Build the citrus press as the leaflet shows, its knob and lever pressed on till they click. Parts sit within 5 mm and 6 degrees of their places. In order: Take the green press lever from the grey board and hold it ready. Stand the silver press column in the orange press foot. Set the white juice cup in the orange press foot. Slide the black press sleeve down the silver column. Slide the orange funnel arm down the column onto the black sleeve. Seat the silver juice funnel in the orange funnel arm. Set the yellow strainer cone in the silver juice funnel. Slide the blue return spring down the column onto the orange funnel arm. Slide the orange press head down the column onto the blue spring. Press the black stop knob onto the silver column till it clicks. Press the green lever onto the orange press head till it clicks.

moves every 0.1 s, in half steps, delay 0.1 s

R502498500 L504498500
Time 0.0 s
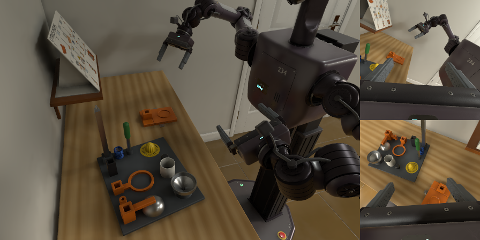C538 R492618494459573446421500561110e579591573 L542598378472510596587461529110e640613326

R498502496
R493510488 L502500502
R482518473 L502500502
R472524460
R465532450502502500500
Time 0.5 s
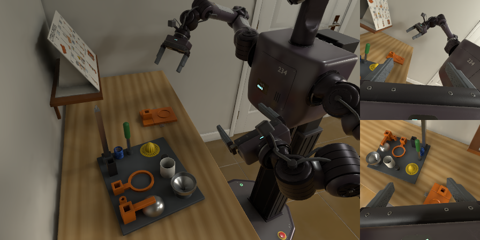C538 R488621490459573446421501561110e575590573 L542598378472510596587461529110e640613326

R458538439504502496460
R456542433508504495460
R454542433510508493460
R454542433513510491470
R456544433515510489500
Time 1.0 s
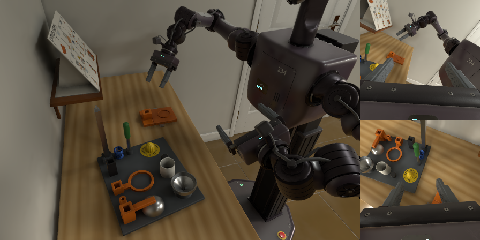C538 R476632472461579453424501564060e545593568 L541598378472510596587461529110e640613326

R458544433513508489500e383536416
R458542433513508489500e401514412
R456540433513508491500e414496406
R456540433513508489500e426482407
R456542437513508489500e438470406 Le498498500
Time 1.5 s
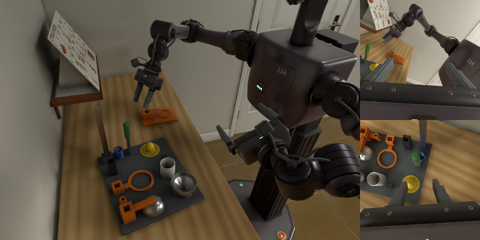C538 R463645453467588466429501570051e515599545 L542598378472510596587461529110e640613326

R456544441513510489500e450464405
R461546451513510487500e460466407
R470544464511508489500e471470418
R481538479506506492500e483486445
R492530494e492498471
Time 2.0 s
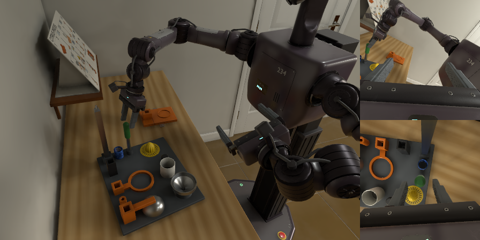C538 R452658439476595480435500576051e502591521 L541598378472509596587461529110e640613326

R500518500e497506490
hold
hold
R500498502
hold
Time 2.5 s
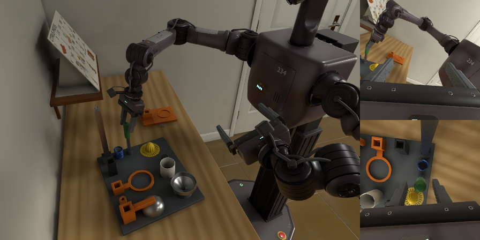C538 R451661439477595480435500576051e501591518 L542598378472510596587461529110e640613326

R500504502
R500514500
R498526500
R498534500
R498538498
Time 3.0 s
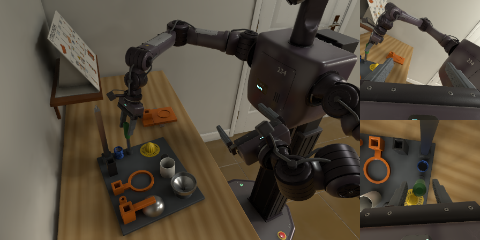C538 R451666438477595480435500576051e501592517 L542598378472509596587461529110e640613326

R496538498500500500478
R498534498
R500524498
R500514500
hold
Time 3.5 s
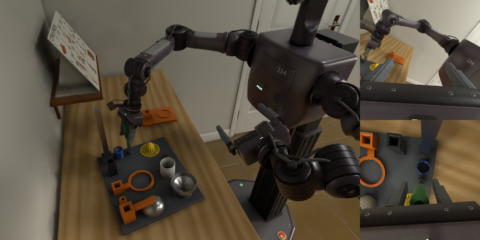C538 R450675437477595480435500576047e500596516 L541598378472509596587461529110e640613326

hold
R502498502500500502471
hold
R502498502500500500500
hold
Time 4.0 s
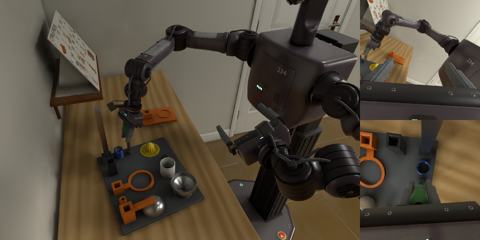C538 R450675437476595480435500576023e500597516 L542598378472509596587461529110e640613326

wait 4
R502496504
hold
hold
R504496504
R504486504
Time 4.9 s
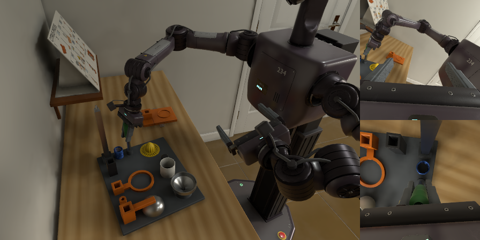C538 R450675437476595480435500576023e500597516 L542598378472509596587461529110e640613326

R502472504
R501460508500498500500
R503454518500496500500
R501460542500492500500
R496468566500490500500
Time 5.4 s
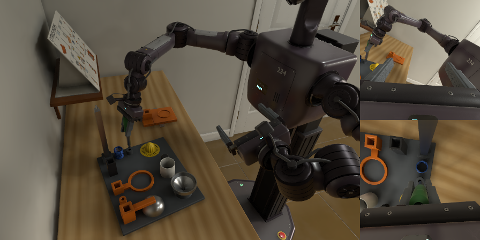C538 R450667439476595479434500575023e501594518 L542598378472509596587461529110e640613326

R495476584500488498500
R494478590500486500500
R494478592500486500500
R496474590500488500500
R499472586500488500500e531488548
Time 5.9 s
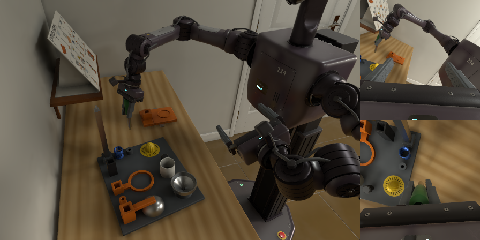C538 R448660461479595477426500567023e508592535 L541598378472510596587461529110e640613326

R501474582500488498500
R501482572500488498500
R502494558502490500500
R502508532502494500500
R503516510500496500500
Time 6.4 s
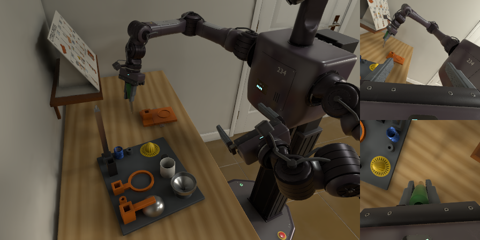C538 R448656482482595475419500558023e516591547 L542598378472510596587461529110e640613326

R502512502
hold
hold
hold
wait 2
R502498498
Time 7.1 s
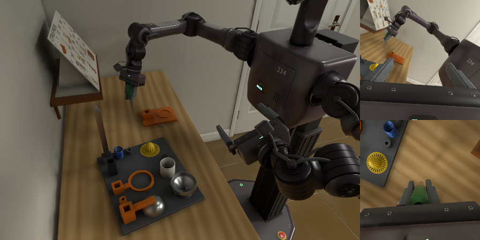C538 R447658483483595475418500557023e517592547 L541598378472510596587461529110e640613326

hold
hold
hold
B499497499
B497489496
B493477493
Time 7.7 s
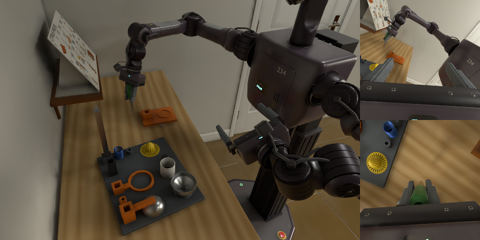C538 R447658483483595475418500557023e517592548 L541598378472509596587461529110e640613326

B489465489
B486455486
R502500510 B484449483
R502498502 B483444482
B482442481
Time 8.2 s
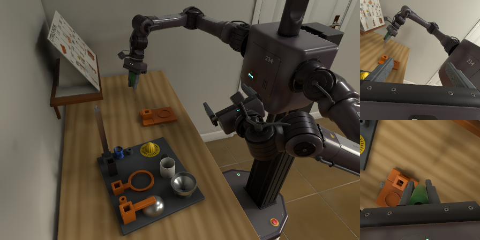C538 R446658517481595476421500562023e518592573 L534598407477510597589461525110e631613346

B483443482
B483446482
B485451484
B487459486
B491469490
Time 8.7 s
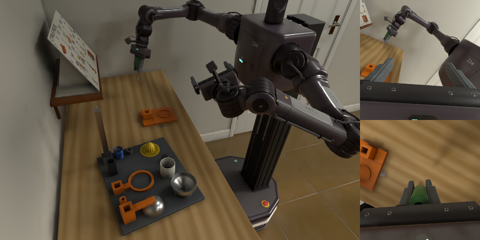C538 R447658559480595477425501566023e523592611 L527598444484510598590461519110e620613377

B494480494
B498491497
hold
hold
hold
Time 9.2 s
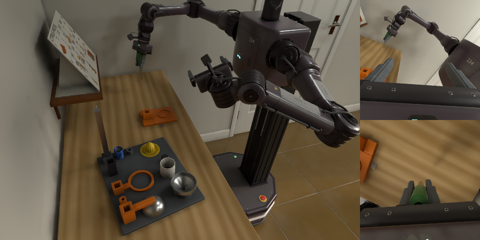C538 R447658568480595477426500568023e524592623 L526598451486509598590461517110e616613387

hold
hold
hold
hold
hold
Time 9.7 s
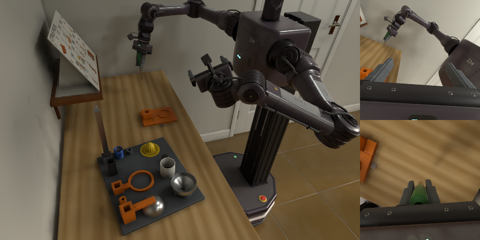C538 R447658569479595477427500568023e524592623 L526598452486510598590461517110e616613386

hold
E501500
E517501
E544502
E573504
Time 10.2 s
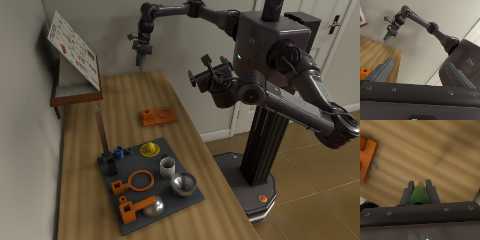C538 R447658569479595477426500568023e524592623 L526598452486510598590461517110e616613387

E587504
E579504
E552502
hold
hold
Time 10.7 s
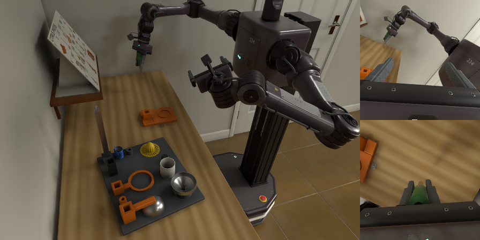C538 R447658569479595477426500568023e524592623 L526598452486510598590461517110e616613387

hold
hold
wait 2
L496502499497496501500
L484506498495490502500
L470508495493484502500
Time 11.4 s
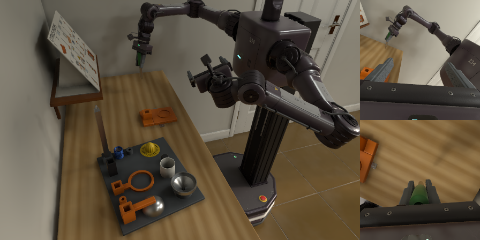C538 R447658569479595477426500568023e524592623 L524599452483511598590461520110e616613386

L458512493489478500500
L446516490487472501500
L438516487484470503500
L435516486483468500500
L434518488483468500500
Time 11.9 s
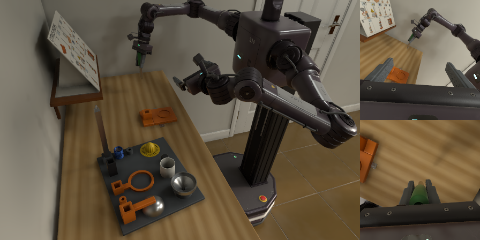C538 R447658569479595477426500568023e524592623 L509603449461522589583466545110e613612386

L434518488484468498500
L435516486484466496460
L437516485484466496460
L437516485484468496460
L439516486483468494500
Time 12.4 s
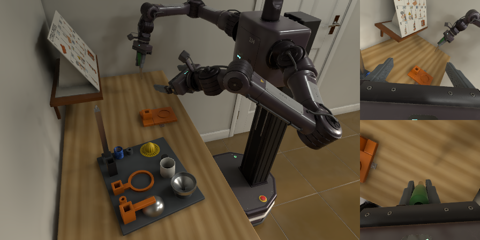C538 R447658569479595477426500568023e524592623 L490608445437536569564473572110e604614386

L439516486484468492500
L439514486486468491460
L439514486486468491464
L439514486486466491500
L440512484487466489500
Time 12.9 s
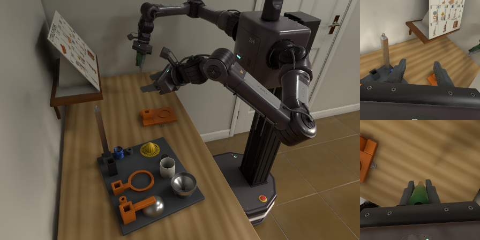C538 R447658569479595477426500568023e524592623 L472612441424549542537480591051e588614389

L440512484489468489500
L440512484490468488500
L441514482490468488500
L442514483490468488500
L442514483492468486500
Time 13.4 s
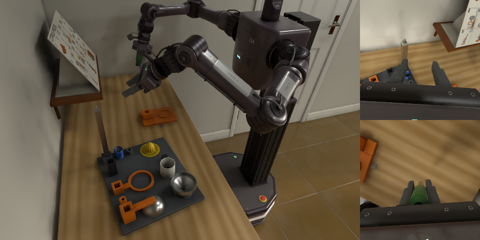C538 R447658569479595477427500568023e525592623 L455616437422561512506488599050e568610397

L442514483495466485500
L447518482495466485500
L449520481495468485500
L456524481497468484500
L463526484497470484500
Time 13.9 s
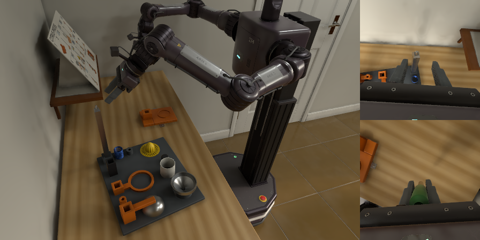C538 R447658569479595477427500568023e525592623 L439621432432572485474495596050e550600411

L473526486499472487500
L483524489500476489500
L491526490500484494500
L495524492501492496500
L500514494
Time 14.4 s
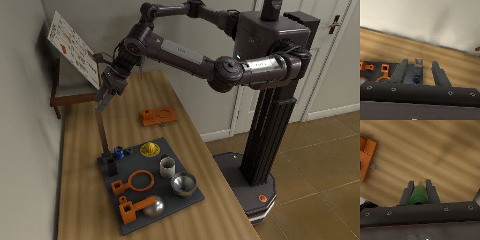C538 R447658569480595477427500568023e525592623 L432629429445579471454500589050e540593427

L503504499500500500500
hold
hold
hold
hold
L507498498
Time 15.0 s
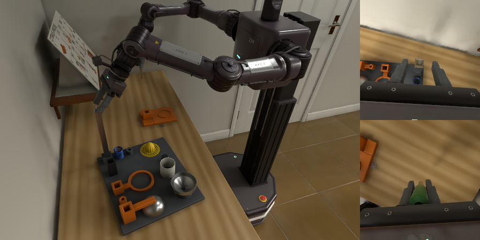C538 R447658569479595477426500568023e525592623 L431630429446579471453500588050e539594429

L510498497
L509498499
hold
hold
L501508498
L500520496
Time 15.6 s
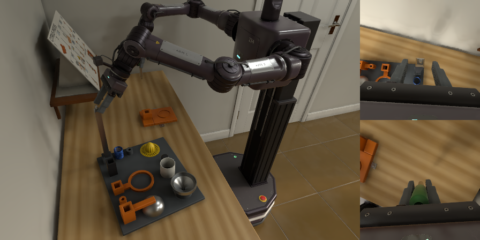C538 R447658569480595477426500568023e525592623 L432630429446579471453500588050e540594428

L496530494
L494534493
L494536493
L494536493500500500476
L496528494
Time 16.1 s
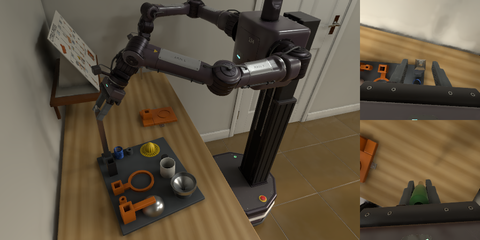C538 R447658569480595477426500568023e525592623 L429638427446579471453500588050e539597428

L498518495
L501508496
hold
hold
L506500500500500500474
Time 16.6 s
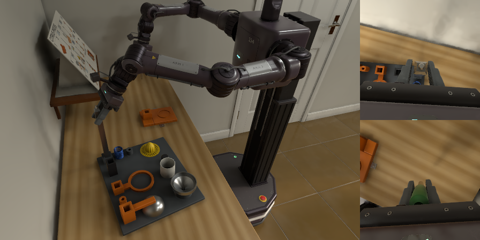C538 R447658569480595477426500568023e525592623 L428643426446579471453500588026e539599429

hold
L505500498
hold
hold
hold
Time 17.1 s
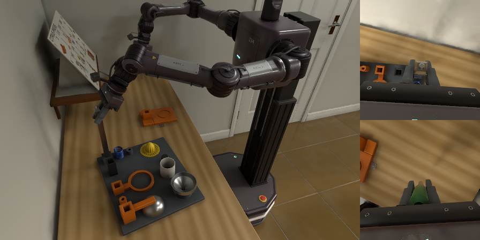C538 R447658569479595477426500568023e525592623 L428643427446579471453500588020e539599429

L504484500
L504470500
L504450500
L507440503499502502500
L509444510499512502500
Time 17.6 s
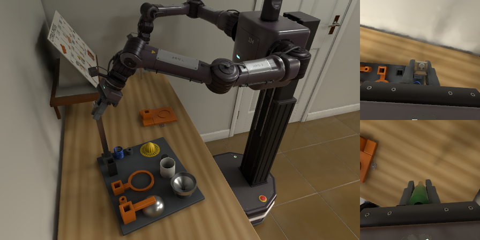C538 R447658569480595477426500568023e525592623 L428637426446579471453500588020e539596430

L507452515499524502500
L510460525500530500500
L514464537502534501500
L520472550502536501500
L523480558500536500500
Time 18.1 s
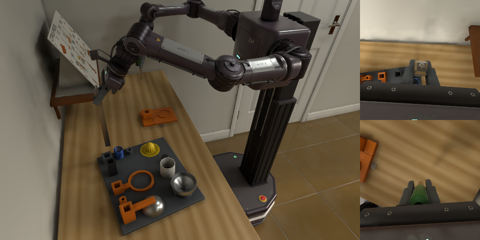C538 R447658569480595477426500568023e525592623 L429626434440579486477500597020e540592427

L525486563499536502500
L528490566499536502500
L531494565500536500500
L532496568500536500500
L532496568502536501500
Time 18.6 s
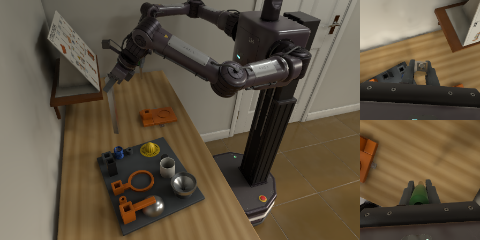C538 R447658569480595477426500568023e525592623 L436623452439579507512501599020e542595422

L534496568502536501500e502492494
L537496567500536500500e502478494
L539496566498534499500e503476497
L539496566500534500500e499488502
L539496566500536500500e498492506
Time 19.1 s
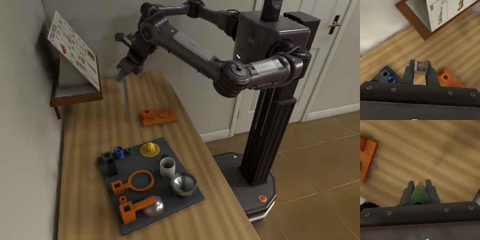C538 R447658569480595477426500568023e525592623 L444623469444579525542500591020e544593420

L538498568500536500500e497486507
L537496567500536500500e496480511
L538496564500536500500e496478511
L539498562500536500500e498474510
L538502559500536500500e494480517
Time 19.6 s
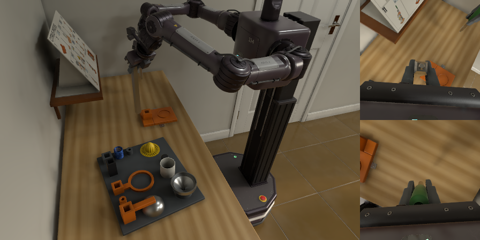C538 R447658569480595477426500568023e525592623 L454624490458579544572500569020e544589421

L535504556500536500500
L528506549500536500500
L526512540500534500500
L520514527502530501500
L514514514502524501500
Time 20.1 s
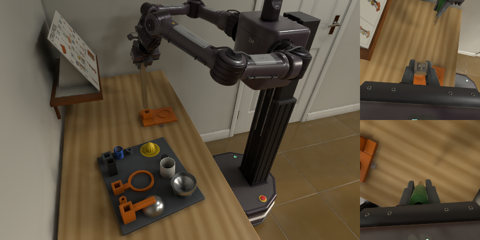C538 R447658569480595477426500568023e525592623 L462627504475579556591500541020e541586426

L509516504500516500500
L506516500
L506508500500502500500
L505500498
hold
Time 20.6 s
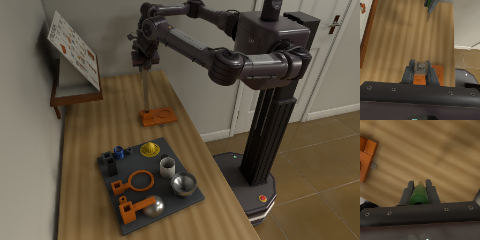C538 R447658569480595477426500568023e525592623 L463631506481579558595500531020e540588428

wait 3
L503504499
L503514499
L504518500
L504518500
L505520498
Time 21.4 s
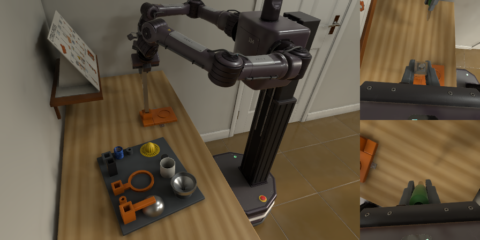C538 R447658569480595477426500568023e525592623 L462634506481579558595500531020e540589428

L505522498
L505524498
L505524498
L505520498
L505516498
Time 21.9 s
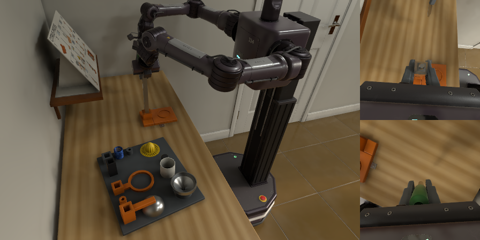C538 R447658569480595477426500568023e525592623 L462641506481579558595500531020e540593427

hold
L504500500
hold
hold
L503498497500500500520
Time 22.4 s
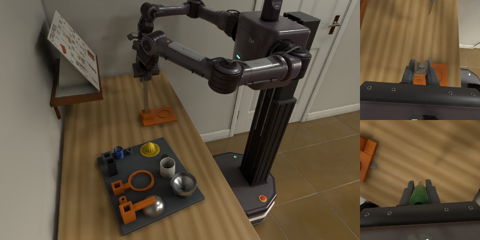C538 R447658569480595477426500568023e525592623 L462644506481579558595500531020e540595427

hold
hold
hold
hold
L504498500
hold
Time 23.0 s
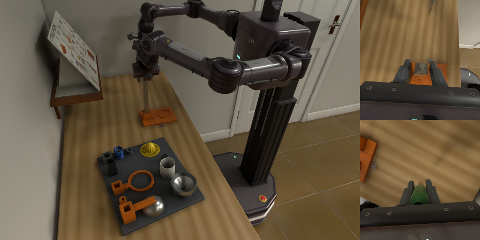C538 R447658569479595477426500568023e525592623 L462644506481579558595500531040e540594427

hold
hold
hold
hold
L506488489
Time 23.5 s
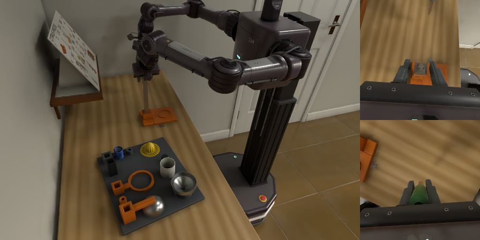C538 R447658569480595477426500568023e525592623 L462644506481579558595500531040e540594427

L510478480
L515476465498494499500
L520484452496488499500
L524500436496486499500
L528516425496484499500
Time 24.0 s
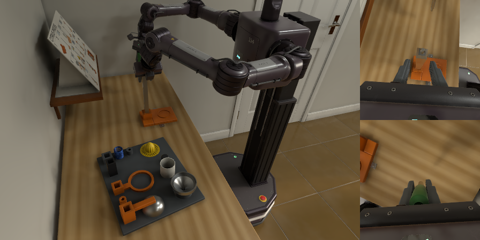C538 R447658569480595477426500568023e525592623 L465640497478580555593500537040e543593421

L534528417494484498500
L536534411494484498540
L535536408495484496540
L535536408497484497540
L534538410496484499540
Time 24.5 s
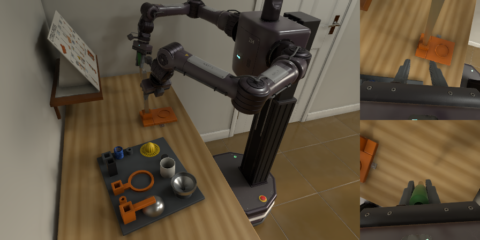C538 R447658569480595477426500568023e525592623 L474648473472583548586500551040e556598405

L534536410494484498540
L533536408495484496528
L533534408495484496500
L533534406495484496500
L533534406495482496500
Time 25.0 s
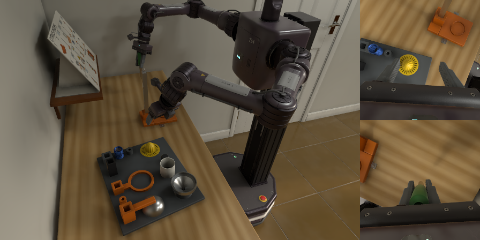C538 R447658569480595477426500568023e525592623 L482659448467586539577500564082e572602393

L535536408495482496500
L534536410495484496500
L534538410496484494500
L533542414496482494500
L526542426497482497500
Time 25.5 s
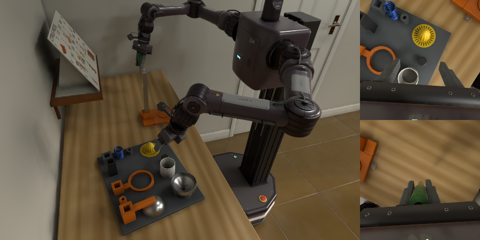C538 R447658569479595477426500568023e525592623 L491669423466589530565500576082e587604388

L519540443497484497500
L512534468497488497500
L504526489
L501514498498498499500
hold
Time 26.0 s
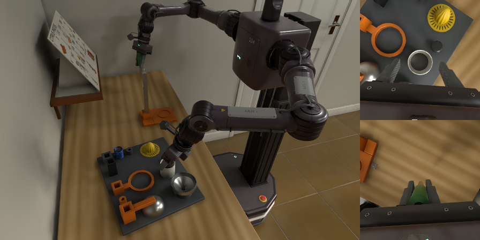C538 R447658569479595477426500568023e524592623 L494679412465591524557500582082e592606386

hold
hold
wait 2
L499498502
hold
hold
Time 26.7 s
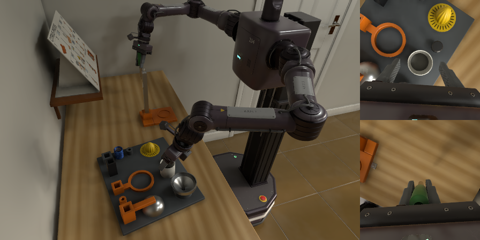C538 R447658569479595477426500568023e524592623 L494679412465591524557500582082e591606387

hold
L501510503
L500524504
L498536506
L496540505500500500496
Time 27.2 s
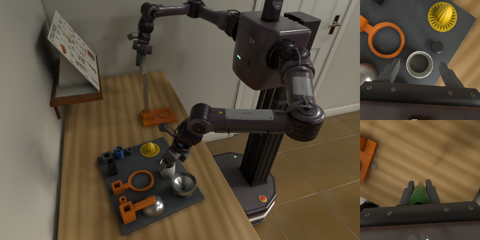C538 R447658569479595477426500568023e524592623 L493683413465591524557500582082e591607387

L497536503e481506506
L497526503
L499512502499500502496
hold
L504498500500500500496
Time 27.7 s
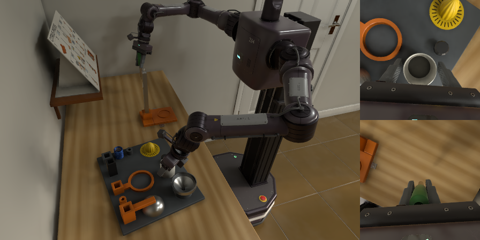C538 R447658569480595477426500568023e524592623 L492690414465591524557500582074e588609388

L503498499
L500498500500500500496
L502498501
L503498499500500500496
hold
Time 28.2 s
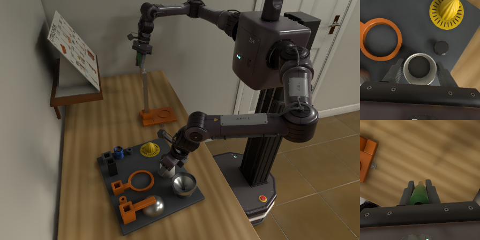C538 R447658569480595477426500568023e524592623 L492690414465591524557500582062e588609388

L502498501500500500496
hold
L502498501500500500496
hold
L502498501500500500496
hold
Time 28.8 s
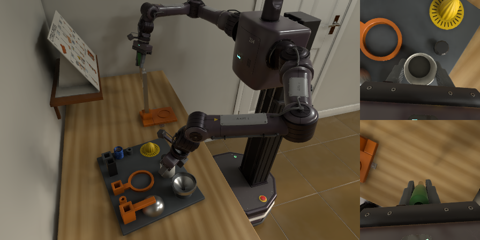C538 R447658569479595477426500568023e524592623 L492690414466591524557500582058e588609388

hold
L502484501
L503470503
L501456513
L500452528
L498456551
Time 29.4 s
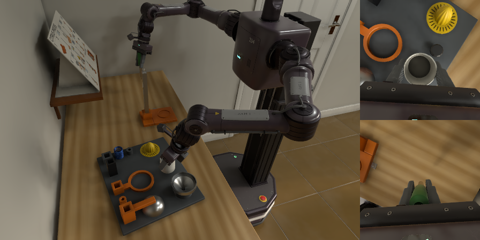C538 R447658569479595477426500568023e524592623 L492683416465591524557500582058e589607387

L495468569
L494480583
L493490593
L493498598
L493504598
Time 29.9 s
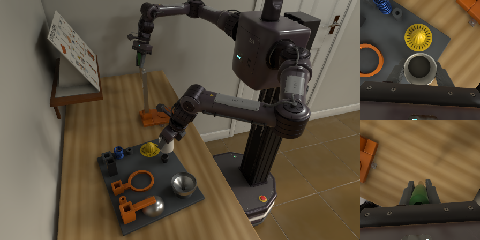C538 R447658569479595477427500568023e524592623 L490677437466591524557500582058e582607389

L493506598
L492506600
L492506600
L494504600
L495502599e439506548
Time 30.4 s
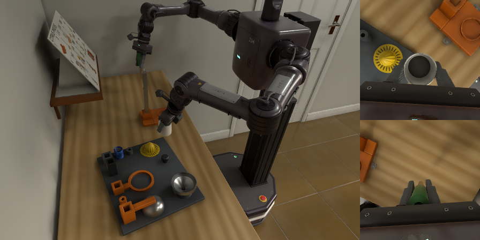C538 R447658569480595477426500568023e524592623 L487679465466591524557500582058e567611398

L495502599e439506554
L493500598e438504562
L495498599
L495496599
L494500594
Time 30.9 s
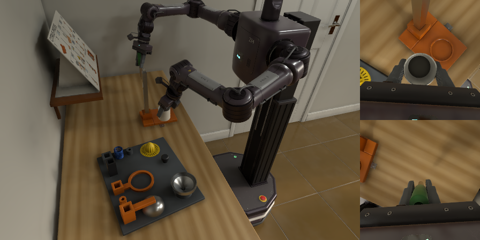C538 R447658569480595477427500568023e525592623 L484680493466591524557500582058e551612413

L495504581
L499510566
L501518537
L502522511
L502514501
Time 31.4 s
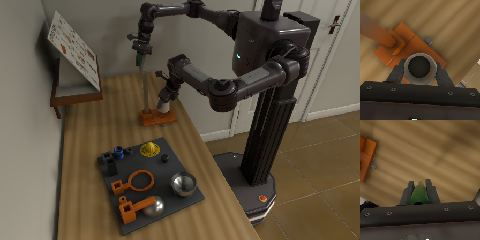C538 R447658569480595477427500568023e524592623 L483683511466591523557500582058e541614429

hold
hold
hold
L504508500
L505518498
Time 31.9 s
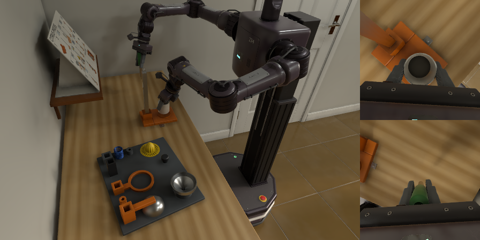C538 R447658569479595477426500568023e524592623 L483685511466591524557500582058e542615429

L503522497500500500500
L501518496
L503510499
L504502500500500500500
L504500500
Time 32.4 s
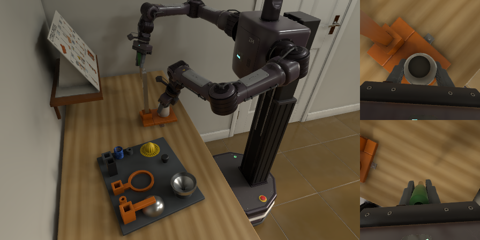C538 R447658569479595477426500568023e524592623 L483689511466591524557500582058e542618429

hold
L503500499498500499520
hold
hold
hold
hold
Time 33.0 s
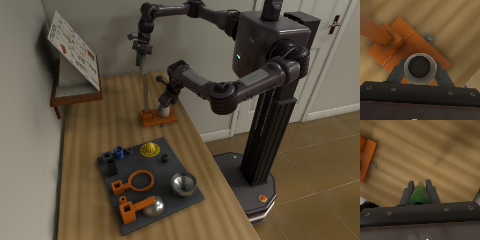C538 R447658569479595477426500568023e524592623 L483689511466591523557501582062e542617429

hold
hold
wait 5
L508486495
L514472490
L515458482502494501500
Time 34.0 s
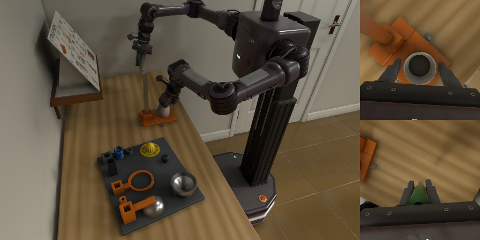C538 R447658569480595477426500568023e524592623 L484687510466591523557501582078e542617429

L514450475503488503500
L508450462504482506500
L498454448503478508500
L484460430503476508500
L472468415503474508496
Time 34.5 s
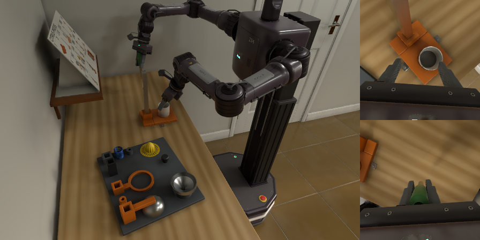C538 R447658569479595477426500568023e524592623 L485675500458589520544500590078e545613421

L463478407505472510500
L459488405503472510500
L457496405503472510500
L454498406502472511496
L454500406500472511500
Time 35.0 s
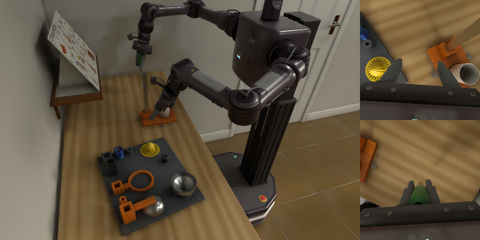C538 R447658569480595477426500568023e524592623 L473671474447584510518500598070e554612408

L454500406500472511496
L455498404500474511500
L457498405500474511496
L457496405500474511500
L457496405498474510496
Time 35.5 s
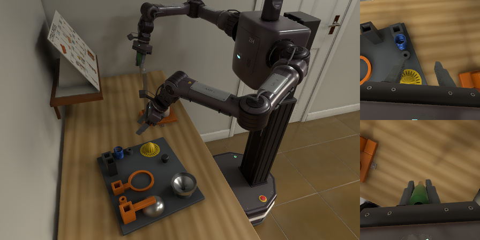C538 R447658569479595477426500568023e525592623 L460671448438578495492500600062e561612403

L457494405498474510500
L457494405498474510500
L456498406496474509500
L457502411496472511500
L465510429496474511500
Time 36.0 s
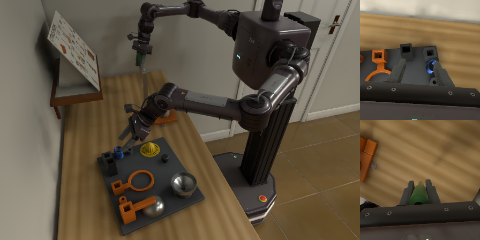C538 R447658569479595477426500568023e525592623 L447671422435573477467500595058e561612402

L476516450497478507497
L485518473498484506497
L492516488499492504497
L500510496499498502497
hold
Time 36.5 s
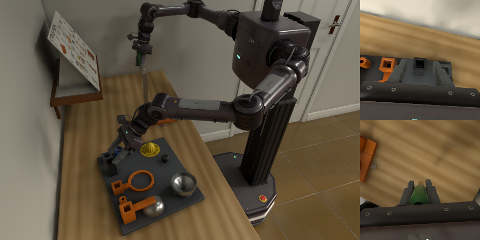C538 R447658569480595477427500568023e525592623 L441675412435568466453500589055e558614406

hold
hold
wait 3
L499510497
L493524495
L489536494
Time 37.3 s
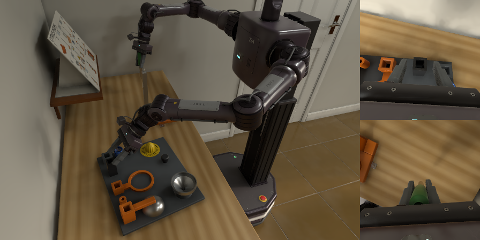C538 R447658569479595477426500568023e525592623 L440677412435568466454500589055e557615407

L488538491500500500483
L490534492
L494524493
L500512496
hold
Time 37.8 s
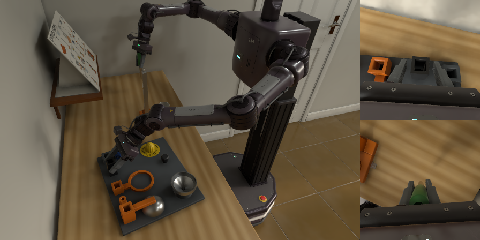C538 R447658569480595477426500568023e525592623 L437686410435568466454500589051e554618411

L503498499
L503498499500500500462
hold
hold
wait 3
L502484501
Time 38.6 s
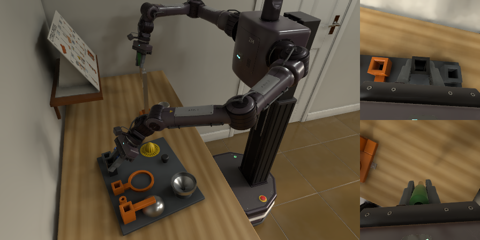C538 R447658569480595477426500568023e525592623 L437687410435568466454500589032e554618411

L503470503500504500500
L503462508500512500500
L507456515500522500500
L510446530500530500500
L513440544502534501500
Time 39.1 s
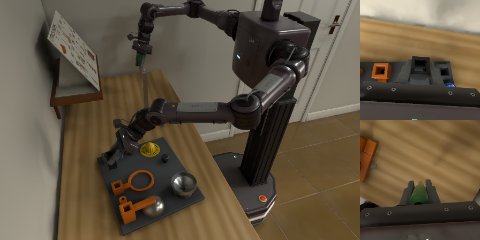C538 R447658569480595477426500568023e525592623 L437677413432568474465501594032e556615408

L517436558502536501500
L520436565500536500500e510470485
L523434571500536500500e506470489
L523434575500536500500e505474491
L524432578500536500500e499472497
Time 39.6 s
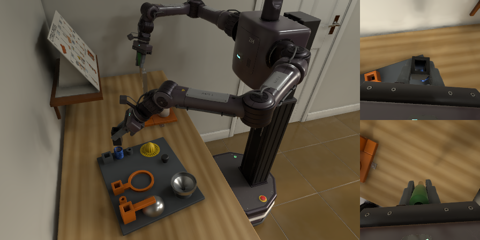C538 R447658569480595477426500568023e525592623 L442660431427568499498500600032e562607401

L523432579500536500500
L523432579500536500500
L525432580500536500500
L525432580502536501500
L525434580502536501500
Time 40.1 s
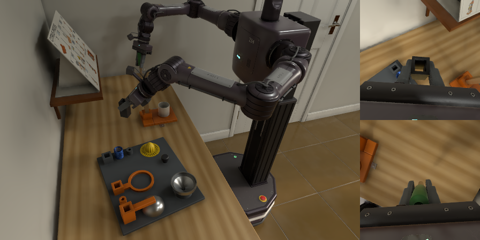C538 R447658569480595477426500568023e525592623 L448642453431568523532501595032e562599400

L523434579500536500500
L525436580500536500500
L525438580500536500500
L525442580500536500500
L523444579500536500500
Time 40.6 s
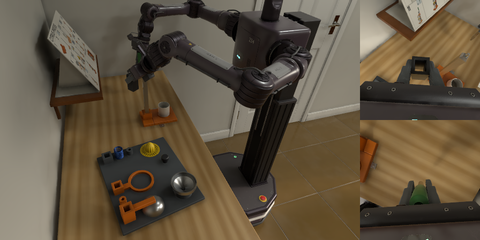C538 R447658569480595477426500568023e525592623 L454624476443568545563501578032e557592404

L524450578500536500500
L524458573502536501500
L523464569502534501500
L522472562500534500500
L521482553500534500500
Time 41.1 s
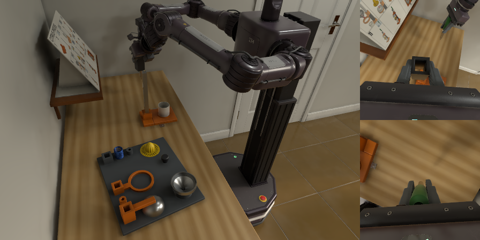C538 R447658569480595477427500568023e525592623 L459614495459568561583501555032e550585414

L517494539500530500500
L512504524502526501500
L508514512502516501500
L507522505500508500500
L506514500
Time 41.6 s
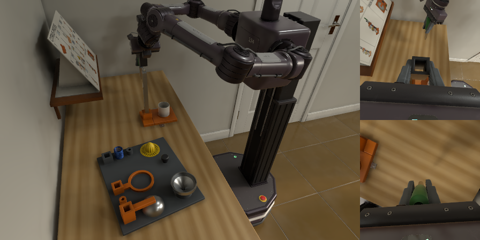C538 R447658569480595477427500568023e525592623 L462613505476568569595501532032e545582421

hold
hold
L503498499
hold
L504504500
L504512500
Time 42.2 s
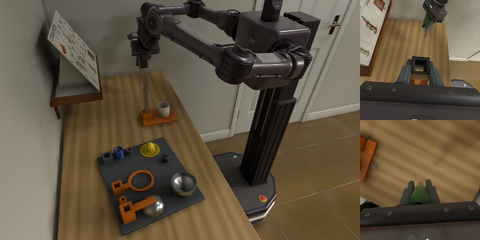C538 R447658569479595477426500568023e525592623 L462615505477568569595500531032e545583421

L505520498
L505522498
L504524500
L503524499
L503526499
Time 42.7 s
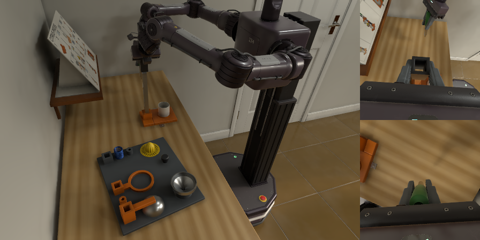C538 R447658569480595477426500568023e525592623 L463621505477568569595500531032e545586420

L504530500
L505538498
L503550497
L503558499
L503558499
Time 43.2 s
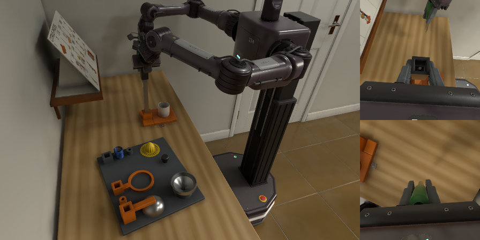C538 R447658569479595477426500568023e525592623 L463631505477568569595500531032e545591419

L503558497
L505556498
L503556499499500502500
L503558499
L503558499
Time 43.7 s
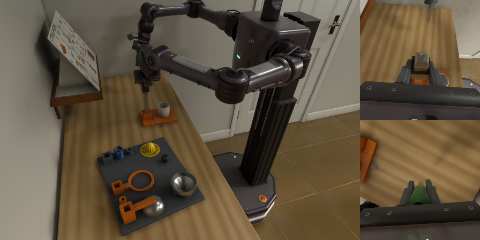C538 R447658569480595477426500568023e525592623 L462648505477568569595501531032e545599419

L503558497
L503558497
L504558500
L504558500
L503556499
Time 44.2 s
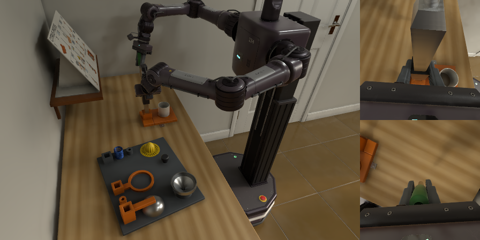C538 R447658569479595477427500568023e525592623 L463665505477568569595501531032e545607420

L503548499
L503534499
L503520497
L503508497
hold
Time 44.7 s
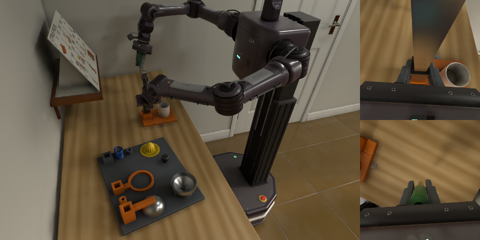C538 R447658569480595477426500568023e525592623 L462677505477568569595501531032e545612421

hold
L503498499500500500521
hold
hold
hold
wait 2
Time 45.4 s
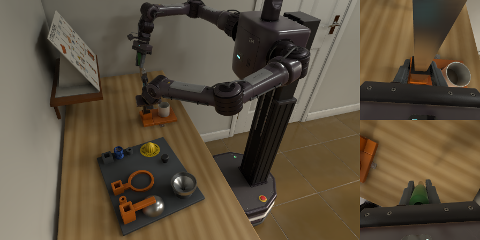C538 R447658569480595477426500568023e525592623 L462677505477568569595501531047e545612422

hold
hold
L506488489
L510478478500498500500
L512472464498494499500
L514470452494488498500
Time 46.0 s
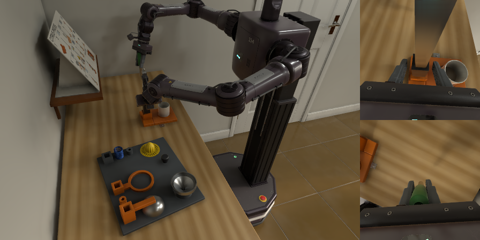C538 R447658569480595477426500568023e525592623 L463674502476569569595501532053e546611419

L513474438493482497500
L510484429493478497500
L509494414493476495500
L507502402491474495473
L505508395491472495500
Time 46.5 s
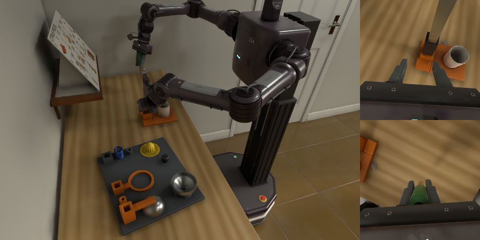C538 R447658569479595477426500568023e525592623 L466670482466574558587501550053e554608408

L505512395491472495500
L505514395492470493500
L505512397492470493500
L505510395491470490500
L505508395491468490500
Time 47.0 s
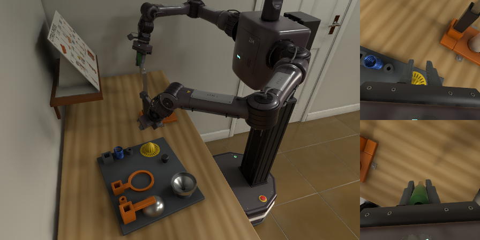C538 R447658569480595477426500568023e525592623 L466674453457581541569500572026e565607398

L505506395493468491500
L506504393493468491500
L509504392493468489500
L510504395495470490500
L509508397495470490500
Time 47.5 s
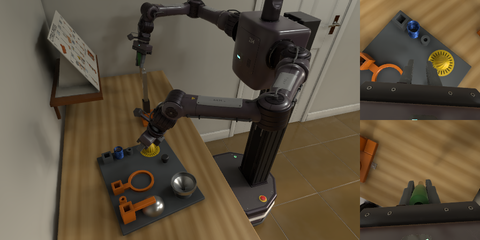C538 R447658569479595477426500568023e525592623 L467675424456587522544500590026e571604394

L509512397495470490500
L508516398495470490500
L508520405497470490500
L506524421497474490500
L506526440498480493500
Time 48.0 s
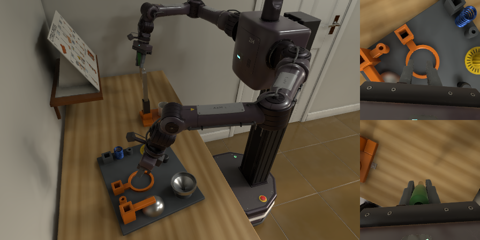C538 R447658569479595477426500568023e525592623 L469680396461592507517500599026e571604394

L502524467499490497500
L501522487
L501512496
hold
hold
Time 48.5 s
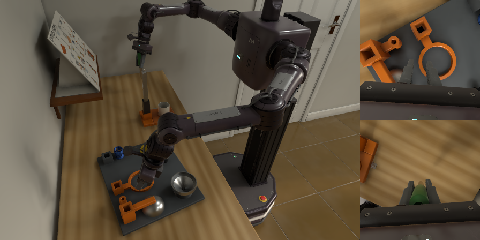C538 R447658569479595477426500568023e525592623 L469686390463593504511500599026e568606396

hold
hold
L503500503
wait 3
L500508500
L499520502
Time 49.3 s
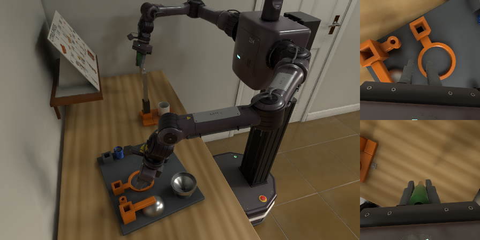C538 R447658569479595477426500568023e525592623 L469686390462593504511500599026e568606396

L497532503
L496536500500500500490
L497530501
L499522502
L501510498
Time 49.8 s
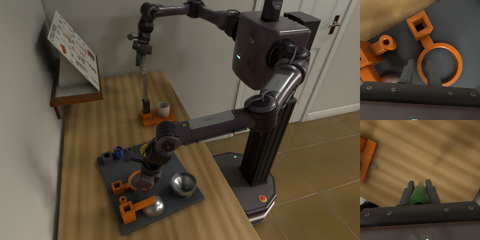C538 R447658569480595477426500568023e525592623 L467695390463593504511500599019e565609399

hold
hold
L504498501500500500485
hold
hold
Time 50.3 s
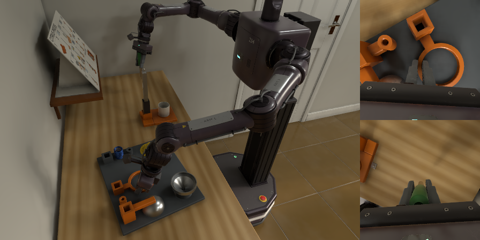C538 R447658569479595477426500568023e525592623 L467696390463593504511500599009e564610399

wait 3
L504484501
L504468506
L505452521
L509440540e506472489
L511434562
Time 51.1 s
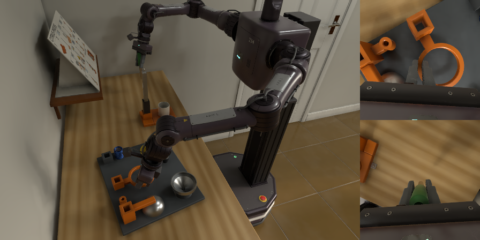C538 R447658569480595477426500568023e525592623 L468688393463593504511500599009e566608398

L512434575
L513438584
L513438584
L515440585
L515440585
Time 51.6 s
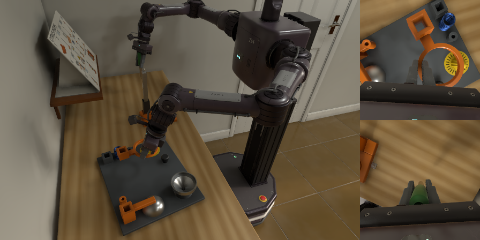C538 R447658569480595477426500568023e525592623 L471671415463593504511500599009e569601395

L516440583500502500500
L516438583500504500500
L515440585502506501500e473454520
L513440584502506501500e477434521
L516440583500504500500e474432529
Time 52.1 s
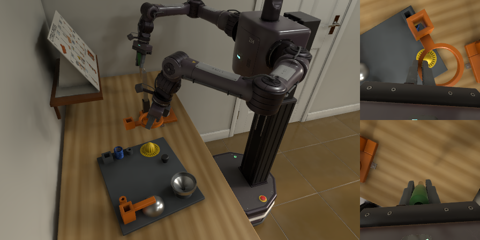C538 R447658569480595477426500568023e525592623 L474655438463593505514500599009e565593398

L516440583500504500500e475436533
L516440583502506501500e477430538
L515440585502506501500e481424544
L515442585e481428551
L515444585500504500500e483434556
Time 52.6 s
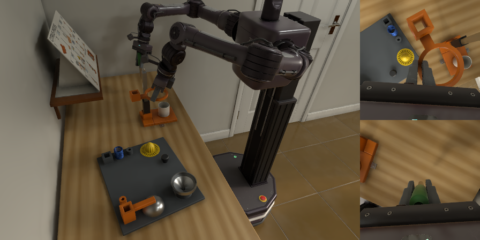C538 R447658569480595477426500568023e525592623 L477639462463593507518500598009e559573407

L512444586499506502500e481448557
L512446588501506503500e478460558
L512452588502506501500e485456563
L512456586502506501500e486460565
L511466579502506501500e483476558
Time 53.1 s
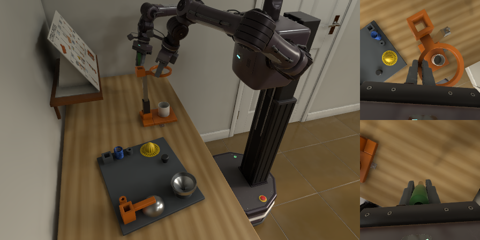C538 R447658569480595477426500568023e524592623 L480625487464593508523500597009e555558423

L509480567502506501500
L507502539501506503500
L505516515
L504512501
hold
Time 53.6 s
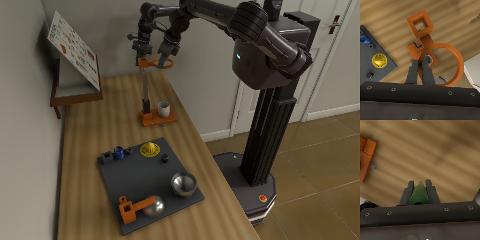C538 R447658569480595477426500568023e524592623 L481624499463593510527500596009e552555432

L504498500500500500500
hold
hold
L503508497
L503518497
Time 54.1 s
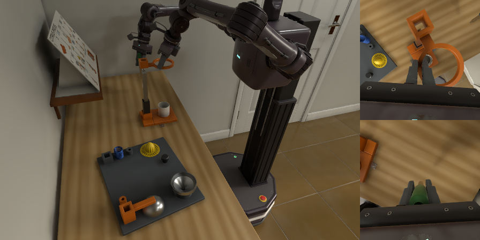C538 R447658569479595477426500568023e524592623 L481625500464593510527500596009e551555433

L504522500499498502500
L504522500
L504524500
L503524499
L503530497
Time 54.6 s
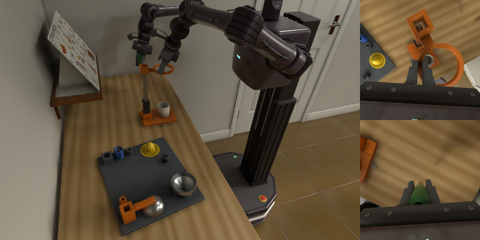C538 R447658569480595477426500568023e524592623 L482632500463593509526501596009e550558432

L503540497
L503550499
L503556499
L503560499
L504560500
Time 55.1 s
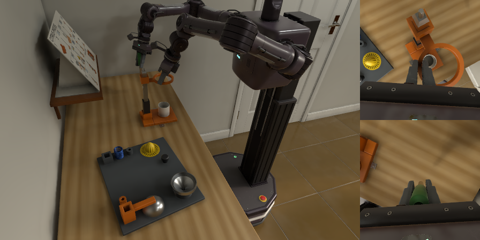C538 R447658569480595477426500568023e524592623 L481645499463593509526501596009e546564432

L504560500e486528503
L503558499e485528505
L503558499e485530505
L503556499
L503546499
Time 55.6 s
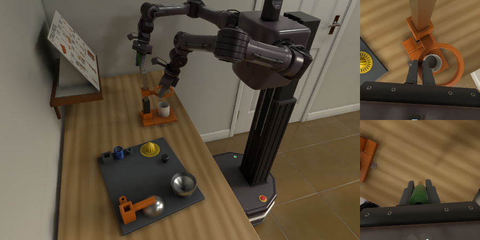C538 R447658569479595477426500568023e524592623 L481663500463593509526501596009e542572432

L503530497
L503512499
L504502500
hold
hold
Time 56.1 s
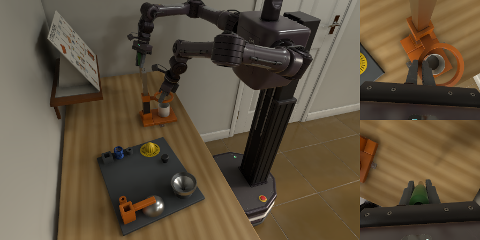C538 R447658569480595477426500568023e524592623 L481669500463593509526501596009e541576433

hold
hold
L503496497
hold
L503498497
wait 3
L503498499500500500517
hold
hold
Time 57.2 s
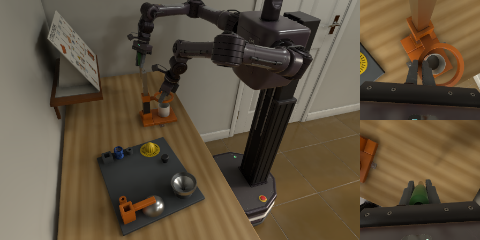C538 R447658569479595477426500568023e524592623 L481669499463593509526501596009e541576433

hold
hold
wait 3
L508484497
L514470490
L521464472502492501500
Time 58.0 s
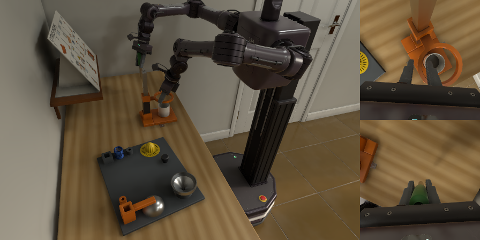C538 R447658569480595477426500568023e524592623 L482667499463593509526501596026e541575432

L527466450500482500500
L527480423501480498500
L526496403501480498540e537496441
L525508394501480498540e543500437
L524512396500482500540e543508442
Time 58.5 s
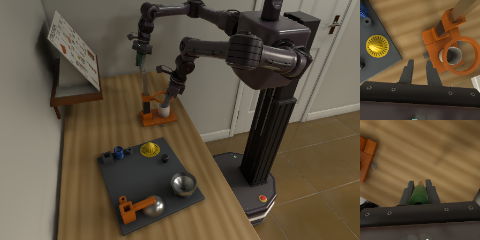C538 R447658569479595477426500568023e524592623 L488662480463593504510500599026e549572419

L524516396498482499540e548512441
L524516396499482497540e552514443
L526516397501482498540e555514446
L527516395500482500539
L529514395498482499500
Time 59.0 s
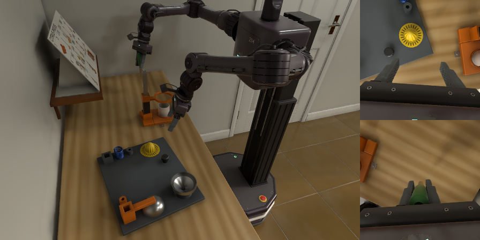C538 R447658569480595477426500568023e525592623 L495666451464593498493500600093e564574402

L528512397499482497500
L530510398501482498500
L531510396500484500500e565514469
L531510396500484500500e564522473
L530510398500482500500e561536474
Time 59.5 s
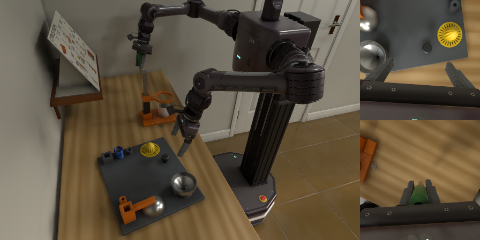C538 R447658569480595477426500568023e525592623 L502670422466594492477500597110e583579391

L531512396501482498500
L527514399501482498500
L524518413498482499500
L519520428498482499500
L509520454500488500500e505518498
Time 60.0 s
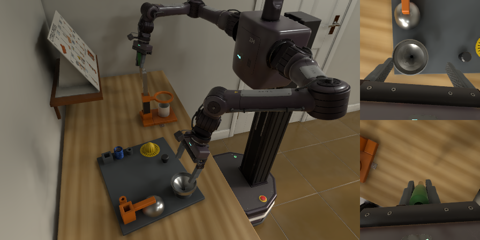C538 R447658569479595477426500568023e524592623 L509674396469594486461500592110e599587385

L501520479e496516499
L500512494
L503502499
L504500501
hold
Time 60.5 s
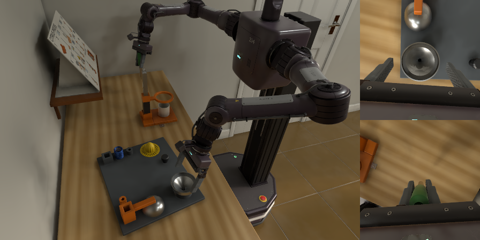C538 R447658569480595477426500568023e524592623 L510678391469594485457500590110e600590385

hold
L502498501500498500500
L502502501
L502510501
L501520498
L499526497
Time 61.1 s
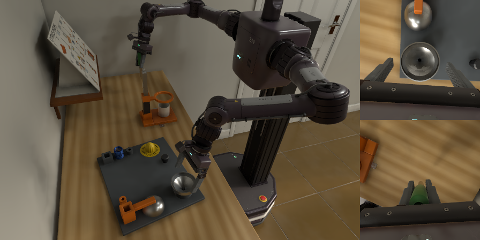C538 R447658569479595477426500568023e524592623 L510679391469594485457500590110e600590385

L496526499500500500495
L498520499
L500512500
hold
hold
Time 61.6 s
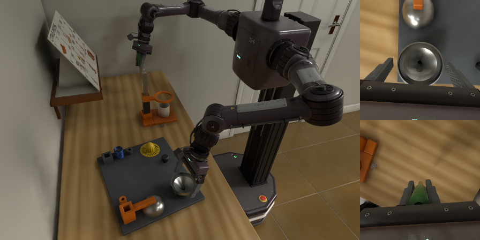C538 R447658569480595477426500568023e524592623 L509686391470594485457500590110e597592385

hold
L503498499500500500495
hold
L502498501500500500495
hold
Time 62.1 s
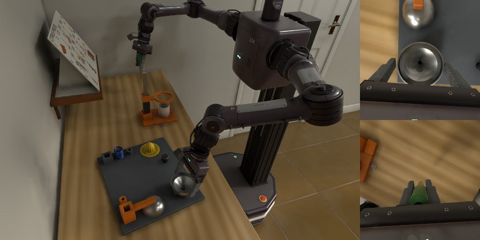C538 R447658569479595477426500568023e524592623 L509686391470594485457500590100e597592385

L502498501500500500495
hold
hold
hold
L503498499499500502495
hold
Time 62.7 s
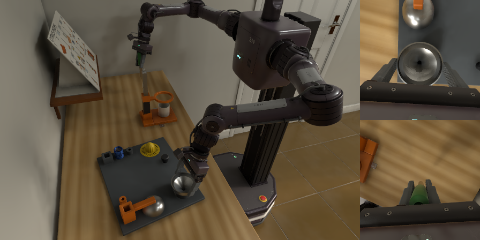C538 R447658569479595477426500568023e524592623 L509686391470594485457500590094e597592385

hold
L502484501
L502470501
L502458501
L503452503
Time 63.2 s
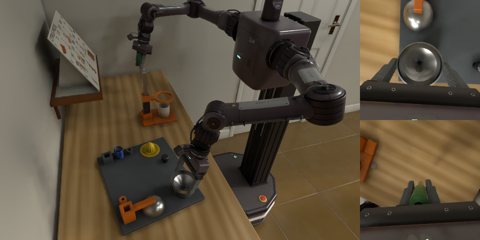C538 R447658569480595477426500568023e524592623 L509681391469594485457500590094e599591385

L499452513
L498456529500502500500
L493460553500508500500
L489464575500514500500e462476509
L488468589500520500500
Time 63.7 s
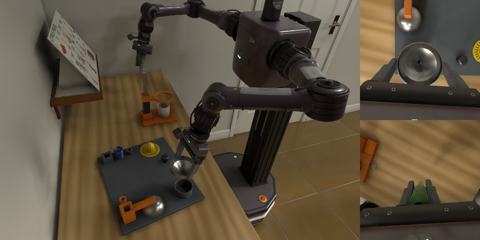C538 R447658569479595477426500568023e524592623 L507670400468594486460500592094e598588385

L485470597500522500500
L484474599500524500500
L484476599500524500500
L484478599502524501500e441476525
L484480599502524501500e440474529
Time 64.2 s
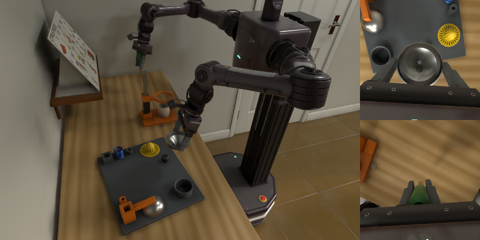C538 R447658569480595477426500568023e524592623 L502662426466594493481501598094e586582389

L482480598500524500500e439478531
L482478598500524500500e437480536
L482480598502524501500e440482539
L481480595502526501500
L481480595500526500500
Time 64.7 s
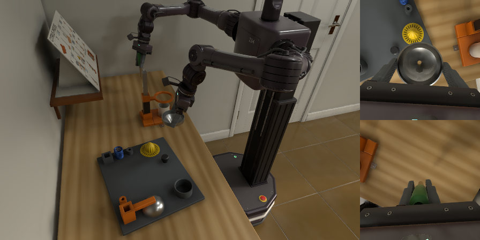C538 R447658569479595477427500568023e524592623 L497657454466594501505500600094e570576398

L480480597500524500500
L482480598502524501500
L483482596502524501500e450486558
L481484595499520502500
L481484595499516502500
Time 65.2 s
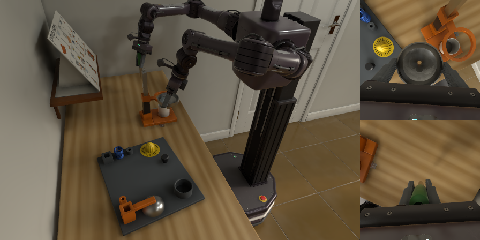C538 R447658569480595477427500568023e524592623 L491653481467594509527500596094e555572413

L483486596502510501500
L482492592
L485500580
L489508564
L495516537
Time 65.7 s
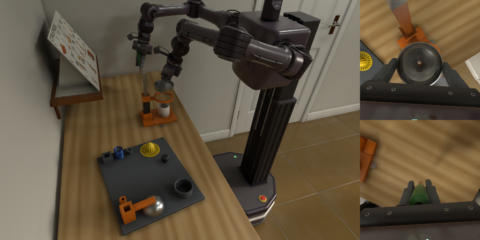C538 R447658569480595477427500568023e524592623 L485651506468594511533500594094e543571433

L500520511
L503512499
hold
L503498497
hold
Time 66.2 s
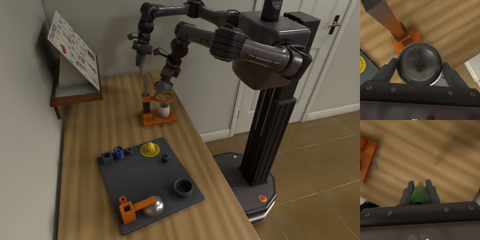C538 R447658569479595477426500568023e524592623 L484655510467594512533500594094e540573437

hold
L504504500499500504500
L504510501498500506500
L504516501
L504518500
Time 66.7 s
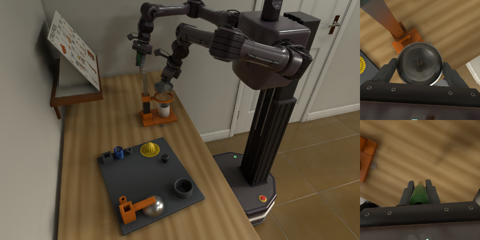C538 R447658569479595477427500568023e524592623 L484657510465593511533501594094e540573438

L503522497e495506509
L503524499
L503524499499500502500
L503524499
L501522498
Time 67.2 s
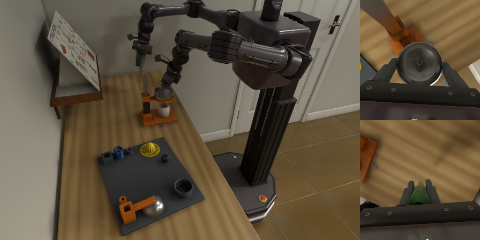C538 R447658569480595477426500568023e524592623 L484664510465593510533502594094e539575439

L501518496
L503510497
hold
hold
L503500499500500500516
hold
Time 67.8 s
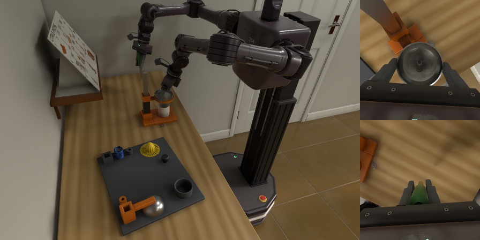C538 R447658569479595477426500568023e524592623 L484667510465593510533502594094e538578439

hold
hold
hold
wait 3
L508484497
L512468492
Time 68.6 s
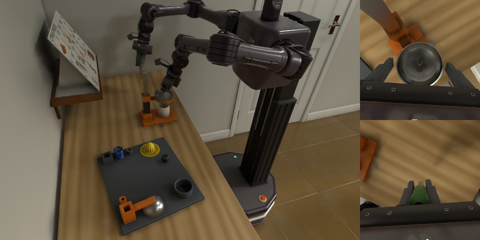C538 R447658569480595477426500568023e524592623 L484667510465593510533502594110e538578439

L512458473
L510458450500498500495
L497466424503492503500
L487482405503486508500
L483500397503484508500
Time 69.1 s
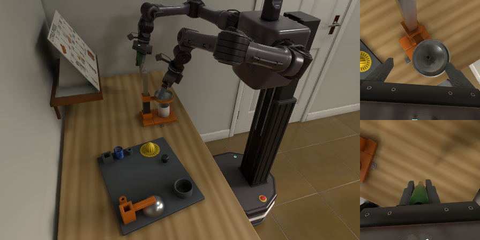C538 R447658569479595477426500568023e524592623 L485658500463593510530502595110e543573429

L482512399503486508500
L486524403503486508495e537518441
L489532404502486507500e538520446
L489538404502488507495e535526451
L490544407502488507500
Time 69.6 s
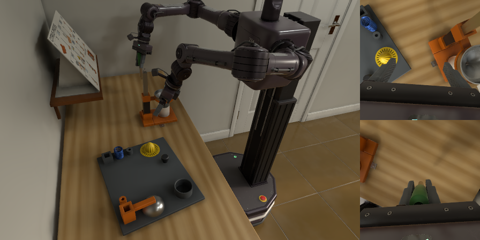C538 R447658569480595477426500568023e524592623 L480662472456589507517501599100e554577411

L490548407502490507495
L491550411502490507500
L490550426500494504495
L491546443499498502500
L493538467500500500495
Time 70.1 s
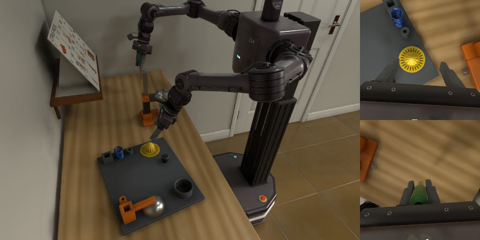C538 R447658569479595477426500568023e525592623 L477676448450587504508500600085e564586400

L496528488
L499514497499500502495
L500502500
L504498501500500500495
hold
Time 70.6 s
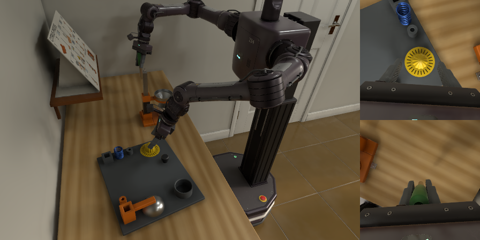C538 R447658569480595477426500568023e525592623 L475682444450586504508500600075e564589399

L503498499500500500495
hold
L503500499500500500495
L500510500
L497522501
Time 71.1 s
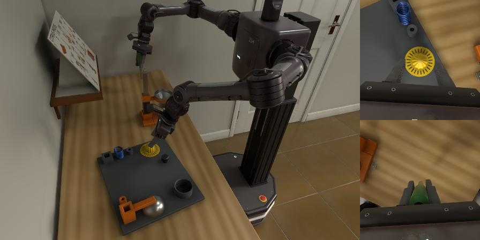C538 R447658569480595477426500568023e525592623 L475682444450587504508500600060e564589399

L494534500e482512513
L490542498502500501495
L491540501
L496530499500500500495
L500514500
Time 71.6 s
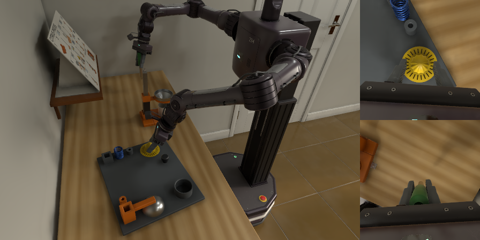C538 R447658569480595477426500568023e525592623 L473692444451587504508500600055e560594402

L503504499
hold
L503498499500498500495
hold
L501498498500500500495
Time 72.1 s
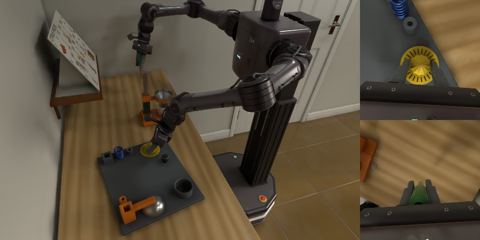C538 R447658569479595477426500568023e525592623 L472694444451587504508500600045e559595402

hold
L503498499499500502495
hold
L504498500500500500495
hold
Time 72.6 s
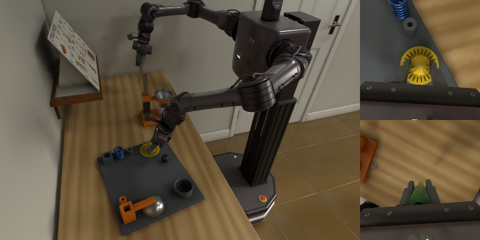C538 R447658569480595477426500568023e525592623 L472694444450587503507500600041e559595402

hold
L501486498
L502470501
L505456515500504500500
L510446531500508500500
L514440552499508502500
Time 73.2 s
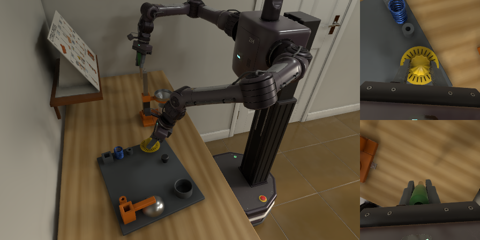C538 R447658569480595477426500568023e525592623 L473687446450587504510500600041e560592402

L519440569499508502500
L520440576499508502500e481468523
L520442576500508500500
L520442576500508500500
L521442574499508502500
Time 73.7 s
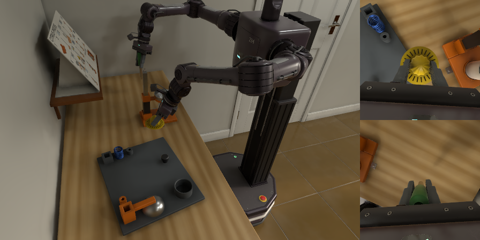C538 R447658569480595477427500568023e525592623 L477671466450586508517501598041e557584406

L520442576499508502500
L519444580500508500500
L516452583500508500500e470470551
L513462584499508502500
L514472589499510502500
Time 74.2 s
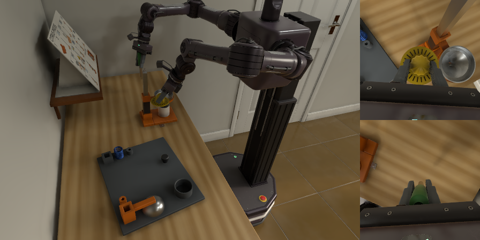C538 R447658569479595477426500568023e524592623 L482657489450586511525502597041e550576416

L514482587499510502500
L513498578499508502500
L512512560499508502500
L508520535
L505522510502502501500
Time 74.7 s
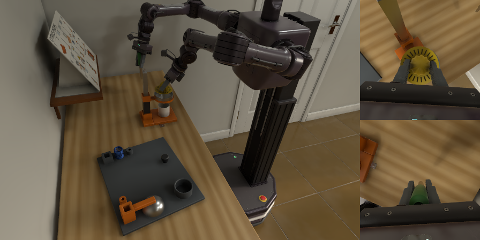C538 R447658569479595477427500568023e524592623 L484655508450585514532503595041e542574431

L503514499
hold
hold
hold
L504506500
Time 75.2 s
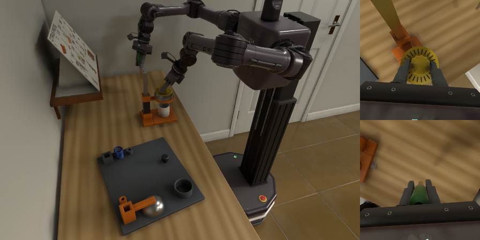C538 R447658569479595477426500568023e524592623 L484659510450585515533503594041e541576432

L503514499502500501500
L503518499
L503520499
L503518499
L501516496
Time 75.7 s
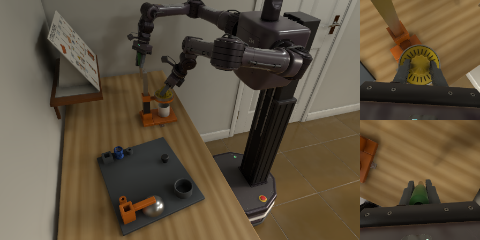C538 R447658569480595477426500568023e524592623 L484663510450585516533502594041e540578432

hold
hold
L503500499
hold
L503500499500500500519
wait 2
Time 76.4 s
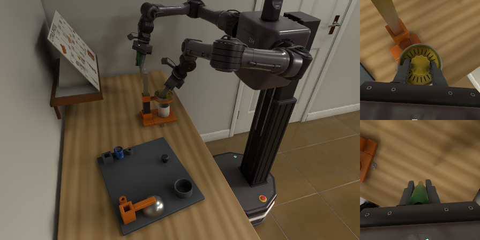C538 R447658569479595477426500568023e524592623 L484665510449585515533502594041e540580432

hold
hold
hold
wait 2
L510484497
L518470492e509478493
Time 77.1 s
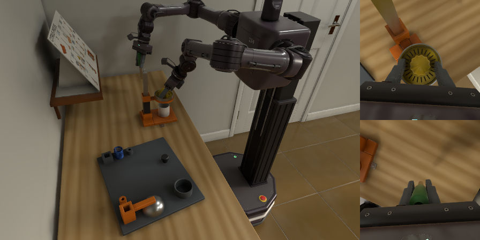C538 R447658569480595477426500568023e524592623 L484665510450585516533502594060e540580432

L522454481
L521446467
L504458444500496500500
L485476422500490500497
L467496411500486500500
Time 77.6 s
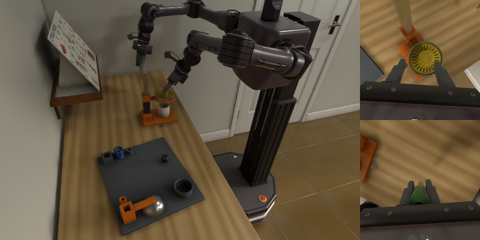C538 R447658569479595477426500568023e524592623 L488654502449585515532502595060e546573424

L456512408500482500500
L450526411502482501500
L449532414502482501500
L447534414500482500500e503522486
L446536416500482500500e502520490
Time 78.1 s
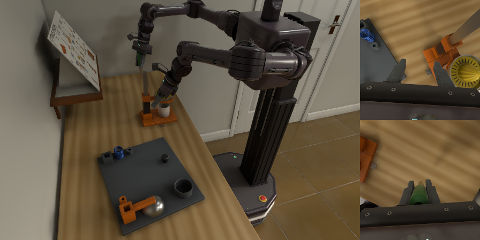C538 R447658569480595477427500568023e524592623 L475659478448585508517501599057e552578413

L446536417502484501500e498524493
L446536417501484503500
L444532417499484502500
L444530417500484500500
L445532419500482500500
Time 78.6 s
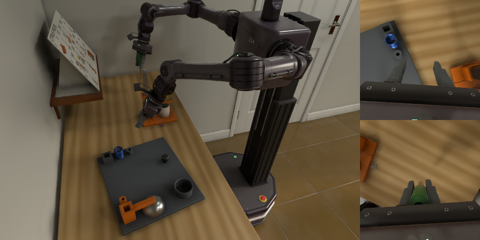C538 R447658569479595477426500568023e525592623 L459669455447585500501501600057e551584411

L446532422501482503500
L453534433501484503500
L460536447500484500500
L475532469500490500500
L490524488499494502500
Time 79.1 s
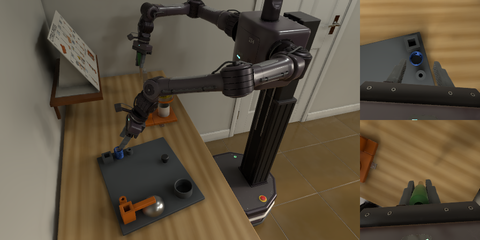C538 R447658569479595477426500568023e525592623 L444679435448585492484500599057e546592416

L497512497
hold
hold
L505498498
hold
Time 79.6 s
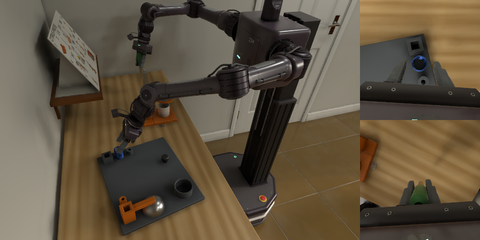C538 R447658569479595477427500568023e525592623 L442683434448585490482500598057e545595418

L503500499
L500508500
L498520499
L495530496
L493536497500500500495
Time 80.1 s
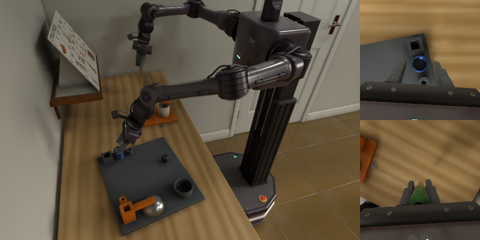C538 R447658569479595477426500568023e525592623 L442685434448585490482500598057e544597419

L494530498
L499522497
hold
L504502500502500501495
hold
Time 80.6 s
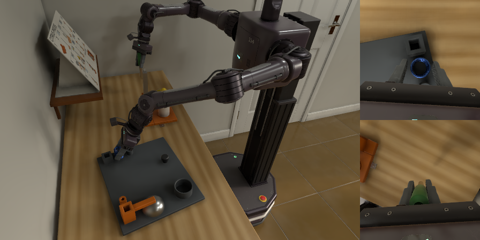C538 R447658569480595477426500568023e525592623 L440692433448585490482500598052e543601422

L503498499500500500495
L503498499
L504498500500500500495
hold
L503498499500500500495
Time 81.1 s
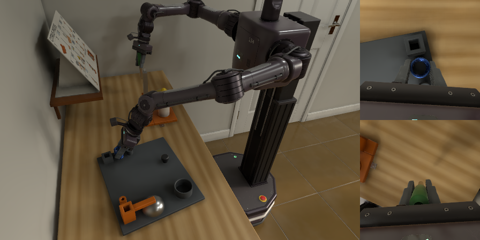C538 R447658569480595477426500568023e525592623 L440692433448585490482500598037e543602422

L503498499
L504498500500500500495
hold
hold
L503484499
L504468501
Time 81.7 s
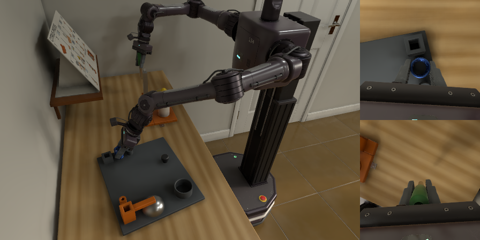C538 R447658569480595477426500568023e525592623 L440692433448585490482500598037e543602422

L508452512
Re494498493 L514440526e501462498
L519430541
L523426553
L523426562
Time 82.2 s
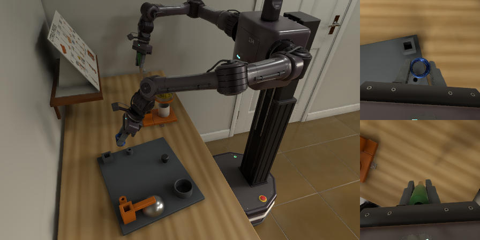C538 R447658569479595477426500568023e525592623 L442677441448585490482500598037e544593420

L523428564
L522428566
L522428566
L523428564499500502500
L523428564
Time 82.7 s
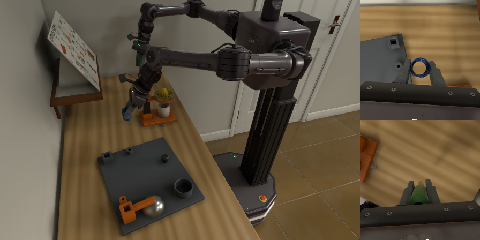C538 R447658569480595477426500568023e525592623 L448657459448585490482500598037e544582423

L521426563
L521426563
L523428564e494460545
L525428565
L525428565
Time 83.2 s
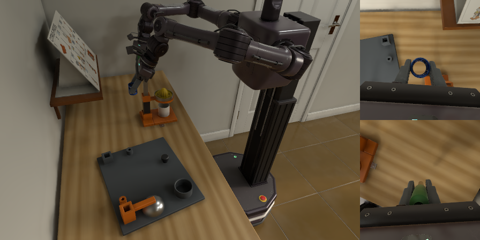C538 R447658569480595477426500568023e525592623 L453637477447584490482500598037e543572431

L527432566e503450559
L526438567e515434568
L528444568e520436572
L528458562e521450568
L523476552e514470554
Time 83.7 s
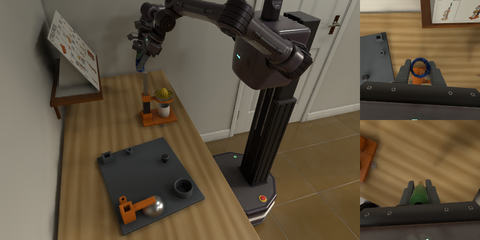C538 R447658569480595477426500568023e525592623 L460620496447584490482501598037e546556447

L515500529
L507516509
L504514500
hold
hold
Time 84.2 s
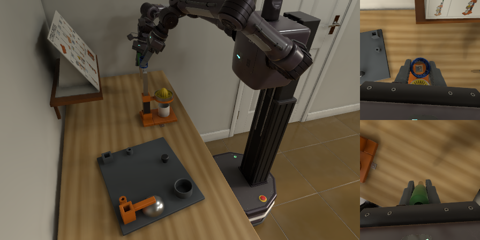C538 R447658569480595477426500568023e524592623 L462621502448585490482500598037e547553454

hold
hold
L504508500502500501500
L504518500
L504524500
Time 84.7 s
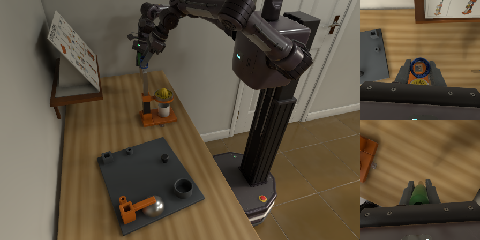C538 R447658569479595477426500568023e524592623 L462623503447584491482500598037e547553453

L505524498
L505524498
L503524499
L503530499
L503538499
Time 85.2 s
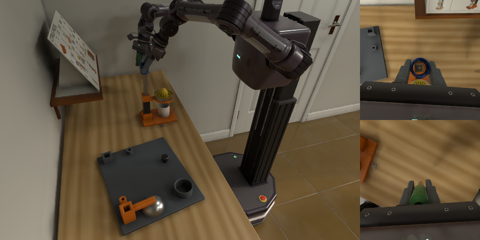C538 R447658569479595477426500568023e524592623 L462630503447584491482500598037e545556452

L503548497
L503556497
L503560499
L503558499
L503558499e486528510
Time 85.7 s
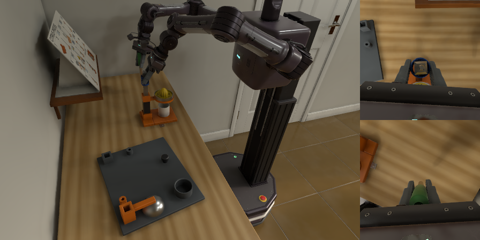C538 R447658569480595477426500568023e524592623 L462645502447585491482500598037e541562452

L503556497
L504544500
L503530499
L503514497
hold
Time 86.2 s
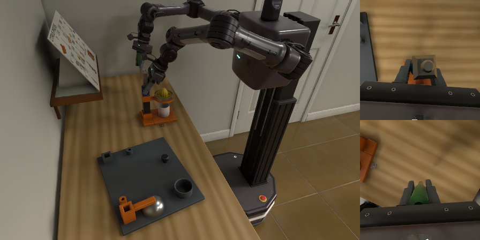C538 R447658569480595477426500568023e524592623 L462657502447584491482500598037e538569453

hold
hold
L503502499501500498520
hold
hold
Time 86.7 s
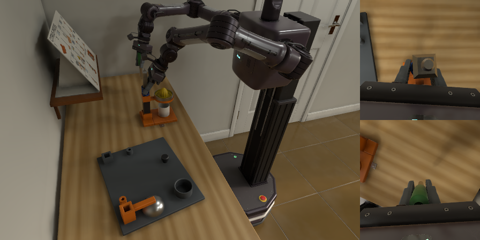C538 R447658569479595477426500568023e524592623 L462657502447584491482500598037e538569453

hold
hold
hold
hold
hold
L511486498
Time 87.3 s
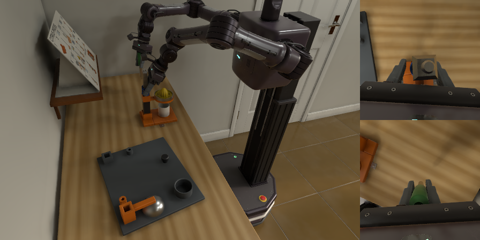C538 R447658569480595477426500568023e524592623 L462658502448585491482500598057e538569453

L520474499
L531464497
L542464490
L547474473
L544490457
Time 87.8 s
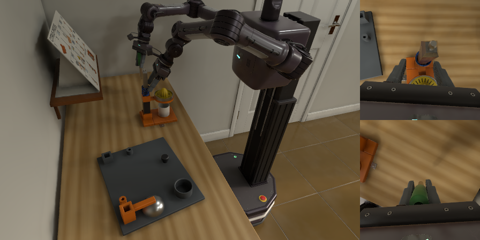C538 R447658569480595477426500568023e524592623 L469651501447585491482499598057e541564449

L538502439e520488448
L530510426500498500495
L522514414500496500500
L517516404500494500500
L510518399501490498500
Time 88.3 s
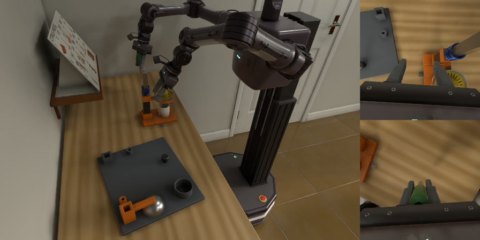C538 R447658569480595477426500568023e524592623 L477652482447584490480499598053e547562433

L504520399501488498495e524510447
L498520397499488497500
L496518398499488497496
L496520398501488498500
L495518400500488500500
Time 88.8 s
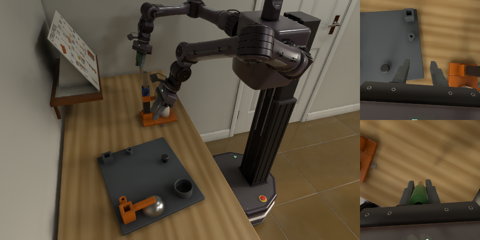C538 R447658569480595477427500568023e524592623 L477658454451586484469500595043e555564417

L493518399500488500500e527536452
L494518397501490498500
L494516397501490498500e526536461
L493514399500490500500e524538464
L495516400500490500500e521532472
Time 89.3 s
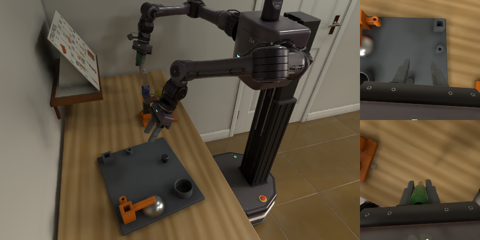C538 R447658569479595477426500568023e525592623 L474663426454586480460500592043e564573404

L495516400500490500500e521538474
L496516398500492500500
L498518399
L500518399
L501518400e515532484
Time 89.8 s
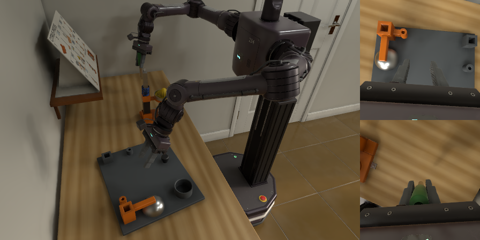C538 R447658569480595477426500568023e525592623 L472669398456587477454500589043e571581396

L503520403e509532488
L506522406
L505524419
L505528436
L501526464
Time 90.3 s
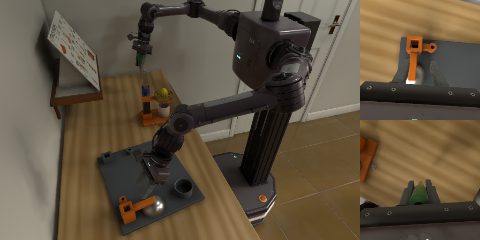C538 R447658569479595477426500568023e525592623 L472675372456587477454500589043e574588393

L499522485
L500512496
L502502501
hold
hold
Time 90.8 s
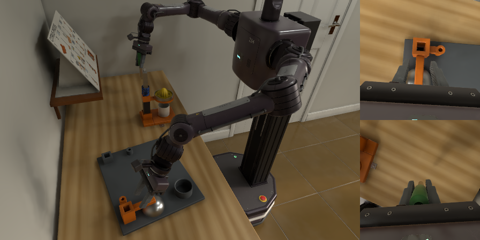C538 R447658569480595477426500568023e525592623 L472680369455587477454500589043e573591393

L501510498500498500500
L497522497
L495532496
L493536497500500500482
L494532498
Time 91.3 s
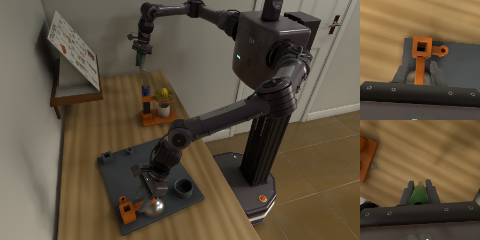C538 R447658569479595477426500568023e525592623 L471685368456587477453500588043e571593394

L496522499
L501510498
hold
hold
L502498501500500500475
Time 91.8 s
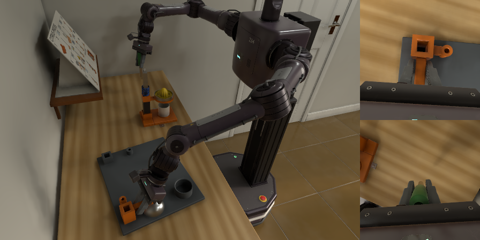C538 R447658569479595477426500568023e525592623 L470690368456587477453500588025e568596396

hold
hold
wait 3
L502484501
L502468505
L502448522499502502500
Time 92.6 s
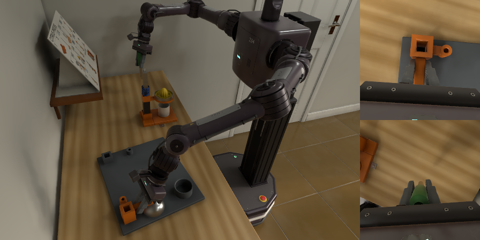C538 R447658569480595477426500568023e525592623 L470689368456587477453500588020e568596396

L504438546499504502500
L502434567499504502500
L501438582499504502500
L500442590500504500500e493470508
L500444592500504500500e487468512
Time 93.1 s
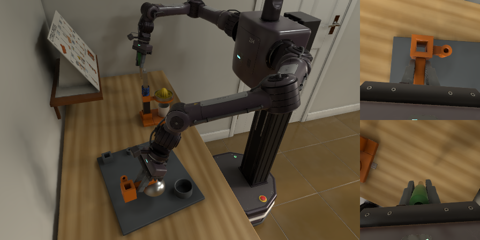C538 R447658569479595477427500568023e525592623 L470674381455586478456500590020e572588394

L499444594500504500500e484472515
L500446592502504501500e481476516
L500446592e478476519
L500444592499504502500e474476522
L501446592e470474527
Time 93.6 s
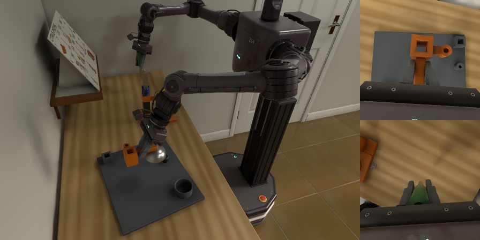C538 R447658569479595477426500568023e525592623 L469660407454587479459500591020e569580397

L500444590500504500500e466474532
L500446590e468472535
L502446591501504503500e465470540
L502444591
L503446589500504500500
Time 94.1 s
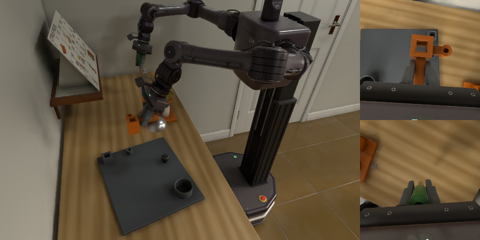C538 R447658569480595477426500568023e525592623 L469646432453586481462500593020e562572405

L503446589500504500500
L504448591e473454560
L504448591501502503500e481438572
L506448592499504502500e489434579
L508450591500504500500e492442583
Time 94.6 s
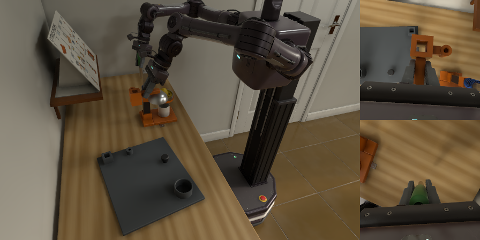C538 R447658569480595477426500568023e525592623 L469633455453586482464500593020e555560420

L508452591500504500500e496450584
L508456593e494464579
L508458593501504503500e489478575
L510462593e496480580
L512468592e502480586
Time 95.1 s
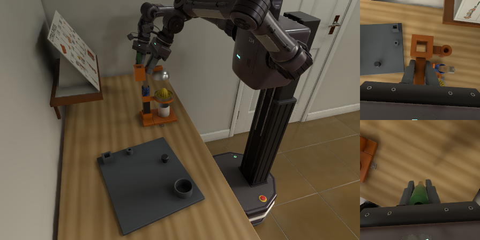C538 R447658569479595477426500568023e525592623 L470621482452586483467500595020e554548442

L513478584e497490580
L512490571
L508506541
L504516512
L503512499
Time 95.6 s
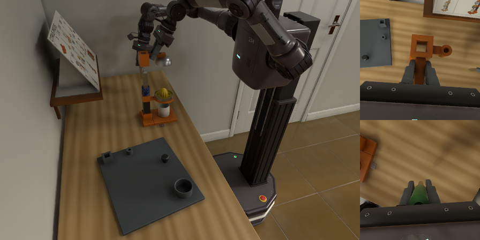C538 R447658569479595477426500568023e524592623 L472617505452586484468500595020e553545460

hold
hold
hold
hold
hold
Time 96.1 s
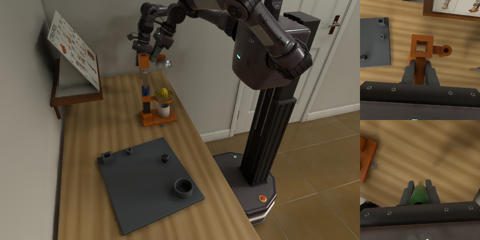C538 R447658569480595477426500568023e524592623 L472619505452586484468500595020e553546460

L505506498
L505514498500500500500
L504518500
L504518500
L504520500
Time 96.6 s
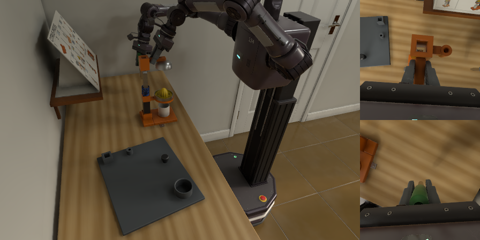C538 R447658569480595477426500568023e524592623 L472622505452586484468500595020e551547460

L505520498
L503520497
L503524497
L504536500
L504544500
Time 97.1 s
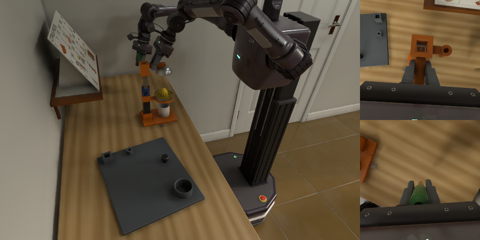C538 R447658569480595477426500568023e524592623 L472629505452586484468500595020e549550459

L503548499
L503546499
L505536498
L505524498
L504510500
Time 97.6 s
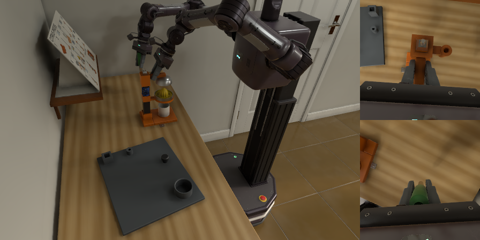C538 R447658569480595477426500568023e524592623 L472642505452586484468500595020e545556459

hold
L504498500
hold
L503500499501500498519
hold
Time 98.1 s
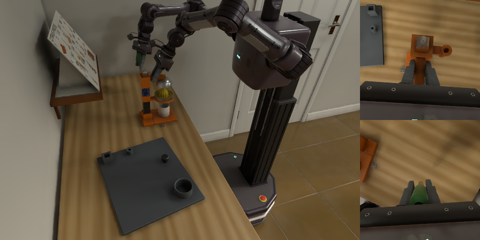C538 R447658569479595477426500568023e524592623 L472644505451586484468500595020e544557459

hold
hold
L505500498
hold
hold
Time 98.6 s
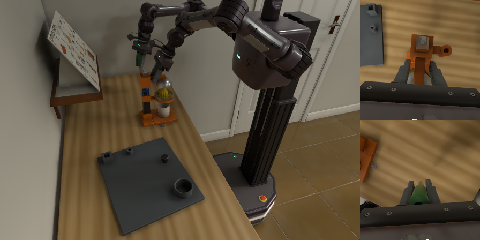C538 R447658569480595477426500568023e524592623 L472644505452586484468500595039e544557459

hold
L510486502e506490507
L518472503
L526460495
L528458483
L527470461
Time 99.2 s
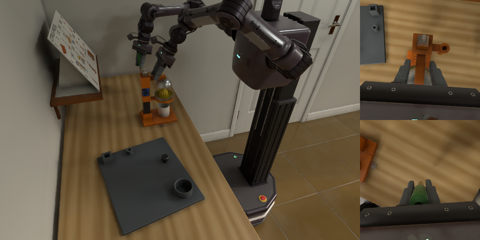C538 R447658569480595477426500568023e524592623 L475639505452586484468500595039e547553458

L524486436500500500511
L522506420
L519522415
L518536413501504498500e515510431
L517546415501508496500e516514429
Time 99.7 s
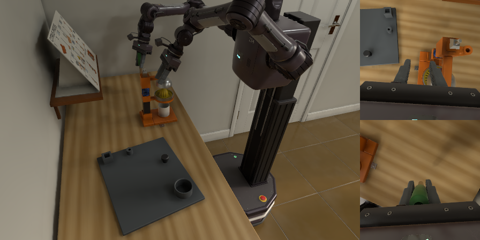C538 R447658569480595477426500568023e524592623 L480638488452586484468500595039e552550442

L518554417501508496500
L520558420501508498500
L522560420501508498500
L522560420501508496500
L522560420501508496500e521556427
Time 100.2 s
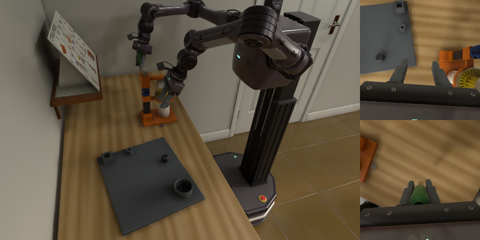C538 R447658569480595477426500568023e524592623 L485653466453588488476500597050e557556422

L522560420501506498500e526574420
L520558418501506498500e534568427
L520556418501508498500e543568433
L518556419499508497500e547576437
L514556422500508496500e541566454
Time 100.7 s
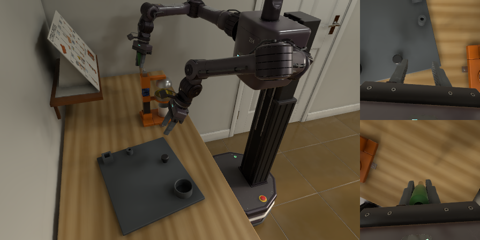C538 R447658569479595477426500568023e524592623 L490670444455589493483500599050e567573401

L508554434501508496500e534554468
L503550452501508498500e520544480
L499540474501506498500e503532493
L497528490e491518501
L501514498e490504505
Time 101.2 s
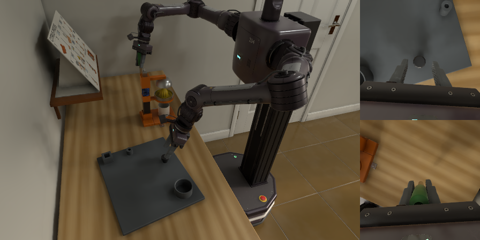C538 R447658569479595477426500568023e525592623 L491684428458591496490500599050e575587392

Le492502503
hold
hold
L501508498
L498516499
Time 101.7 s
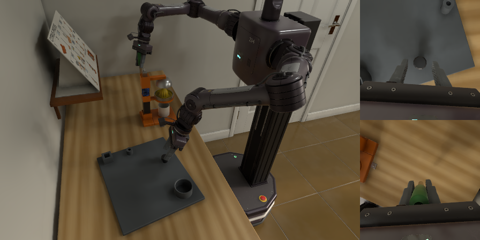C538 R447658569479595477426500568023e525592623 L491686428458591496490500599050e575587393

L496524499
L494528498500500500488
L498524499
L500516500
L500506500
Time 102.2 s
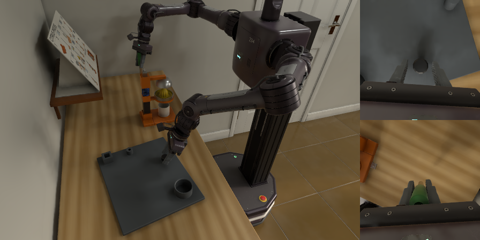C538 R447658569480595477426500568023e525592623 L489693428458591496490500599050e572591394

hold
hold
L503500499499500502462
hold
hold
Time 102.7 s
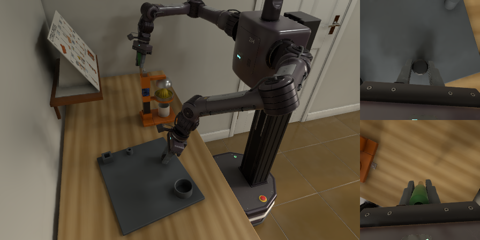C538 R447658569479595477426500568023e525592623 L489693428458591496490500600031e572591394

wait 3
L503486499
L503470503
L496450516
L491438529
L484430547e473464522
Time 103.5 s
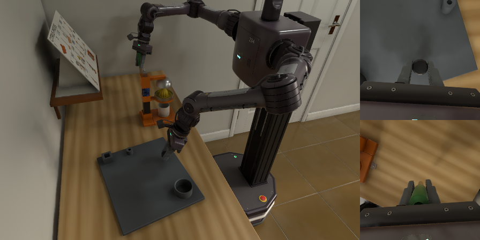C538 R447658569480595477426500568023e525592623 L489688429458590496490500600031e572589394

L481428561
L478428569
L478430571501502498500
L478430571500508500500
L478430571500514500500
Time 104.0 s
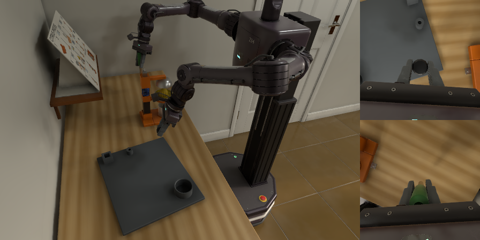C538 R447658569480595477427500568023e525592623 L483668446458591496491500600031e564579401

L478430571500518500500e469464542
L480430569500518500500e473462543
L480428569499518502500
L479428571499518502500
L478428571501518503500
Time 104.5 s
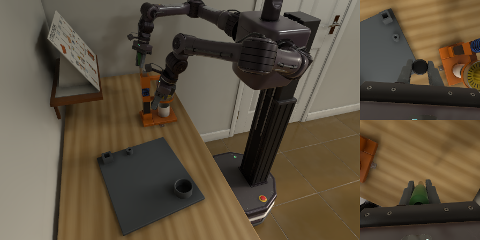C538 R447658569480595477426500568023e525592623 L476649466458591502506501600031e556569412

L478428569502518501500
L478430571500518500500
L477432573499518502500
L477436573499518502500
L477440573501518503500
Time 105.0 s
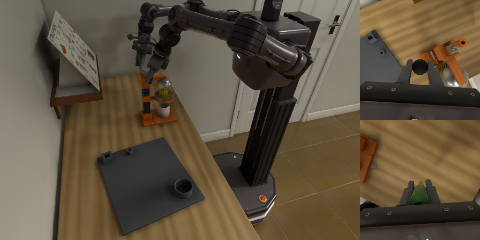C538 R447658569479595477426500568023e524592623 L469630486458590509524501597031e550561426

L479452567501512503500
L483470556499506502500
L489494534
L497512514502502501500
L502512501
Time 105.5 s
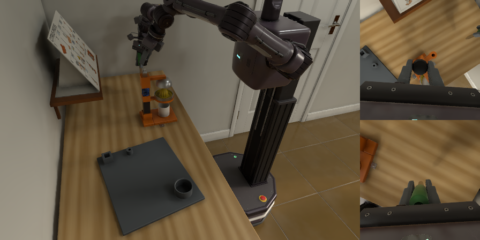C538 R447658569479595477426500568023e524592623 L463620503458590513533502594031e546558441

L504504495
hold
hold
hold
hold
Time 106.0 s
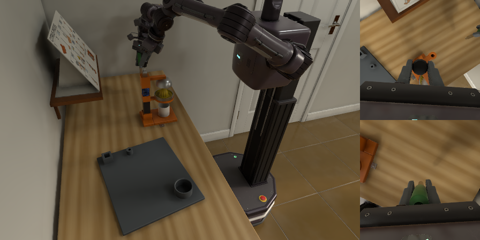C538 R447658569479595477426500568023e525592623 L463622503458590514534501594031e546559441

L503506497498500499500e498498510
L503512497
L504514500
L504518500
L503516497
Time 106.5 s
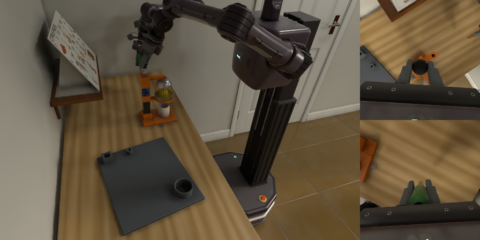C538 R447658569479595477426500568023e524592623 L463624503459590513534501594031e545559441

L503514497
hold
hold
hold
L504508500501500498500
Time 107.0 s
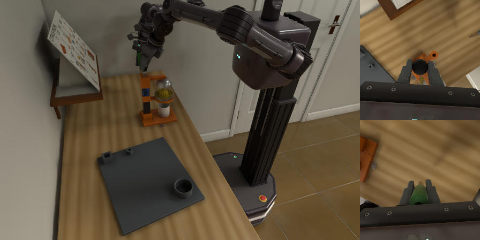C538 R447658569479595477426500568023e524592623 L463627503459590513534501594031e545560441

L505516498499500497500
L505524498500500496500
L505530498498500495500
L505534498498500493500
L505538498
L505540498
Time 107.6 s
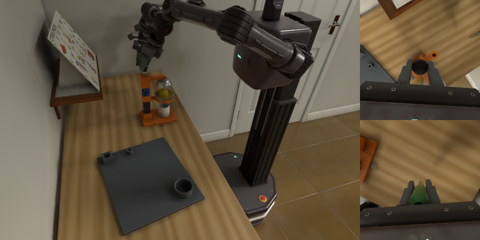C538 R447658569479595477426500568023e524592623 L463627503459590514533501594031e544561441

L505542498497500492500
hold
hold
L505524498498500495500
L505508498499500497500
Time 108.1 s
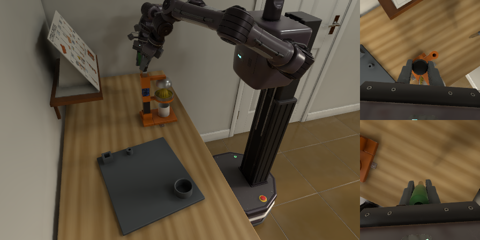C538 R448658569479595477427500568023e524592623 L463627503459590513533501594031e544561442

L503498499500500500500
L504492500
hold
L504490500
L505490498
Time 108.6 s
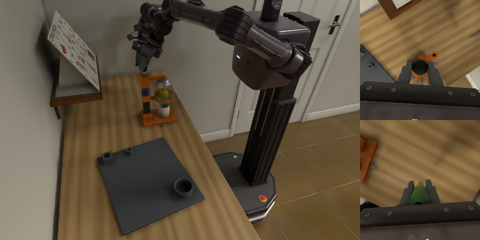C538 R447658569480595477426500568023e524592623 L463627503459590513533501594031e545561441

hold
hold
L503500497
L504508500
L505508498
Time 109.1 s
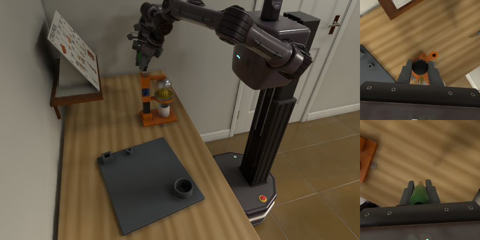C538 R447658569479595477427500568023e525592623 L463627503459590513533501594031e545560441

hold
hold
L503506499500500500519
hold
hold
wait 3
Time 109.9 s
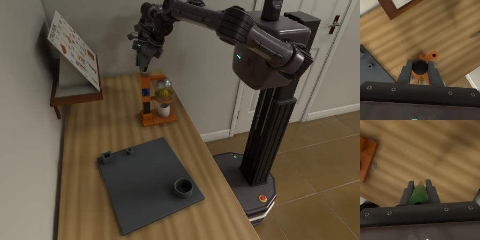C538 R447658569479595477426500568023e524592623 L463627503459590513533501594031e544561441

hold
hold
hold
hold
hold
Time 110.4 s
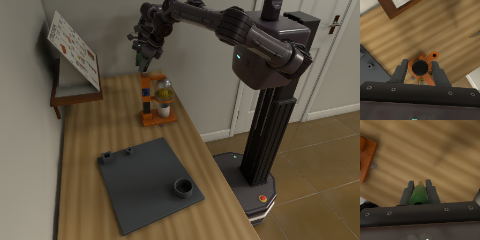C538 R447658569480595477426500568023e524592623 L463628503459590513533501594050e544561441

hold
hold
L508486497
L515472493
L524460488
L529456481
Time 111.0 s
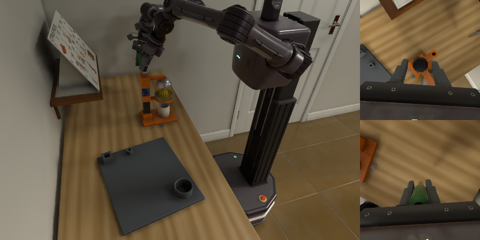C538 R447658569480595477426500568023e524592623 L465625503459590513533501594050e545560440

L536470456
L542488428
L545502414
L547510411e543506424
L548512411e548508428
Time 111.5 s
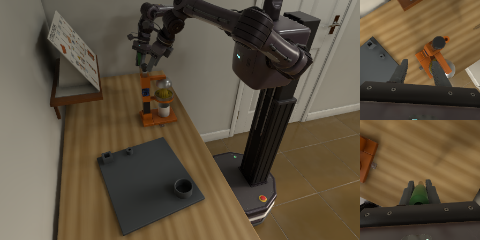C538 R447658569480595477426500568023e524592623 L475620486458590513533501594050e554557425

L548510413e552514430
L548510411
L546508413
L538506422
L531504435
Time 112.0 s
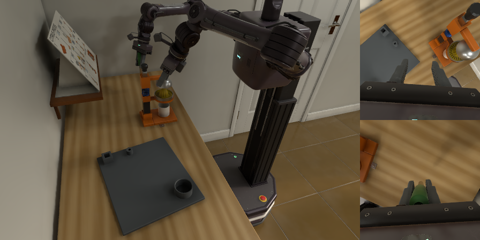C538 R447658569479595477427500568023e525592623 L487623462458590513533501594050e570561405

L524500453
L518498470
L511498487
hold
hold
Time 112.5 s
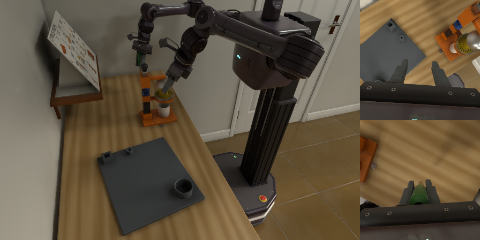C538 R447658569479595477426500568023e524592623 L491623453459590513533501594050e578565398

hold
R503482499
R503466497
R505452487500496500500
R507440475500492500500e489468485
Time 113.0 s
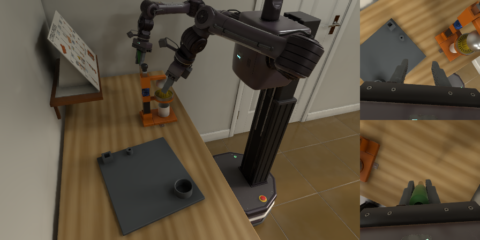C538 R447654569480595477426500568023e524591623 L491623453459590513533501594050e578565398

R511436453502484501500e484448475
R515434431501474503500e480442467
R520438420501470503500e481438461
R521440416499470502500e483434455
R523442417500470500500e487432450
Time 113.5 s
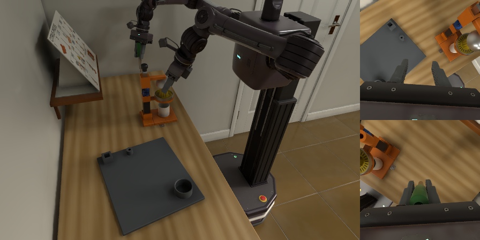C538 R450637552483595474414499551023e521578616 L491623453459590513533501594050e578565398

R525442417499468502500e486438446
R527442418499466502500e486450446
R527444418499466502500e483458442
R524448415499468502500e488454436
R523452417499472502500e491456433 L503500499
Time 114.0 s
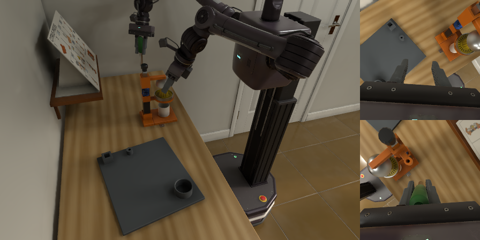C538 R456622529491595470402498521023e518562603 L491623453459590513533501594050e578565398

R520464424499480502500e490470441
R516478435499488502500
R510498461
R505514487
R504512501498500499500
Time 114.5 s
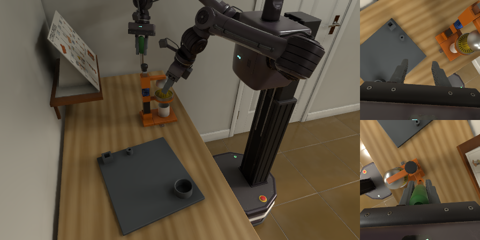C538 R460616513494595469400497508023e516555590 L491623453459590513533501594050e578565398

R503502503
hold
hold
R504506500
R504516500
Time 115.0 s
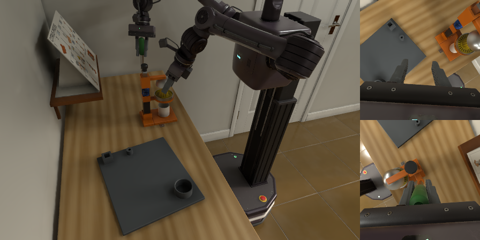C538 R460618513495595468400497508023e516556591 L491623453459590513533501594050e578565398

R504522501
R501522503
R501520503
R502518501
R503510499
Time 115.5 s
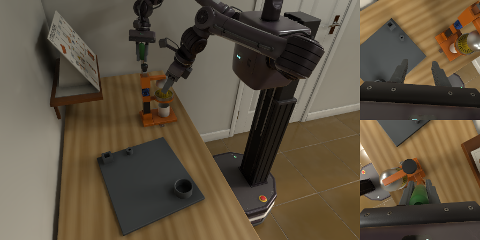C538 R460624513495595468400497508023e514559592 L491623453459590513533501594050e578565398

hold
hold
hold
R503510503499500497500
R502520507496500494500
R502528507498500493500
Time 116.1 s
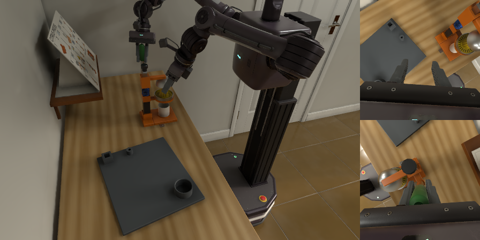C538 R460625513495594468400497508023e514560592 L491623453459590513533501594050e578565398

R502538505501500492500
R503544503
R506548502503500493500
R506550502
R506550502
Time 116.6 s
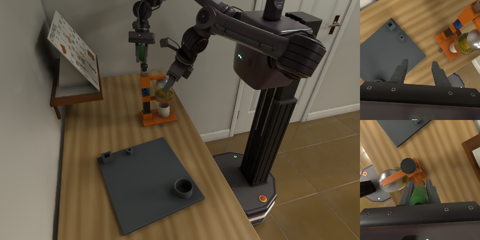C538 R460626514496594466400499509023e513561593 L492623453459590513533501594050e578565398

hold
hold
R504526500504500495500
R505508498505500498500
R506496496504500500500
R505490498
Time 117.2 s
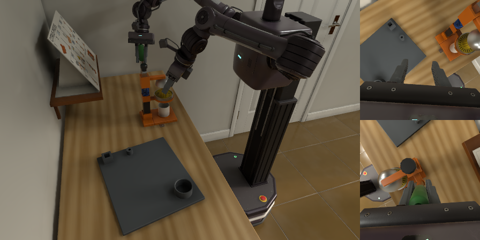C538 R459626513496594467400499509023e513561592 L491624453459590513533501594050e578565398

R506488500501500503500
R506488500499500502500
hold
hold
R502496501
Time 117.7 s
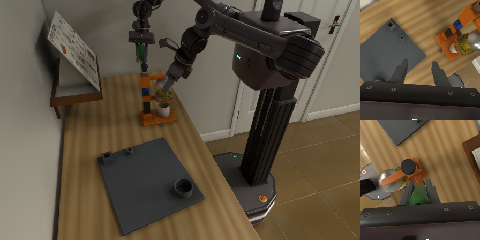C538 R460625513496595469400498508023e514560591 L491623453459590513533501594050e578565398

R500498496501500498500
R494500487507500494500
R495500485507500494500
R500500489
hold
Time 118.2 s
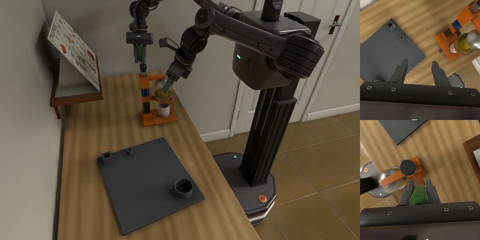C538 R458626511499596472400501508023e512558585 L491623453459590513533501594050e578565398

hold
R501500496498500499527
R501500496
hold
hold
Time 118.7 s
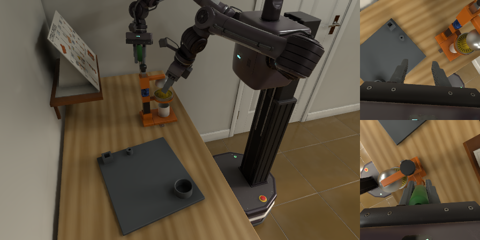C538 R458626511499596473400501508023e512558585 L491623453459590513533501594050e578565398

hold
hold
hold
hold
hold
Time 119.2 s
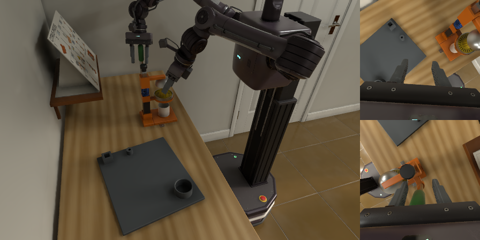C538 R458625510499596472400501508050e512558585 L491623453459590513533501594050e578565398

hold
hold
R504490506
R505478510
R503464514
R506454519
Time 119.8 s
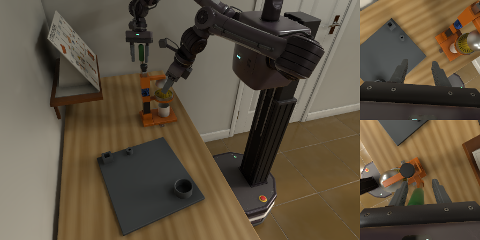C538 R458623511499596472400501508050e513557585 L491623453459590513533501594050e578565398

R508454529e520474503
R513458539e528468511
R524460545e529474524
R534464547e528482532
R549466534e535480532
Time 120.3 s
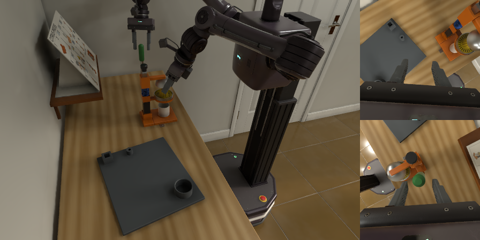C538 R461611520499596472400501508050e520551590 L491623453459590513533501594050e578565398

R565464516e536478529
R574458498
R574452485
R562454489
R546458496e526480499
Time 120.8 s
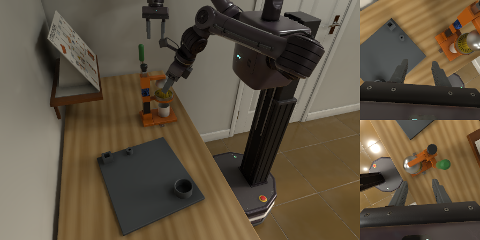C538 R478601523498596472400501508050e529546599 L491623453459590513533501594050e578565398

R533468504e527478497
R521478506e520484497
R511488504
hold
hold
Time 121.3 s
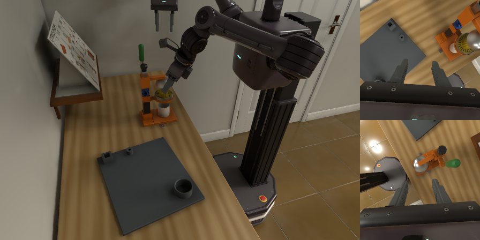C538 R486593523499596472400501508050e536542600 L491623453459590513533501594050e578565398

hold
hold
R504500501
hold
hold
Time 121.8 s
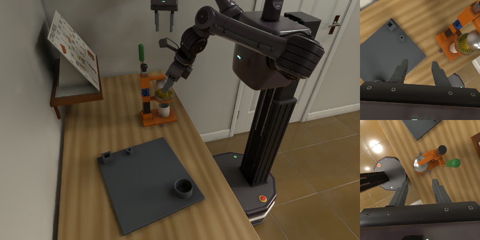C538 R486593523499596472400501508050e536542600 L491623453459590513533501594050e578565398

hold
hold
hold
hold
hold
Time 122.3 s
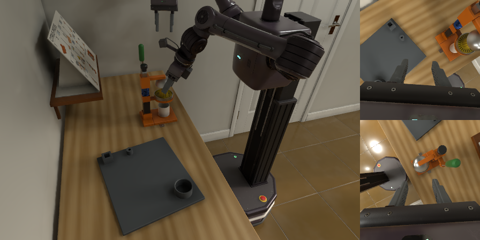C538 R485593523499596472400501508050e536542600 L491623453459590513533501594050e578565398

hold
hold
hold
hold
hold
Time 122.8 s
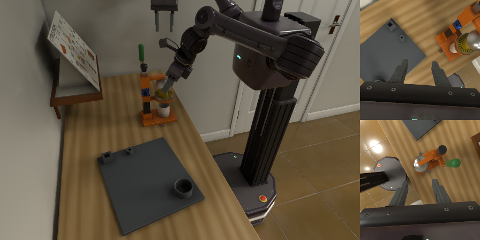C538 R485593523499596472400501508050e536542600 L491623453459590513533501594050e578565398

done
